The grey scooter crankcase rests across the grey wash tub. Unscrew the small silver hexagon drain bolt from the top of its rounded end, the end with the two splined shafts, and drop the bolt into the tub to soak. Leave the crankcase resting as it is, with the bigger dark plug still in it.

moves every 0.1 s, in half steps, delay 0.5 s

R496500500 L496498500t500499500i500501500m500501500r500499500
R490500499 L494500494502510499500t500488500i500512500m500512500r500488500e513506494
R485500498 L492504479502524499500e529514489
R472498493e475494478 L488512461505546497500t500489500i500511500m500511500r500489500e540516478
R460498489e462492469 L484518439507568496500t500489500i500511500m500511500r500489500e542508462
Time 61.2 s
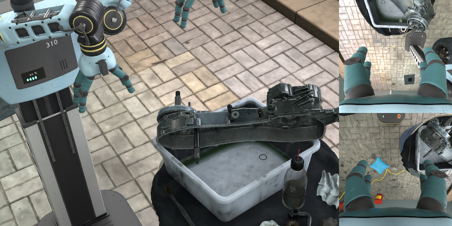C541 R443701500500600500587500550112t519434631i519566631m481566631r481434631e370666513 L504695576500600500413500450111t519566631i519434631m481434631r481566631e466663639

R453498484 L481524427509584495500t500489500i500511500m500511500r500489500e540502450
R447498483 L478526419510594496500t500489500i500511500m500511500r500489500e534496441
R446498484 L477528418511596498500t500489500i500511500m500511500r500489500e528492436
R447498486 L478530419512598500500t500489500i500511500m500511500r500489500
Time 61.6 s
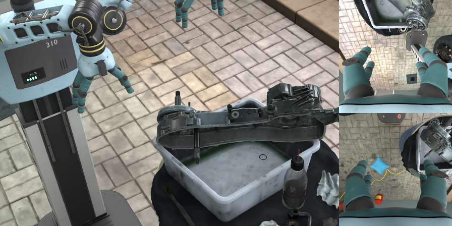C541 R441701499500600500587500550112t519434631i519566631m481566631r481434631e368665512 L503696574501600501408501460093t519554631i519445631m481445631r481555631e469664637

R447500486 L478532419512598500500t500489500i500511500m500511500r500489500
R448498485 L480534418513598502500t500488500i500511500m500511500r500489500
R447500483 L480534418514598503500t500495500i500512500m500512500r500488500
R447500483 L480536418517598504500t500494500i500505500m500505500r500495500
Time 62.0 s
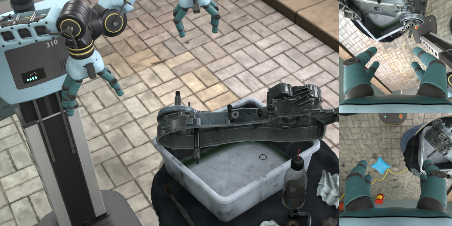C541 R434701496500600500587500550112t519434631i519566631m481566631r481434631e359663507 L501700561505600506400504508068t519541631i519457631m481457631r481543631e474663629

R448500485e458494489 L479540421518596506500i500505499m500505499r500495499e520508417
R452498487 L481542423518596506500t500493498i500508498m500508498r500492498e521516416
R460498489 L482546424519596507500t500498499i500503499m500503499r500497499e520520417
R467498492 L481548427520596509500t500501500i500501500m500501500r500499500e514520416
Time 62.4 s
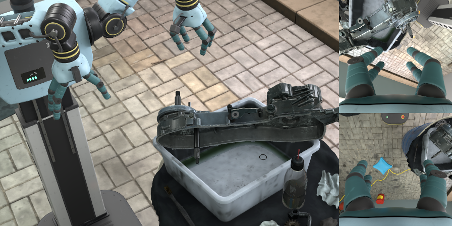C541 R426701494500600500587500550112t519434631i519566631m481566631r481434631e351661504 L499705548509599511419501558042t519528632i519469632m481469632r481531632e478662617

R476500496 L483554431521596511500e517530417
L485560434521596511500e514534421
L488566442522596512500e511536427
R496498500 L490572450523596511500
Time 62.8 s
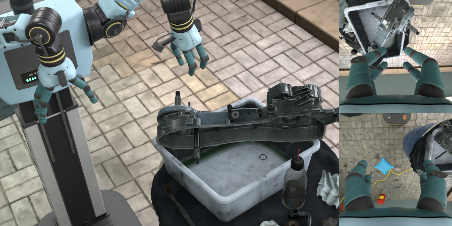C541 R419701491500600500587500550112t519434631i519566631m481566631r481434631e344660502 L496712536513598516460490591030t519523630i519476630m481476630r481524630e481663603

L492576465525590513500
L496574479522584512500
L499564494519572512500
L499552503515558509500
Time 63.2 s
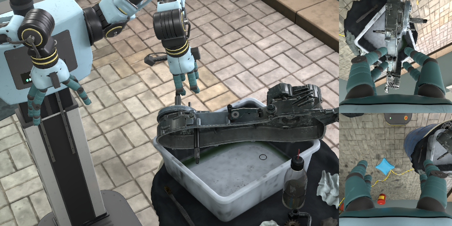C541 R416701490500600500587500550112t519434631i519566631m481566631r481434631e342660501 L494721525516597520512478597034t519525631i519475631m481475631r481525631e483668591

L500534507511540507500
hold
hold
hold
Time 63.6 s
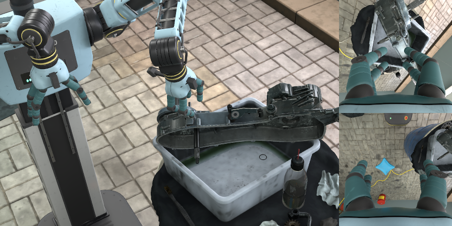C541 R416701490500600500587500550112t519434631i519566631m481566631r481434631e342660501 L494733520520595524557469576034t519525631i519475631m481475631r481525631e484673584

L498500501
hold
hold
hold
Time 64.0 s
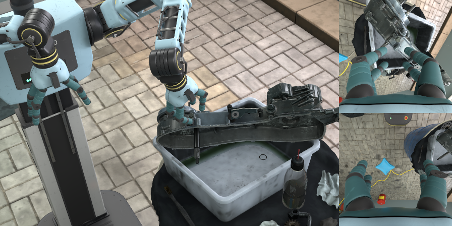C541 R416701490500600500587500550112t519434631i519566631m481566631r481434631e342660501 L494737521521594525570467564034t519525631i519475631m481475631r481525631e485674583

L497498502
R495498503 L495498503
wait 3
L497498502
hold
hold
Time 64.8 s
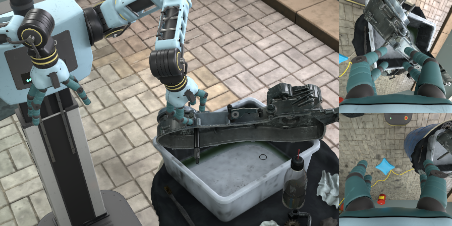C541 R416701490500600500587500550112t519434631i519566631m481566631r481434631e341660501 L494737521521594525570467564034t519525631i519475631m481475631r481525631e485674583

L499504506t500495500i500504500m500504500r500496500
L504510510
L506518513t500495500i500505500m500505500r500496500
R497500502 L508524516t500495500i500504500m500504500r500496500
L506526517t500499500i500501500m500501500r500499500
L506528517t500492498i500511497m500511497r500489497
L505526516t500499500i500502500m500502500r500497500
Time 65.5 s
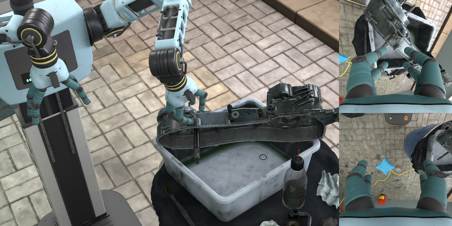C541 R416701490500600500587500550112t519434631i519566631m481566631r481434631e341660501 L494738521521594525570467564030t519523631i519477631m481477631r481523631e486675584

L504524514t500493498i500509497m500509497r500491497
L502520511t500502501i500498502m500498502r500502502
L501516509
L499510506i500496502m500496502r500504502
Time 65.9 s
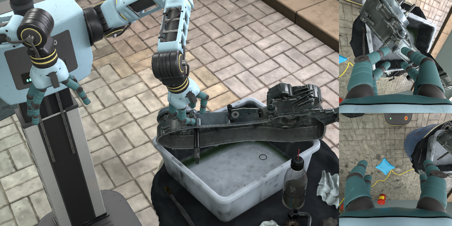C541 R416701490500600500587500550112t519434631i519566631m481566631r481434631e341660501 L496742524521594525570467564022t519519631i519481631m481481631r481520631e487676586

hold
hold
hold
hold
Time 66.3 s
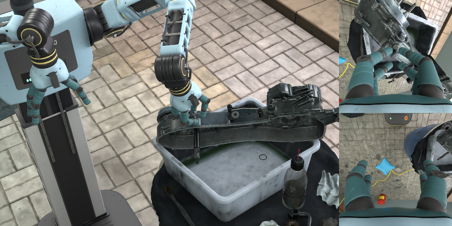C541 R416701490500600500587500550112t519434631i519566631m481566631r481434631e341660501 L497746525521594525570467564012t519515630i519486630m481486630r481514630e488677587

L498502501
L499504503
L499506503
hold
L498504504
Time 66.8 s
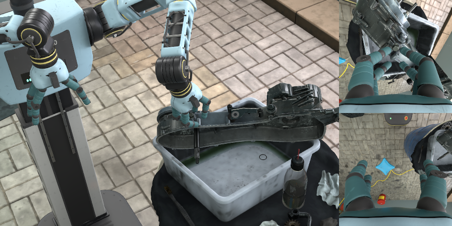C541 R416701490500600500587500550112t519434631i519566631m481566631r481434631e341660501 L497747526521594525570467564017t519517631i519483631m481483631r481517631e489677587

L498504504
hold
L499504503
L499504503
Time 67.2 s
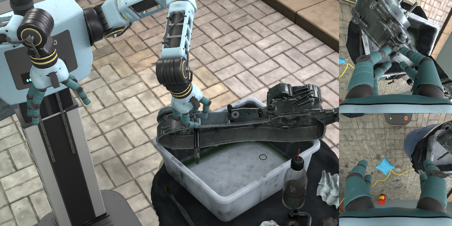C541 R416701490500600500587500550112t519434631i519566631m481566631r481434631e341660501 L497748526521594525570467564017t519517631i519483631m481483631r481517631e489678587

L499504503i500499500
L498498501
hold
hold
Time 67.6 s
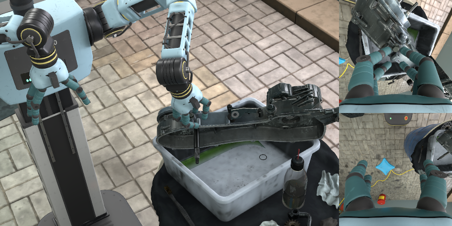C541 R416701490500600500587500550112t519434631i519566631m481566631r481434631e341660501 L497748526521594525570467564017t519517631i519483631m481483631r481517631e489678587

Li500498501
hold
hold
L496500500500518504500t500495500i500504500m500506500r500495500
L494500501502532508500
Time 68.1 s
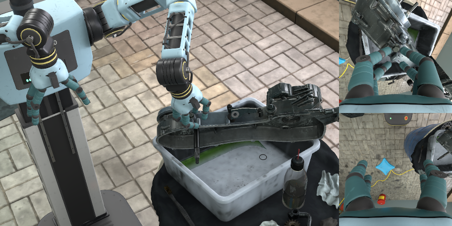C541 R416701490500600500587500550112t519434631i519566631m481566631r481434631e341660501 L497748526521594525570467564017t519517631i519484631m481483631r481517631e489678587

L492498502502530508500t500495500i500505500r500494500
Lt500499500i500505500m500506500r500494500
Lt500501500i500499500m500506500r500494500
L497500502i500499500m500506500r500494500
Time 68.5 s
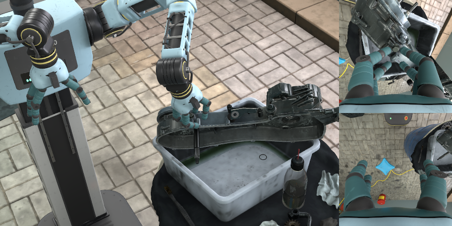C541 R416701490500600500587500550112t519434631i519566631m481566631r481434631e341660501 L497748526521595525571468562016t519516631i519483631m481484631r481516631e489678587

Lt500498499i500502499m500501499r500498499
Lt500494498i500508498m500505497r500495497
Lt500491497i500513496m500510495r500491495
hold
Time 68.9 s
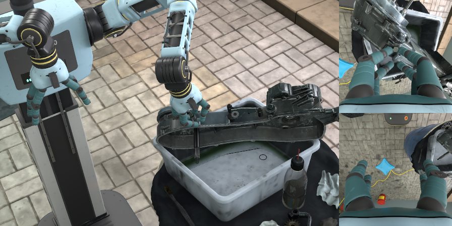C541 R416701490500600500587500550112t519434631i519566631m481566631r481434631e341660501 L496748526521595523580470552010t519513632i519487631m481491631r481509631e489678588

hold
L498498501500498500500
L500498504498478492500
L503496505492452484500
L506494510487416471500
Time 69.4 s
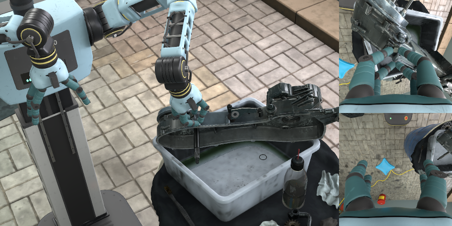C541 R416701490500600500587500550112t519434631i519566631m481566631r481434631e341660501 L496748526521595523580470552007t519512631i519488631m481494630r481506630e489678588

L507492515482388459500e495498489
L505492520481368453500e495498484
L502492522480358449500e491496482
L498492523479354447500e494500483
L495492522479356447500e495502484
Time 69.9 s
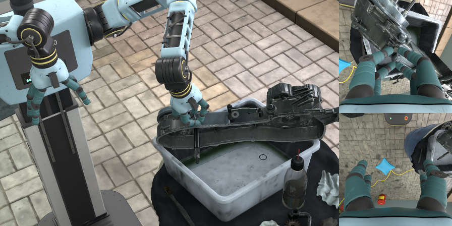C541 R416701490500600500587500550112t519434631i519566631m481566631r481434631e341660501 L497748526521595524573468560007t518512631i519488631m481494630r481506630e489678588

L491494520480366452500e496500486
L489496516483382457500e493496488
L491496512487418471500
hold
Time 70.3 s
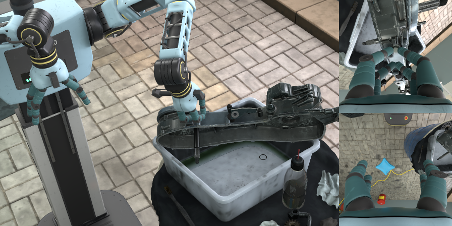C541 R416701490500600500587500550112t519434631i519566631m481566631r481434631e341660501 L498747529525591532501466594007t518512631i519488631m481494630r481506630e488676586

hold
L497500502499494498500
hold
hold
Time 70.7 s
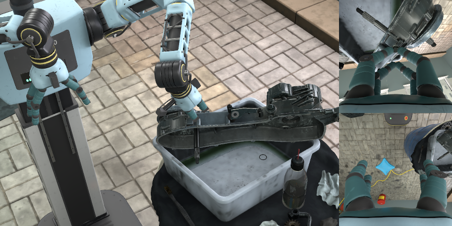C541 R416701490500600500587500550112t519434631i519566631m481566631r481434631e341660501 L497746532522589540437482575007t518511631i519488631m481494630r481506630e487676584

L498498501501502502500t500495498i500509496m500506497r500494497
L498498501502508503500t500498499i500503499m500502499r500498499
L502498499505528509500t500501500i500499500m500499500r500501500
L502498496508550516500t500503500i500497500m500497500r500503500
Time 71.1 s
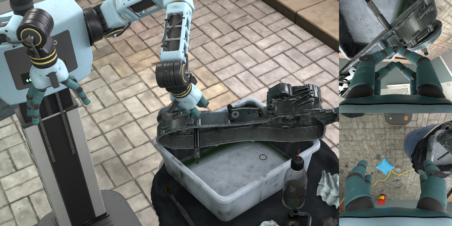C541 R416701490500600500587500550112t519434631i519566631m481566631r481434631e341660501 L497746533521589541422489562007t519511631i519488631m481494630r481506630e487676584

L505500492512582528500t500505500i500495500m500495500r500505500
L504502488517610539500t500506500i500494500m500491500r500508500
L504504483518630545500t500503500i500496500r500508501
L500506481520638548500i500499500
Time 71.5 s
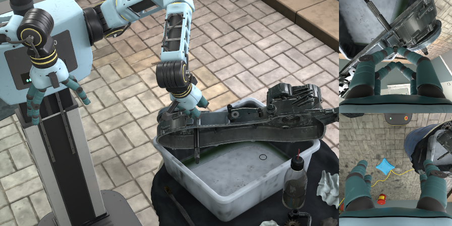C541 R416701490500600500587500550112t519434631i519566631m481566631r481434631e341660501 L497746533521589541425487565009t519512631i519487631m481494630r481507630e487676584

L497506480520640548500t500499500m500497501
L493506481520640548500
L491506485518630545500
L488506488517616539500m500499500
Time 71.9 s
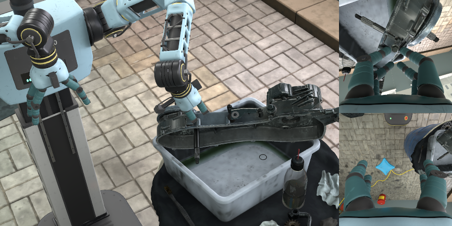C541 R416701490500600500587500550112t519434631i519566631m481566631r481434631e341660501 L498746531525590536472471592020t519518631i519482631m481486631r481514631e488678585

L489504493511580529500
hold
L496500500
L497498502501506502500
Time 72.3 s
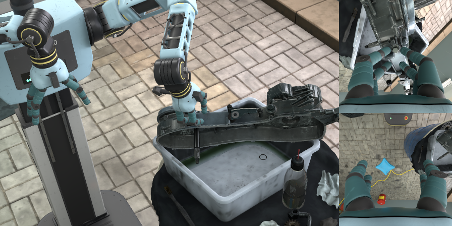C541 R416701490500600500587500550112t519434631i519566631m481566631r481434631e341660501 L498747527524593527551465579018t519517631i519482631m481483631r481517631e490680587

hold
hold
L498500501501502502500t500495500i500506500m500505500r500495500
L497500499501504502500
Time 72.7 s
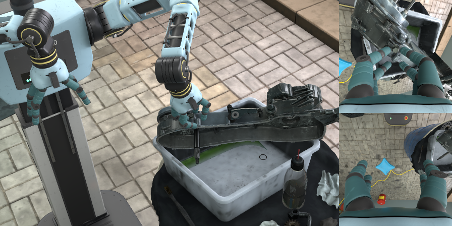C541 R416701490500600500587500550112t519434631i519566631m481566631r481434631e341660501 L497748526521595523578470554018t519517631i519482631m481483631r481517631e491682588

Lt500495500i500506500m500505500r500495500
Lt500501500i500506500m500505500r500494500
Lt500501500i500501500m500505500r500495500
Li500501499m500505500r500495500
Lm500505500r500495500
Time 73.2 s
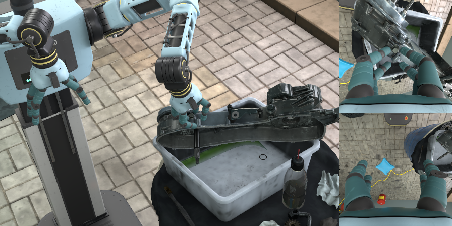C541 R416701490500600500587500550112t519434631i519566631m481566631r481434631e341660501 L496748526520595523579470553014t519515631i519484632m481484631r481515631e491682588

Lt500498499i500504499m500502499r500498499
Lt500495498i500509497m500505497r500494497
Lt500492497i500513495m500509495r500491495
hold
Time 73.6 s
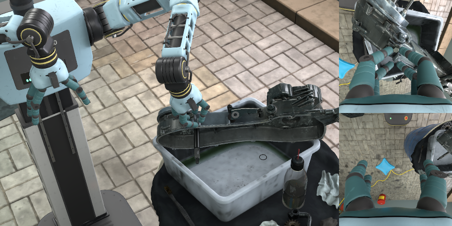C541 R416701490500600500587500550112t519434631i519566631m481566631r481434631e341660501 L496748526520595524580470552011t519515631i519487632m481489631r481510631e491682588

L498498504499496498500t500494498i500511496
L500498504498478492500e501504494
L502496508494452483500
L505494511489416471500
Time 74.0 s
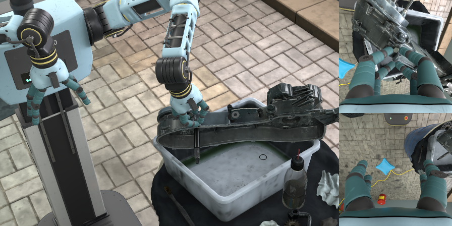C541 R416701490500600500587500550112t519434631i519566631m481566631r481434631e341660501 L496748526520595524580470552009t519514631i519488631m481493631r481506631e491682588

L508492516483386461500
L505490520481368453500
L502490522480360449500
L498490523479356447500
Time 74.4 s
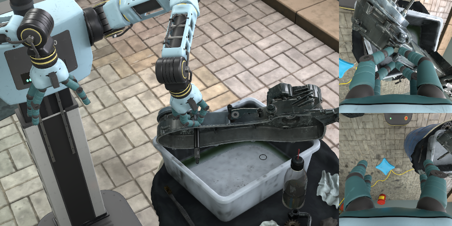C541 R416701490500600500587500550112t519434631i519566631m481566631r481434631e341660501 L497748526521595524576469557008t519513631i519489631m481493630r481505630e491682588

L493492523479356447500e485486483
L491492520480366452500e489490486
L489494516483382457500
L491496512487418471500
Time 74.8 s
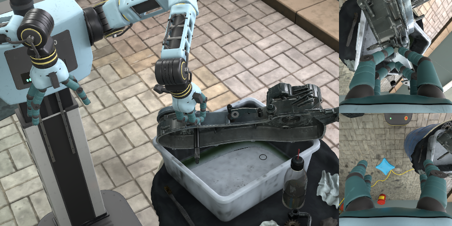C541 R416701490500600500587500550112t519434631i519566631m481566631r481434631e341660501 L498747528524592530522465591008t519513631i519489631m481493630r481505630e489679586

hold
hold
L497498502499494498500
L497498502
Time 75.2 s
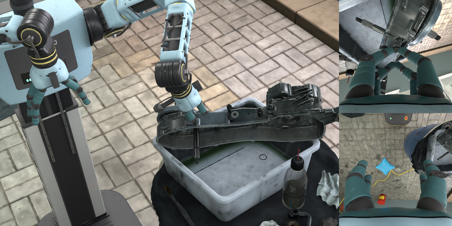C541 R416701490500600500587500550112t519434631i519566631m481566631r481434631e341660501 L497746532522589539443480580008t519513631i519489631m481493630r481505630e487676585

hold
hold
L497498502501504502500t500496499i500509497m500506498r500494498
L498498501502508503500t500499500i500503499m500502499r500498499
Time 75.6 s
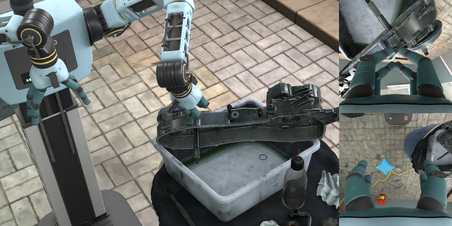C541 R416701490500600500587500550112t519434631i519566631m481566631r481434631e341660501 L497746533520589541422489562008t519513631i519489631m481493630r481505630e487676584

L501498497505526509500t500501500i500499500m500499500r500501500
L502498496508550516500t500503500i500497500m500497500r500503500
L504500491512584528500t500505500i500495500m500495500r500505500
L504502488515610540500t500504500
L504504483518628545500t500500499
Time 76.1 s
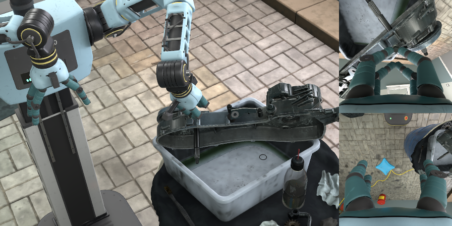C541 R416701490500600500587500550112t519434631i519566631m481566631r481434631e341660501 L497746533520589541422489562008t519513631i519489631m481493630r481506630e487676584

L503504482520638548500t500499500m500495500r500506500
L497506480520640548500m500495500r500506500
L493506481520640548500
L488506484518632545500t500501500i500500499
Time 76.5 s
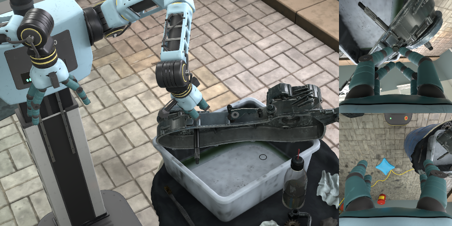C541 R416701490500600500587500550112t519434631i519566631m481566631r481434631e341660501 L497746532523589539446478582015t519517631i519485632m481490630r481509631e488677585

L488506488517616539500e514524508
L490504495512580528500e509518504
hold
L496500500
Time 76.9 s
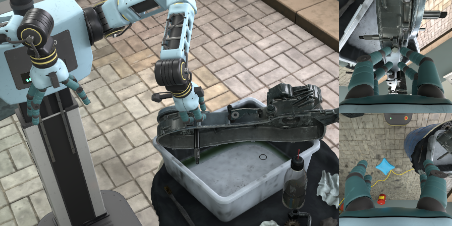C541 R416701490500600500587500550112t519434631i519566631m481566631r481434631e341660501 L498747528524592530523464591017t519517631i519483632m481485630r481515631e490680587

hold
hold
hold
L496500500498504501500t500496500i500504500m500504500r500496500
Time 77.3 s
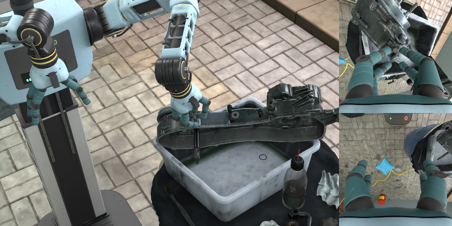C541 R416701490500600500587500550112t519434631i519566631m481566631r481434631e341660501 L497748526521595525575468557018t519517631i519483631m481483631r481516631e492682588

L496500500499506503500
L497500499499506503500t500496500i500504500
Lt500496500i500504500m500504500r500496500
Lt500501500i500499500r500496500
Lm500504500
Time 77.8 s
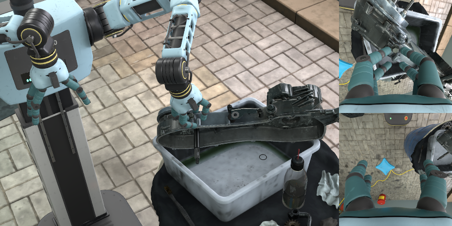C541 R416701490500600500587500550112t519434631i519566631m481566631r481434631e341660501 L497748526521595524578469554018t519517631i519483631m481483631r481516631e492682588

Lm500504501r500496501
Lr500496501
L497498502m500504500r500496500
Lt500499500i500502500m500502499r500498499
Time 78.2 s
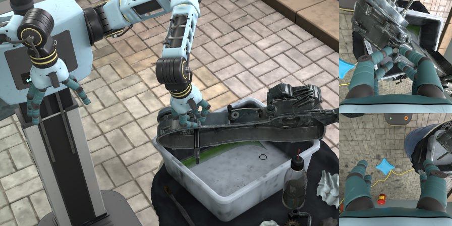C541 R416701490500600500587500550112t519434631i519566631m481566631r481434631e341660501 L496748526520595524580470552011t519514631i519486631m481488631r481512631e492683588

Lt500495499i500507498m500506497r500494497
L497498502499496498500t500493497i500511496m500509495r500491495
L500498504498478492500t500494498m500509496
L504496507492452484500t500494498r500491496
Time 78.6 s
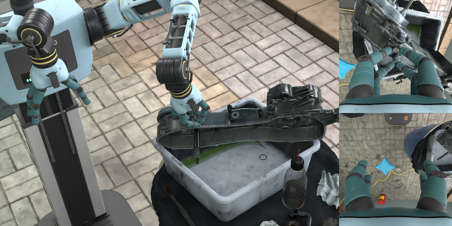C541 R416701490500600500587500550112t519434631i519566631m481566631r481434631e341660501 L497748526520595524580470552013t519515631i519485631m481492631r481508631e492683588

L505494511487416471500
L507492515482386459500
L504490518481368453500
L501490521480358449500e487486482
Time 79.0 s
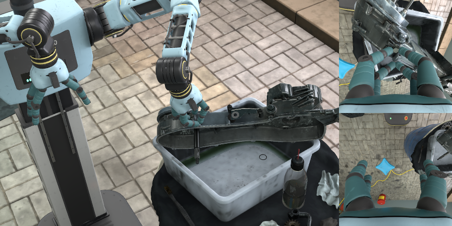C541 R416701490500600500587500550112t519434631i519566631m481566631r481434631e341660501 L497748526520595524578470554009t519513630i519488631m481494630r481506630e492682588

L498490523479356447500
L493492523480356449500
L489492521480366452500
L489494516483382457500
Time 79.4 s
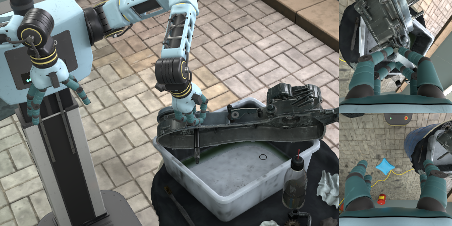C541 R416701490500600500587500550112t519434631i519566631m481566631r481434631e341660501 L498747528524593528532465588009t519513630i519488630m481494630r481506630e490680587

L490494511488418470500
hold
L495498503
L497498502499494498500
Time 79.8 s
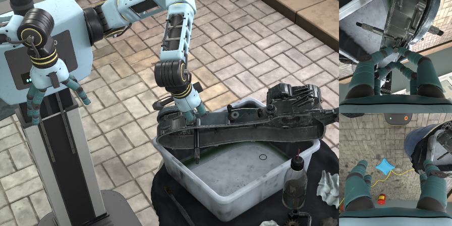C541 R416701490500600500587500550112t519434631i519566631m481566631r481434631e341660501 L498746531523590538451477584009t519513630i519488630m481494630r481506630e488677585

hold
hold
L497498502500502500500t500496498i500507497m500506497r500494497
L497498499501508502500t500499499i500502499m500502499r500498499
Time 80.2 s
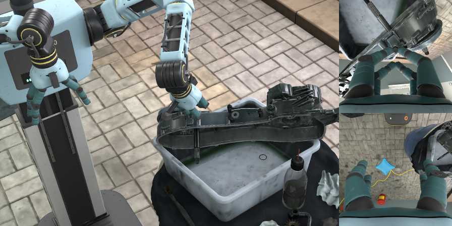C541 R416701490500600500587500550112t519434631i519566631m481566631r481434631e341660501 L497746533521589541423489562009t519513630i519488630m481494630r481506630e487676584

L501498497504526510500t500501500i500499500m500499500r500501500
L501498494506550517500t500503500i500497500m500497500r500503500
L504500491512582530500t500504500i500496500m500496500r500504500
L504502488517612539500
L504504483518630545500t500501500i500499500m500493500r500508500
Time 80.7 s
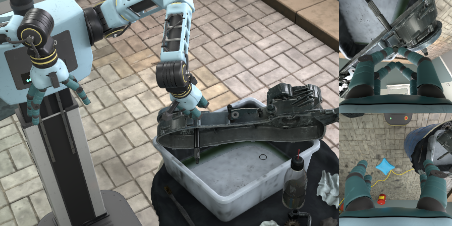C541 R416701490500600500587500550112t519434631i519566631m481566631r481434631e341660501 L497746533521589541422489562009t519513630i519487631m481494630r481506630e487676584

L501504483520638548500m500493500
L497506480520640548500t500500501i500500501
L494506483520640548500m500497501r500503501
L491506485518630545500e515524509
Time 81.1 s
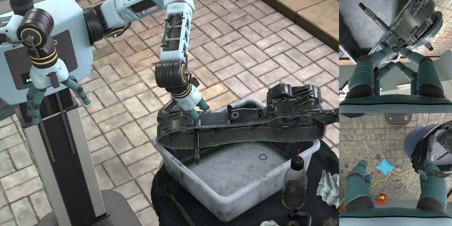C541 R416701490500600500587500550112t519434631i519566631m481566631r481434631e341660501 L497746531523590538446479582016t519516630i519484631m481491630r481509630e488677585

L488506488517616539500e514524508
L489504493512580528500
L493502497
hold
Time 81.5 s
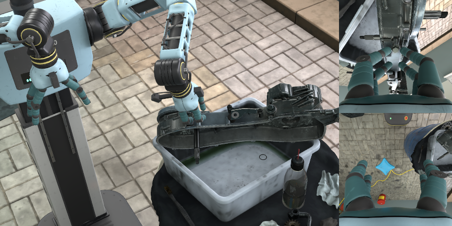C541 R416701490500600500587500550112t519434631i519566631m481566631r481434631e341660501 L498747528524592529524465591017t519517631i519483631m481484630r481516631e490680587

hold
hold
hold
L497498502
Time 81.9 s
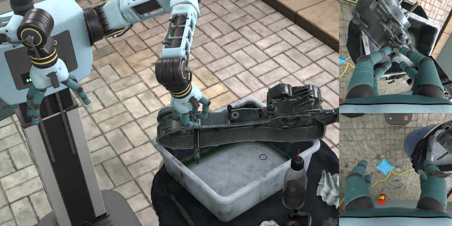C541 R416701490500600500587500550112t519434631i519566631m481566631r481434631e341660501 L497748526521595524576469557018t519517631i519483632m481483631r481517631e492683588

L497498502500502500500t500495500i500506500m500506500r500494500
L496498500500504500500
L496500500499504503500t500495500i500506500m500506500r500494500
Lt500497500i500501499m500506500r500494500
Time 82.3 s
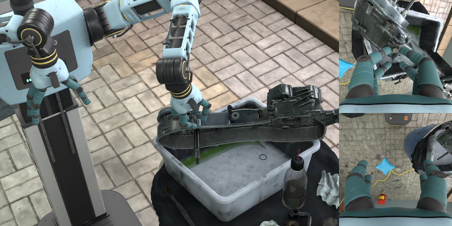C541 R416701490500600500587500550112t519434631i519566631m481566631r481434631e341660501 L497748526520595524579470554018t519517631i519483632m481483631r481517631e492683588

L498500501500502500500t500499500m500506500r500494500
Lm500506500r500494500
Lt500496499i500507498m500503498r500497498
Lt500493497i500512496m500507496r500493496
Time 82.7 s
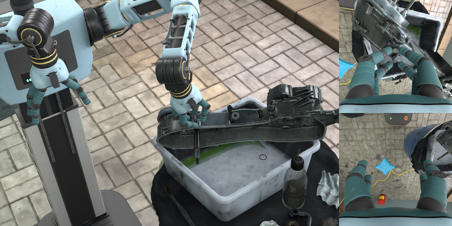C541 R416701490500600500587500550112t519434631i519566631m481566631r481434631e341660501 L496748526520595524579470553011t519514632i519486632m481488631r481512632e492683588

Lt500492497i500514496m500508495r500492495
Lt500492497m500508496r500492496
hold
Li500512495
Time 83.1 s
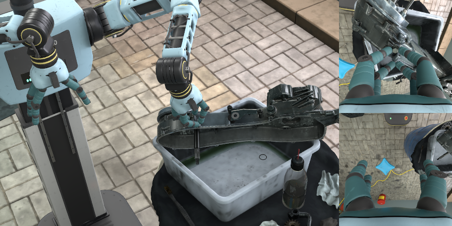C541 R416701490500600500587500550112t519434631i519566631m481566631r481434631e341660501 L497748526520595524580470552011t519513632i519486631m481493632r481507632e492683588

L498498501499494498500
L500498504496474490500
L502496508491446482500
L506494513487410468500
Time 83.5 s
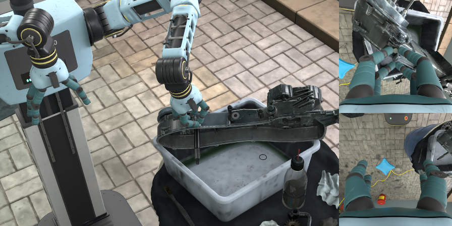C541 R416701490500600500587500550112t519434631i519566631m481566631r481434631e341660501 L496748526520595524580470552008t519512631i519488632m481494630r481506630e492683588

L506492517482382459500
L504490518480364452500
L501490521478358450500
L498490523479356447500e486484481
L493490523480358449500e487488482
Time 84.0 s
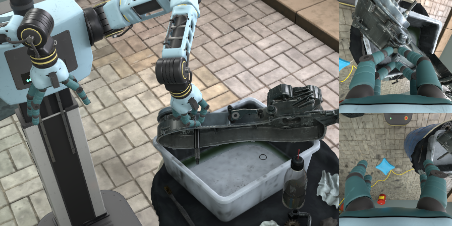C541 R416701490500600500587500550112t519434631i519566631m481566631r481434631e341660501 L497748526521594525568467566008t519512631i519488632m481494630r481506630e491682588

L489492521482368452500
L489494516485388460500
L490496511488426472500
L494496506493460485500
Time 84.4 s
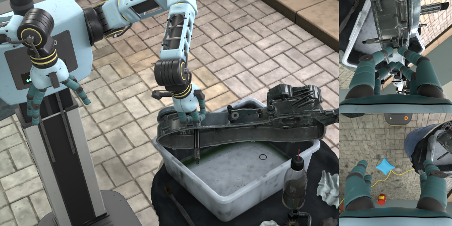C541 R416701490500600500587500550112t519434631i519566631m481566631r481434631e341660501 L498747529524591532496468595007t518512631i519488632m481494630r481506630e489678586

hold
hold
hold
hold
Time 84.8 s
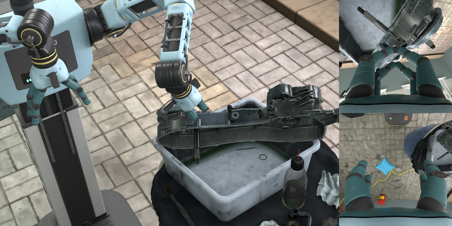C541 R416701490500600500587500550112t519434631i519566631m481566631r481434631e341660501 L497746532522589540430485570007t519512631i519488632m481494630r481506630e487676584

L497498502500504500500t500495498i500508497m500505498r500495498
L498496501501510502500t500499500i500502500m500501500r500499500
L499496498504528510500t500502500i500498500m500498500r500502500
L502498496507550519500t500504500i500496500m500496500r500504500
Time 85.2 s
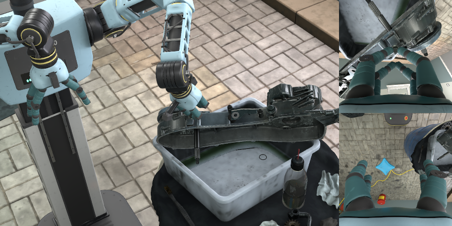C541 R416701490500600500587500550112t519434631i519566631m481566631r481434631e341660501 L497746532520589541422490561007t519512631i519488632m481494630r481506630e487676584

L504500491512582530500t500506500i500494500m500492500r500509500
L506502487517610539500t500505500i500495499m500492500
L504504483518628545500t500502500
L501506483519638547500i500500499m500496500r500504500
L496506482520640548500
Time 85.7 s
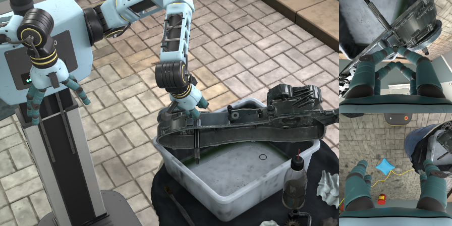C541 R416701490500600500587500550112t519434631i519566631m481566631r481434631e341660501 L497745532522589540428487568011t519513632i519486632m481492631r481507631e487676584

L494506483520640548500i500502500
L491506485518632545500
L488506488517616539500e514522508
L490504492512580528500
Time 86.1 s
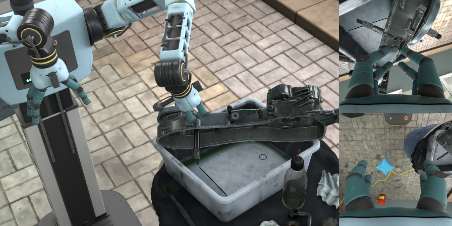C541 R416701490500600500587500550112t519434631i519566631m481566631r481434631e341660501 L498746530524591534482470594021t519518632i519481631m481485631r481515631e489678586

hold
hold
hold
hold
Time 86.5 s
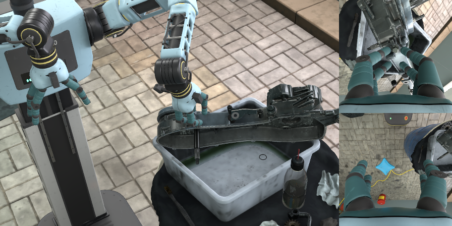C541 R416701490500600500587500550112t519434631i519566631m481566631r481434631e341660501 L497747527523594526558466574019t519518631i519483631m481483631r481517631e491681588

hold
L497500502500504500500t500494499i500505500m500504500r500496500
L494500501
L494500501501504502500t500494500i500505500m500504500r500496500
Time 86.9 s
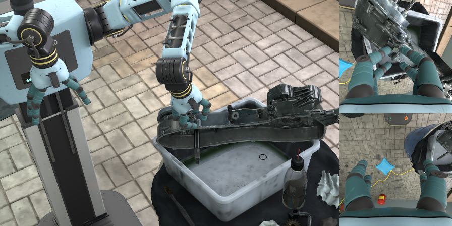C541 R416701490500600500587500550112t519434631i519566631m481566631r481434631e341660501 L497748526520595524578470554018t519518631i519483631m481483631r481517631e492683588

Lt500495500i500505500m500504500r500496500
L497498502500502500500t500501500i500501500m500504500r500496500
Lm500504500r500496500
Li500500499m500504500r500496500
Lm500504500r500496500
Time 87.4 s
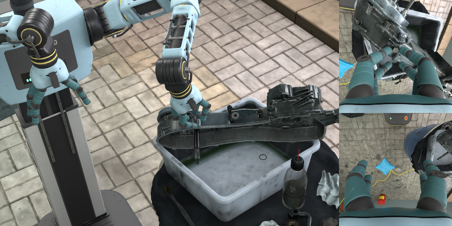C541 R416701490500600500587500550112t519434631i519566631m481566631r481434631e341660501 L496748526520595524579470553010t519513631i519486631m481486631r481514631e492683588

Lm500504500r500496500
Li500501500m500502500
Lt500496499i500507498m500504498r500496498
L498498501499496498500t500492498i500512496m500509496r500491496
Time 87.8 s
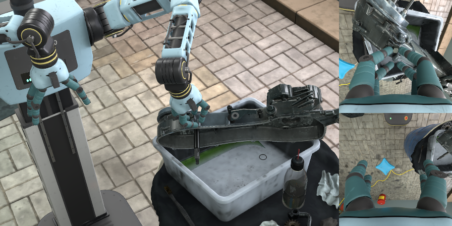C541 R416701490500600500587500550112t519434631i519566631m481566631r481434631e341660501 L496748526520595524580470552011t519514631i519487632m481490631r481510631e492683588

L499498503496478493500
L503496505492452484500t500493497
L505494511487416471500m500508496r500492496
L507492515483386461500
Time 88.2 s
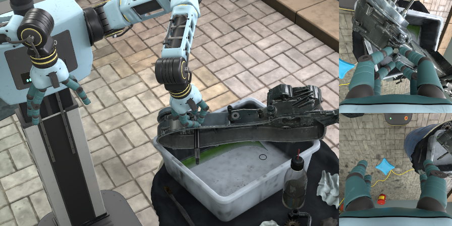C541 R416701490500600500587500550112t519434631i519566631m481566631r481434631e341660501 L496748526520595524580470552010t519514631i519487631m481493631r481507631e492683588

L504490518481368453500t500494498
L501490521480358449500e487486482
L498490523479356447500
L493490523479356447500
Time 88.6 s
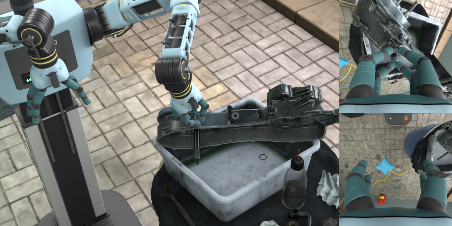C541 R416701490500600500587500550112t519434631i519566631m481566631r481434631e341660501 L497748526522594525564467569007t519512631i519488631m481494630r481506631e491682588

L489492521480366452500
L489494516484382458500
L490494511489418471500
L493496507
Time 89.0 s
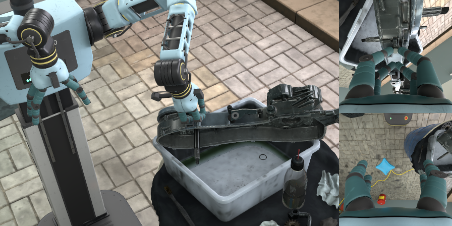C541 R416701490500600500587500550112t519434631i519566631m481566631r481434631e341660501 L498747529525591533490468594007t519512631i519488631m481494630r481506630e489679586

L496498505496482493500
hold
hold
L498498504500500500500
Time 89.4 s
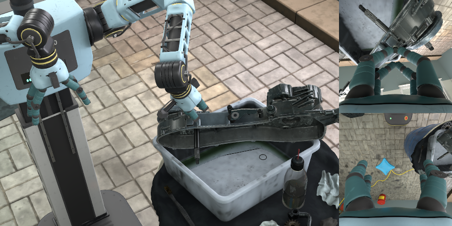C541 R416701490500600500587500550112t519434631i519566631m481566631r481434631e341660501 L497746532521589541428486568007t519512631i519488631m481494630r481506630e487676584

Lt500496498i500508496m500506497r500494497
L497498502501502502500t500499499i500503499m500502499r500498499
L498498501501508502500t500501500i500499500m500499500r500501500
L500498500504526510500t500503500i500497500m500497500r500503500
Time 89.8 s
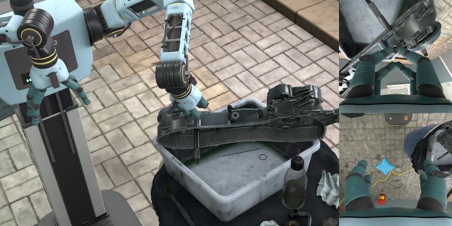C541 R416701490500600500587500550112t519434631i519566631m481566631r481434631e341660501 L496746532521589541422490562007t519512631i519488631m481494630r481506630e487676584

L502498496508548516500t500505500i500495500m500495500r500505500
L505500492512578528500t500506500i500495499m500491500r500509500
L506502487516606537500t500502500
L504504483517624543500i500499500
L501504483518632545500
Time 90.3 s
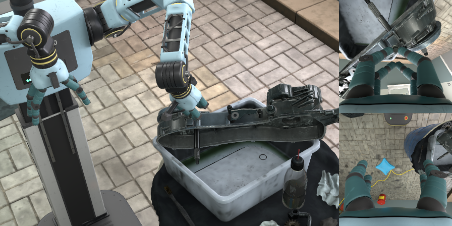C541 R416701490500600500587500550112t519434631i519566631m481566631r481434631e341660501 L497746532521589541425488565011t519513631i519486631m481493631r481508631e487676584

L496504482519634547500i500501500m500498500
L494502483519634547500i500501500
L489502483519636547500e514524508
L486502485519636547500e515526505
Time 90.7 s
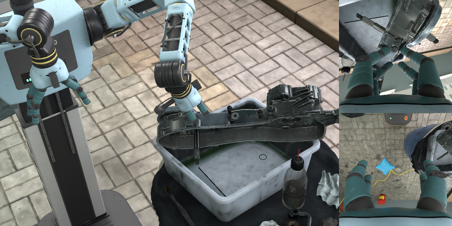C541 R416701490500600500587500550112t519434631i519566631m481566631r481434631e341660501 L498746530524590536470472591019t519517631i519482631m481485631r481516631e488678585

L483502487519636547500
L480502491520636548500
L478502495520636548500
L477502500519636547500e502506496
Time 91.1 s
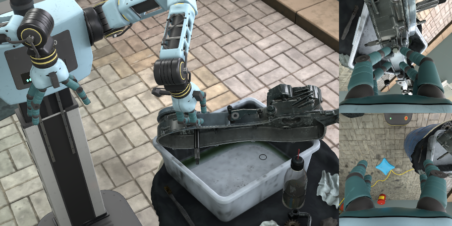C541 R416701490500600500587500550112t519434631i519566631m481566631r481434631e341660501 L497747527523593527547465581018t519517631i519482631m481483631r481517631e490680587

L477502505519636547500
L476500507519634547500e499500494
L480500510518624545500e498498492
L483500511515610540500
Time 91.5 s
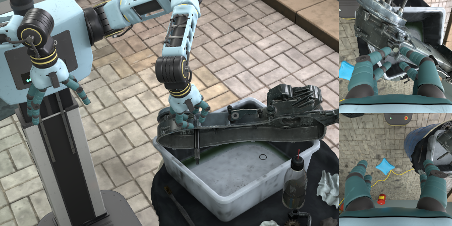C541 R416701490500600500587500550112t519434631i519566631m481566631r481434631e341660501 L495748525516596522596479521018t519517631i519483631m481483631r481517631e492684588

L489500509510576527500
hold
hold
hold
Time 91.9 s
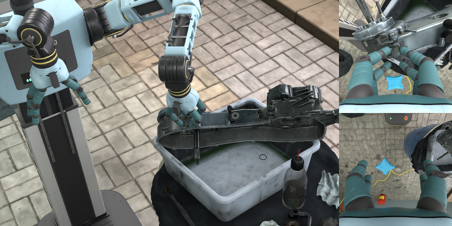C541 R416701490500600500587500550112t519434631i519566631m481566631r481434631e341660501 L491748525508597524586506449018t519517631i519483631m481483631r481517631e492684588

hold
hold
L499500498509490504500t500496500i500505500m500504500r500496500
L500502496517482508500
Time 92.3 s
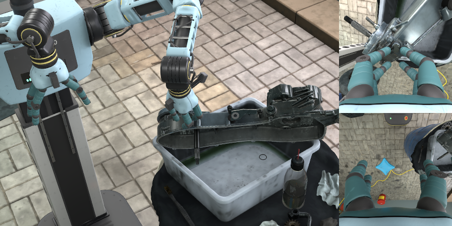C541 R416701490500600500587500550112t519434631i519566631m481566631r481434631e341660501 L490748526504597526564517425018t519517631i519483631m481483631r481517631e493684588

L500502496517482508500
Li500505500m500504500r500496500
Lt500501500i500505500m500504500r500496500
Li500499500r500496500
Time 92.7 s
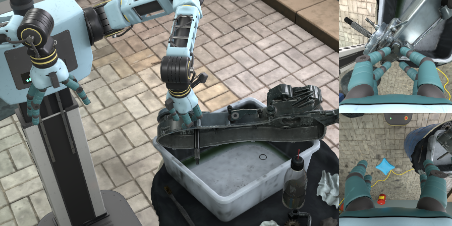C541 R416701490500600500587500550112t519434631i519566631m481566631r481434631e341660501 L490748527503596527564518425016t519516631i519483631m481483631r481516631e492684588

Lm500504500r500496500
Lm500504500r500496500
Li500499500r500496501
L498500501499496498500m500504500r500496500
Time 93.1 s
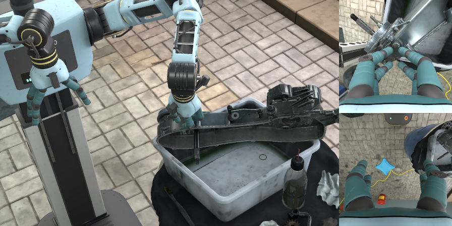C541 R416701490500600500587500550112t519434631i519566631m481566631r481434631e341660501 L490749526497594534569526432009t519514631i519488631m481488631r481511631e491685583

L500500500499478494500i500501500m500501500r500499500
L503498498496454486500t500496499i500507498m500505498r500495497
L510498496491422475500t500495499i500509497m500507497r500493497
L514498496485394465500r500493497
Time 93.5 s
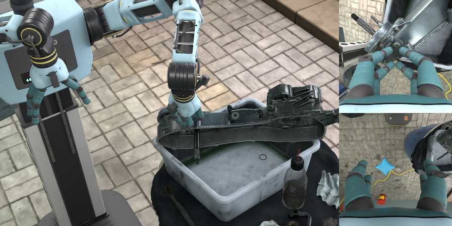C541 R416701490500600500587500550112t519434631i519566631m481566631r481434631e341660501 L490749526497594534569526432012t519515631i519487631m481492631r481507631e491685583

L515496498483376457500
L517496501481368453500t500496498m500507497r500493497
L518494506481366453500
L517494508480366452500
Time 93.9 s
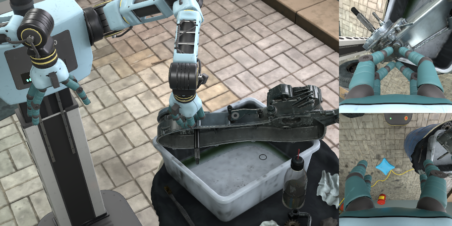C541 R416701490500600500587500550112t519434631i519566631m481566631r481434631e341660501 L491749525497595532583520448008t519513631i519489631m481493631r481506631e491684584

L514492510482366448500
L511492514487366445500e487478498
L508492516492366441500e487488480
L506494517497366441500e491500466
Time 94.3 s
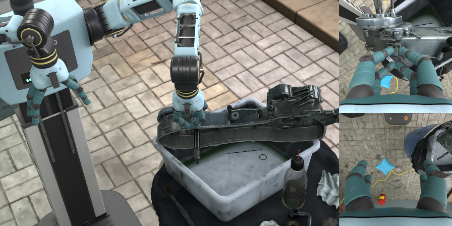C541 R416701490500600500587500550112t519434631i519566631m481566631r481434631e341660501 L495749525502598521599495514007t519513630i519489631m481493631r481505631e491681589

L502494518499364444500e485500457
L498494520498364447500e484500456
L495492519498362452500e490510457
L493492519499360456500
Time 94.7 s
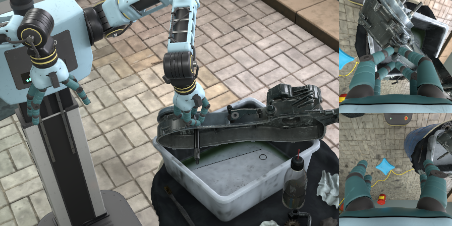C541 R416701490500600500587500550112t519434631i519566631m481566631r481434631e341660501 L497747527517596521558473577007t519513630i519489631m481493631r481505631e489677590

L488494519496360460500
L485496518495362461500
L483496515490372461500
L484496512488388465500
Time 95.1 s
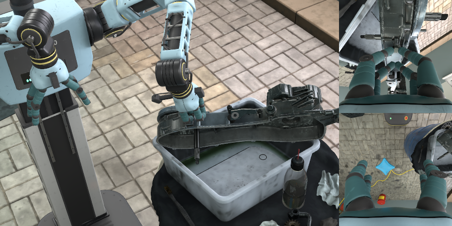C541 R416701490500600500587500550112t519434631i519566631m481566631r481434631e341660501 L498746529523590536481468593007t519513630i519489631m481493631r481505631e487677584

L487498510491422475500
hold
L493500504t500498500
hold
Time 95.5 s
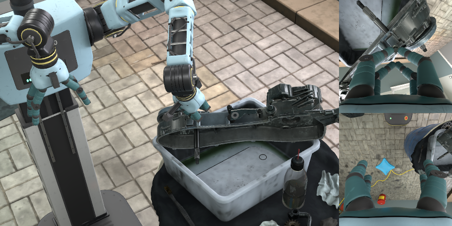C541 R416701490500600500587500550112t519434631i519566631m481566631r481434631e341660501 L496746532510588547416481552007t519512630i519489631m481493631r481505631e486677581

L495500503499500498500
hold
hold
hold
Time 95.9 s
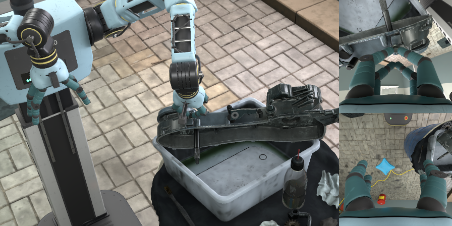C541 R416701490500600500587500550112t519434631i519566631m481566631r481434631e341660501 L495745533503589546403493521006t519512630i519489631m481493631r481505631e486676582

L495498503498510489500i500506498m500505498r500495498e504504502
L494496501496520482500t500499500i500502499m500502499r500498499e505504509
L496496500497536488500t500501500i500499500m500499500r500501500
L502498499502556503500t500504500i500497500m500497500r500503500
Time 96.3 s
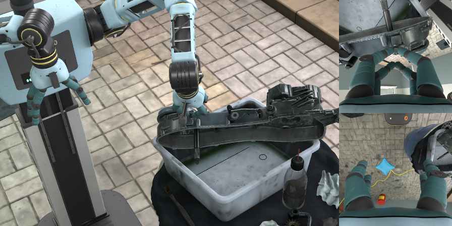C541 R416701490500600500587500550112t519434631i519566631m481566631r481434631e341660501 L495745533504589545402494520006t519511630i519489631m481493631r481505631e486676582

L507500496509584523500t500506500i500495500m500495500r500505500
L511502491515610535500t500503500
L512504488517626543500t500500501
L510506486519634547500t500499500
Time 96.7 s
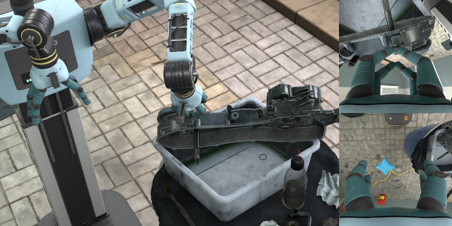C541 R416701490500600500587500550112t519434631i519566631m481566631r481434631e341660501 L495745533513589543404500529007t519511630i519488631m481493631r481506631e486676583

L507506484520636548500i500501500m500495500r500506500
L503506482520638548500t500501500i500501500
L498506482520638548500i500500501r500505500
L493504481520638548500t500502501i500499500
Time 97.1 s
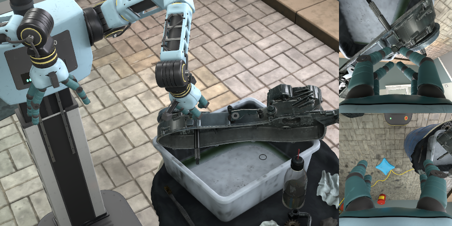C541 R416701490500600500587500550112t519434631i519566631m481566631r481434631e341660501 L497745531522589539434484573016t519516630i519483631m481488631r481511631e488677584

L489504483520638548500
L485502483520638548500r500501500
L483502487518638548500
L479502492519638550500
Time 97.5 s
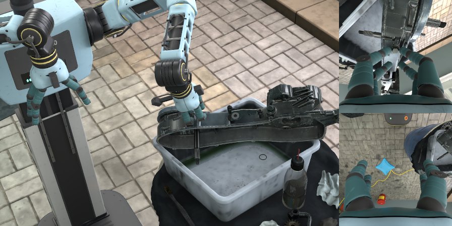C541 R416701490500600500587500550112t519434631i519566631m481566631r481434631e341660501 L498747528524592531508466594016t519516630i519484631m481484631r481516631e490680586

L476504496519640550500
L477502500520640548500
L476500503520638548500e500502496
L476500507520638548500e499500494
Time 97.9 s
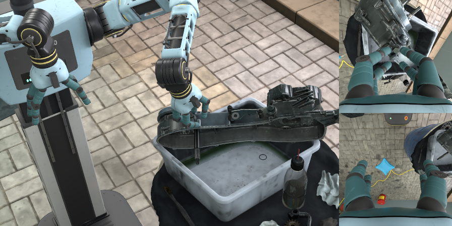C541 R416701490500600500587500550112t519434631i519566631m481566631r481434631e341660501 L496747525520595525578470555018t519517631i519483631m481483631r481517631e491682587

L479498511519638550500e499498494
L482498516518636548500e496494493
L484500517518628545500
L489500516517612539500
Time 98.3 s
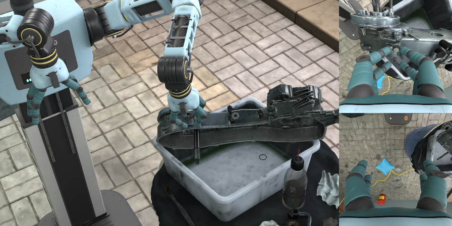C541 R416701490500600500587500550112t519434631i519566631m481566631r481434631e341660501 L493748525511597523598493481018t519517631i519483631m481483631r481517631e492685588

L493500511511578526500
L495498508
L496498505501518506500
hold
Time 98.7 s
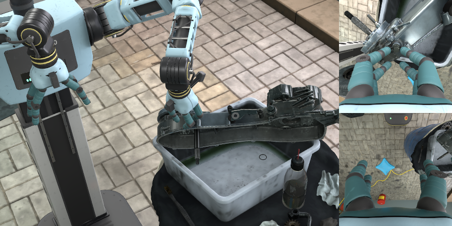C541 R416701490500600500587500550112t519434631i519566631m481566631r481434631e341660501 L490748527504596528556521420018t519517631i519483631m481483631r481517631e492684587

hold
hold
L498498504502518508500t500495500i500505500m500504500r500495500
L499498506506534513500
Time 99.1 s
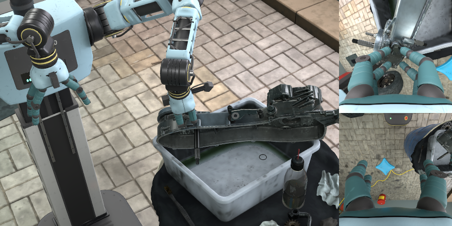C541 R416701490500600500587500550112t519434631i519566631m481566631r481434631e341660501 L489748528503595531524529408018t519517631i519483631m481483631r481517631e492684587

L500500507506532513500t500494500m500504500r500495500
L499500506502520508500t500499500i500505500m500505500r500495500
Li500501500r500495500
Li500500499m500505500r500495500
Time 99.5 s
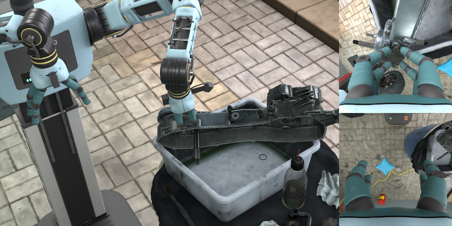C541 R416701490500600500587500550112t519434631i519566631m481566631r481434631e341660501 L489748528503595531521530407017t519516631i519483631m481484631r481517631e492685587

Li500499500m500505500r500495500
Lm500505500r500495500
Lt500499500m500503500r500498500
L497498502501496497500t500495498i500506498m500504498r500495497
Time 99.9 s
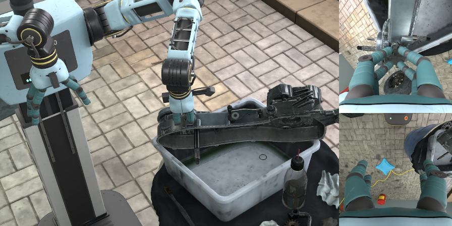C541 R416701490500600500587500550112t519434631i519566631m481566631r481434631e341660501 L489748529502594533506533406010t519513632i519487631m481489631r481510631e493685587

L497500499500478493500t500494498i500509497m500506497r500493496
L499500494501452486500t500494498i500509497m500507497
L502502487501418476500t500494498r500493497
L507502484501388467500
L511500484496368463500m500506497
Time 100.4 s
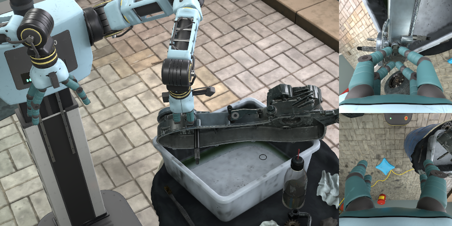C541 R416701490500600500587500550112t519434631i519566631m481566631r481434631e341660501 L489748529502594533506533406011t519513632i519486631m481493631r481507632e493685587

L513500487491360459500
L515498491484360456500
L517496497481360453500
L519494500480360452500
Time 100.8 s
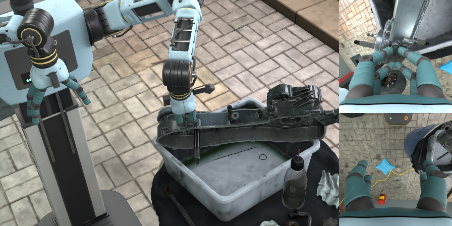C541 R416701490500600500587500550112t519434631i519566631m481566631r481434631e341660501 L490749528500594534536531412008t519512631i519488631m481493631r481506631e491684584

L518494503478360450500
L516494507480360449500e491476520
L514492510482360448500e495486515
L511492514484362444500e496494500
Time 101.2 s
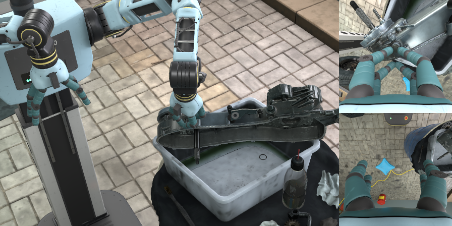C541 R416701490500600500587500550112t519434631i519566631m481566631r481434631e341660501 L492749525498596528592513462008t519512631i519487631m481493631r481506631e490681586

L509492515489362441500e494496483
L506492517492362441500e496504470
L502494518496360444500e490502461
L497494518496360448500e484498456
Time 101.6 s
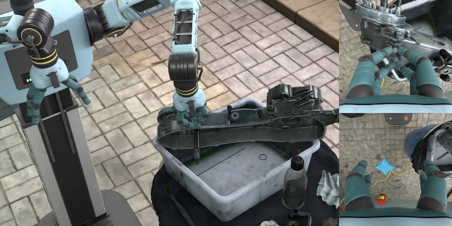C541 R416701490500600500587500550112t519434631i519566631m481566631r481434631e341660501 L496748525508598519591485538008t519511631i519487631m481493631r481506631e489677590

L495492519496358451500e485504457
L493492519495356454500e491510463
L490492518494356457500e494510471
L484494517489358455500e494502483
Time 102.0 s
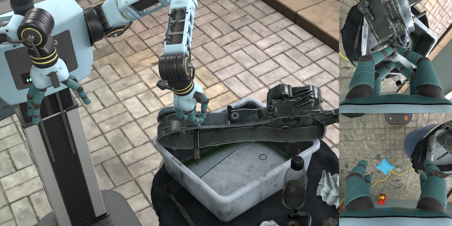C541 R416701490500600500587500550112t519434631i519566631m481566631r481434631e341660501 L498747528522594526532468589008t519511631i519487631m481493631r481506631e489677587

L482496516485358453500
L480496513481360450500e504500510
L477498509481362450500e508500516
L478500506482372455500
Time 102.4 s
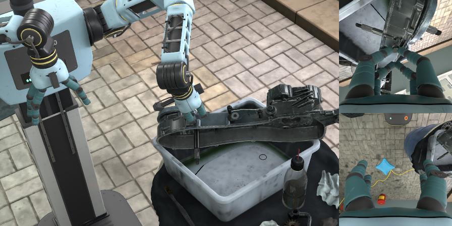C541 R416701490500600500587500550112t519434631i519566631m481566631r481434631e341660501 L498746531520589542451472582007t519511631i519487631m481493631r481506631e487678582

L480502503485386460500e505498516
L485500502488422472500e505500511
L491500501493456485500
hold
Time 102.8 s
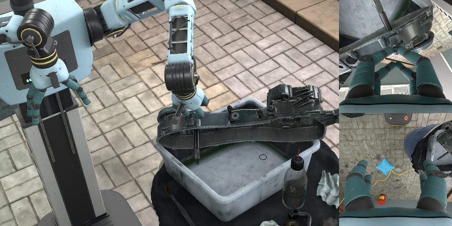C541 R416701490500600500587500550112t519434631i519566631m481566631r481434631e341660501 L495745533508589545403497523007t519512631i519488631m481493631r481506631e487677583

hold
hold
hold
L496498500505506492500t500496499i500506498m500505498r500495498
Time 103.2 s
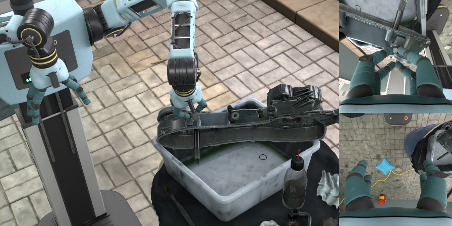C541 R416701490500600500587500550112t519434631i519566631m481566631r481434631e341660501 L492746533501592540408516466007t519512631i519488631m481493631r481506631e488676586

L496496500509514488500t500499499i500502499m500502499r500498499e495502480
L498494501510532494500t500501500i500499500m500499500r500501500e501512483
L503494501511554507500t500503500i500496500m500497500r500503500
L510494501513586525500t500505500i500495500m500495500r500505500
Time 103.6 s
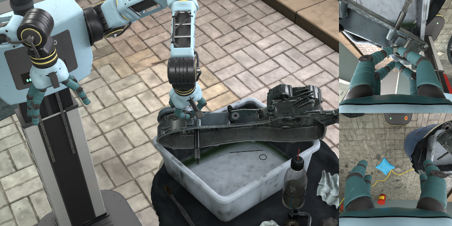C541 R416701490500600500587500550112t519434631i519566631m481566631r481434631e341660501 L492746533501592540410517461007t519512631i519488631m481493631r481506631e488677586

L515496502516614537500t500506500i500494500m500492500r500509500
L518498498519634547500t500503500i500498500m500492500r500508500
L517498494522642550500r500506500
L515500491522644550500t500499500
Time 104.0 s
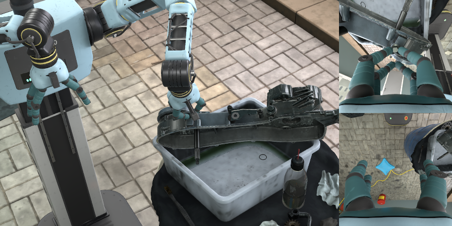C541 R416701490500600500587500550112t519434631i519566631m481566631r481434631e341660501 L492745533509590543405521476011t519514631i519486631m481492631r481507631e488677584

L513504487522646550500r500502500
L509506485522646550500
L506506482522646550500
L503506482523646552500
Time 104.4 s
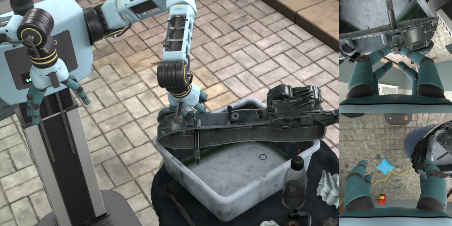C541 R416701490500600500587500550112t519434631i519566631m481566631r481434631e341660501 L495745532518589542409498542020t519518631i519482631m481484631r481515631e489679584

L497508480522646550500
L494508483520638548500
L489508486517626543500
L489506490515600535500
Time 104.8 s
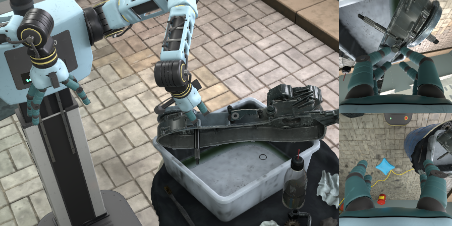C541 R416701490500600500587500550112t519434631i519566631m481566631r481434631e341660501 L498746530524590535472472592018t519517631i519483631m481483631r481517631e490681586

L490504495510572524500
L493502497507542515500
L496500500
hold
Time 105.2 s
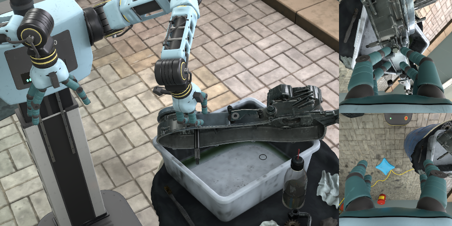C541 R416701490500600500587500550112t519434631i519566631m481566631r481434631e341660501 L498747526523594527551465579018t519517631i519483631m481483631r481517631e492683587

hold
hold
hold
L496500500500504500500t500494500i500505500m500504500r500496500
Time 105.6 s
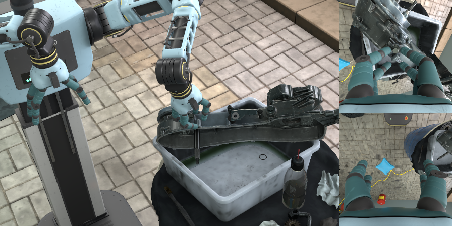C541 R416701490500600500587500550112t519434631i519566631m481566631r481434631e341660501 L497748526521595524576469557018t519517631i519483631m481483631r481517631e492684588

L496500500499508503500
Lt500494500m500504500r500496500
Lt500500499m500504500r500496500
Li500500499m500504500r500496500
Lm500504500r500496500
Lm500504500r500496500
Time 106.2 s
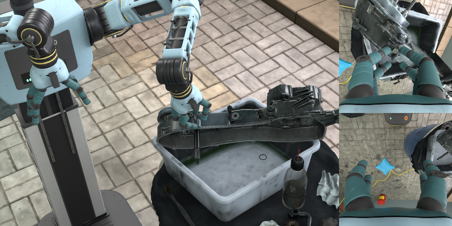C541 R416701490500600500587500550112t519434631i519566631m481566631r481434631e341660501 L497748526520595524577469555017t519516631i519483631m481483631r481517631e492684588

Li500499500m500504500r500496500
Lt500501500m500504500r500495500
Lm500504500
Lt500498499i500503499m500503498r500497498
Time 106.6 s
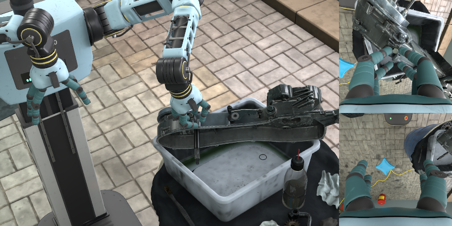C541 R416701490500600500587500550112t519434631i519566631m481566631r481434631e341660501 L496748526520595523579470553012t519514631i519486631m481489631r481511631e493684588

L498498501501496497500t500494498i500509497m500508496r500492496
L499496503498478492500t500493498i500509497m500509495r500491495
L501496506494454483500t500495499m500507497r500493497
L505494511487420471500m500508496r500492496
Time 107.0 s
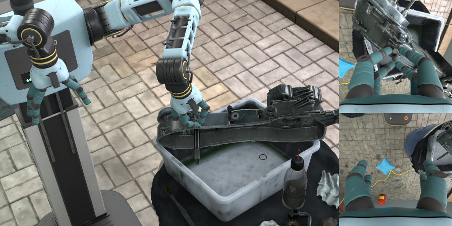C541 R416701490500600500587500550112t519434631i519566631m481566631r481434631e341660501 L497748525520595523579470553013t519515631i519485631m481493631r481507631e493684588

L505492516483392461500t500495498
L504490518482372455500i500508497
L503490520480364452500e488488484
L498490520478360450500
L494492520478362450500
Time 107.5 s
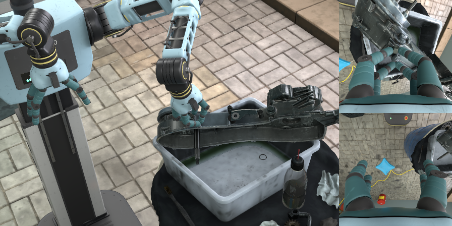C541 R416701490500600500587500550112t519434631i519566631m481566631r481434631e341660501 L497748526522594525569467565009t519512630i519488630m481494630r481506630e492683588

L491492520481370453500
L489494516485386460500
L491496512489422471500
hold
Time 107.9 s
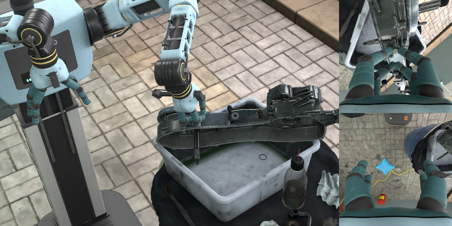C541 R416701490500600500587500550112t519434631i519566631m481566631r481434631e341660501 L498747529525592532503466594008t519512630i519487630m481494630r481506630e490681586

hold
L497498502499494498500
L497498502
hold
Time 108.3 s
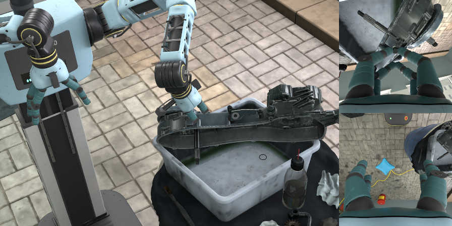C541 R416701490500600500587500550112t519434631i519566631m481566631r481434631e341660501 L497746532522589540435483574008t519512630i519487630m481494630r481506630e488678584

hold
L497496502
L496494500
L497492499
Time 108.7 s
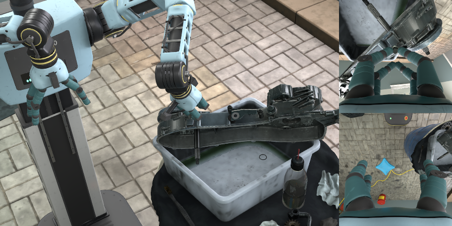C541 R416701490500600500587500550112t519434631i519566631m481566631r481434631e341660501 L497746532521589541426488566008t519512630i519487630m481494630r481506630e488678584

L496488498
L496484498
L494480494
L493474493
L493470493
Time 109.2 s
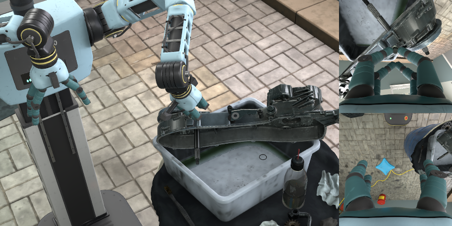C541 R416701490500600500587500550112t519434631i519566631m481566631r481434631e341660501 L497746532521589541425488565008t519512630i519487630m481494630r481506630e488678584

L494476494
hold
hold
hold
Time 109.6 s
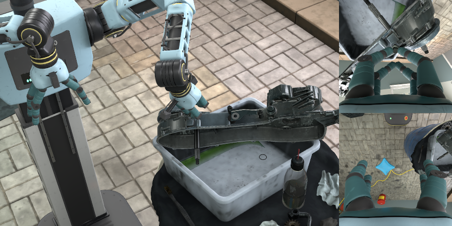C541 R416701490500600500587500550112t519434631i519566631m481566631r481434631e341660501 L496743531521589541425488566008t519512630i519487630m481494630r481506630e487677584

hold
L500484488497512502500
L505472471493524507500
L520466441487544510500
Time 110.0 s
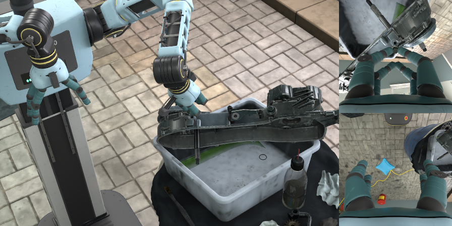C541 R416701490500600500587500550112t519434631i519566631m481566631r481434631e341660501 L496740530521589541426488566008t519512630i519487630m481494630r481506630e486676583

L533472416484558512500
L546490399483570511500
L553512395482576509500e504536460
L555538403482578504500e513546468
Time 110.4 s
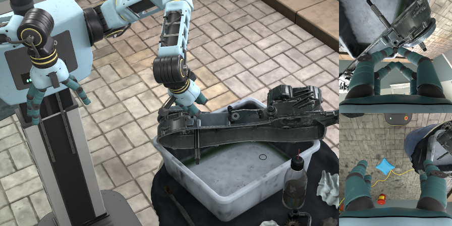C541 R416701490500600500587500550112t519434631i519566631m481566631r481434631e341660501 L496739529522589539428488568008t519512630i519487630m481494630r481506630e486676583

L553564415482578502500
L549586435482578497500
L542604450482578494500
L535616469484568493500
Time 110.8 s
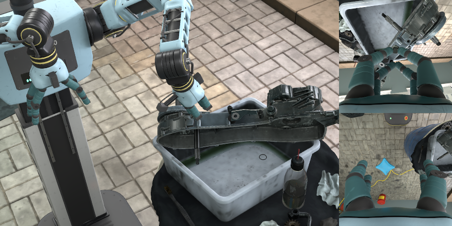C541 R416701490500600500587500550112t519434631i519566631m481566631r481434631e341660501 L502735515525594525453490588008t519512630i519487630m481494630r481506630e485678578

L529622482488556491500
L524620493491536494500
L516612499e503528486
L511592503e493512481
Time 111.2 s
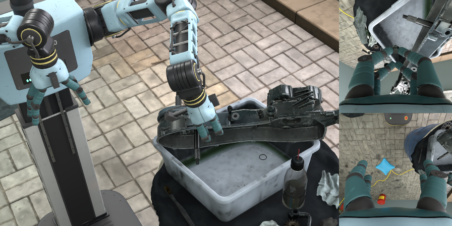C541 R416701490500600500587500550112t519434631i519566631m481566631r481434631e341660501 L511746501530595504493497600008t519512630i519487630m481494630r481506630e488686576

L508570505e488502477
L503542505e491502482
Le494502487
hold
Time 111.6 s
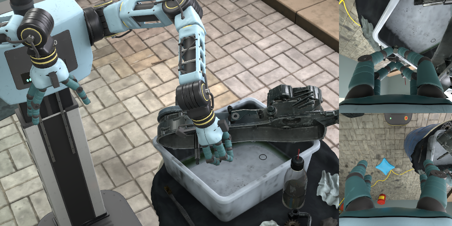C541 R416701490500600500587500550112t519434631i519566631m481566631r481434631e341660501 L516765498533594490522503598008t519512630i519487630m481494630r481506630e491693577

hold
hold
hold
Lt500498499i500504498m500504498r500496498
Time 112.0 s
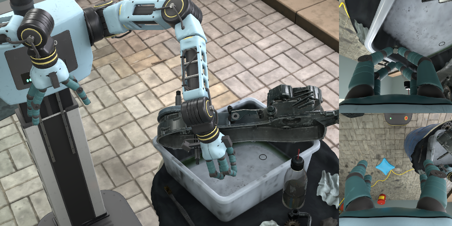C541 R416701490500600500587500550112t519434631i519566631m481566631r481434631e341660501 L518776498533594489524503597008t519512630i519487630m481494630r481506630e490693574

Lt500501500i500501500m500501500r500501500
L496496500t500502500i500498500m500498500r500502500
L496494500t500504500i500496500m500496500r500504500
Lt500509500i500490500m500487500r500512500
L496490500t500508501i500492501m500487501r500513501
L493476500t500504501i500495501
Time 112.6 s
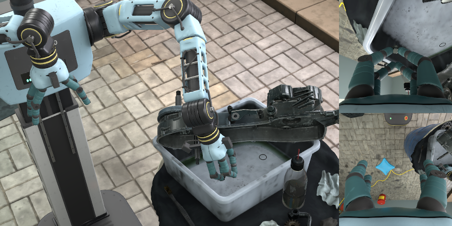C541 R416701490500600500587500550112t519434631i519566631m481566631r481434631e341660501 L518777498533594489524504597009t519512630i519487630m481494630r481506630e490693574

L489456497m500494500
L483428496t500500501m500497500
L478404495
L474388492t500501500r500501500
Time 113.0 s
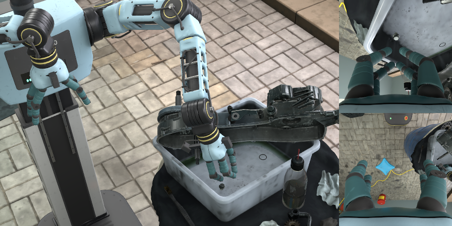C541 R416701490500600500587500550112t519434631i519566631m481566631r481434631e341660501 L518776498533594489524504597021t519519630i519482630m481487630r481513631e490692574

L473382491
L473380491
L472380489
L473386491e486474499
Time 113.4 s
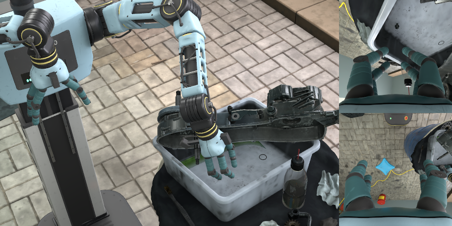C541 R416701490500600500587500550112t519434631i519566631m481566631r481434631e341660501 L516769497533594488524504597026t519521631i519478631m481479631r481521631e489688575

L476396491e489484497
L481416495e494494494
L486434497e496500493
L490458499
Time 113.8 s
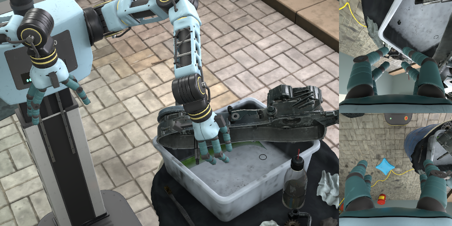C541 R416701490500600500587500550112t519434631i519566631m481566631r481434631e341660501 L512750496533594488524504597027t519522631i519478631m481479631r481521631e487681577

hold
hold
hold
hold
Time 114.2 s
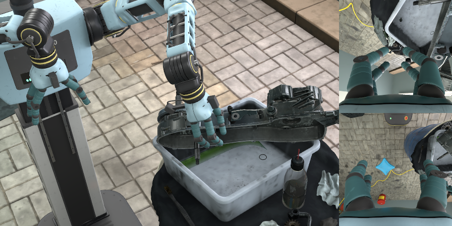C541 R416701490500600500587500550112t519434631i519566631m481566631r481434631e341660501 L509734494533594488524504597027t519522631i519478631m481479631r481522631e486679577

hold
hold
hold
hold
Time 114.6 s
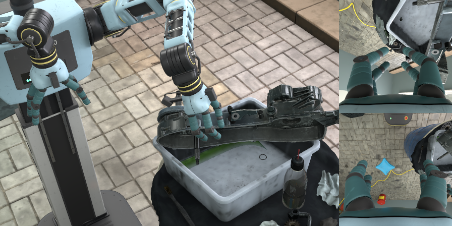C541 R416701490500600500587500550112t519434631i519566631m481566631r481434631e341660501 L508730494533594488524504597027t519522631i519478631m481479631r481522631e485679577

hold
hold
hold
hold
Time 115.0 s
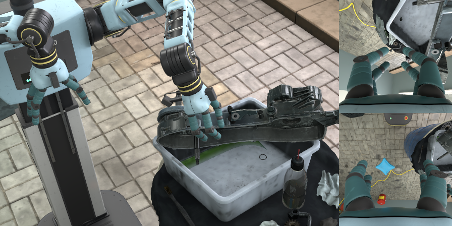C541 R416701490500600500587500550112t519434631i519566631m481566631r481434631e341660501 L508730494533594488524504597027t519522631i519478631m481479631r481522631e485679577

hold
hold
hold
hold
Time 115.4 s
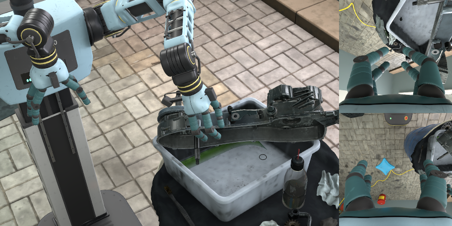C541 R416701490500600500587500550112t519434631i519566631m481566631r481434631e341660501 L508730494533594488524504597027t519522631i519478631m481479631r481522631e485679577

done
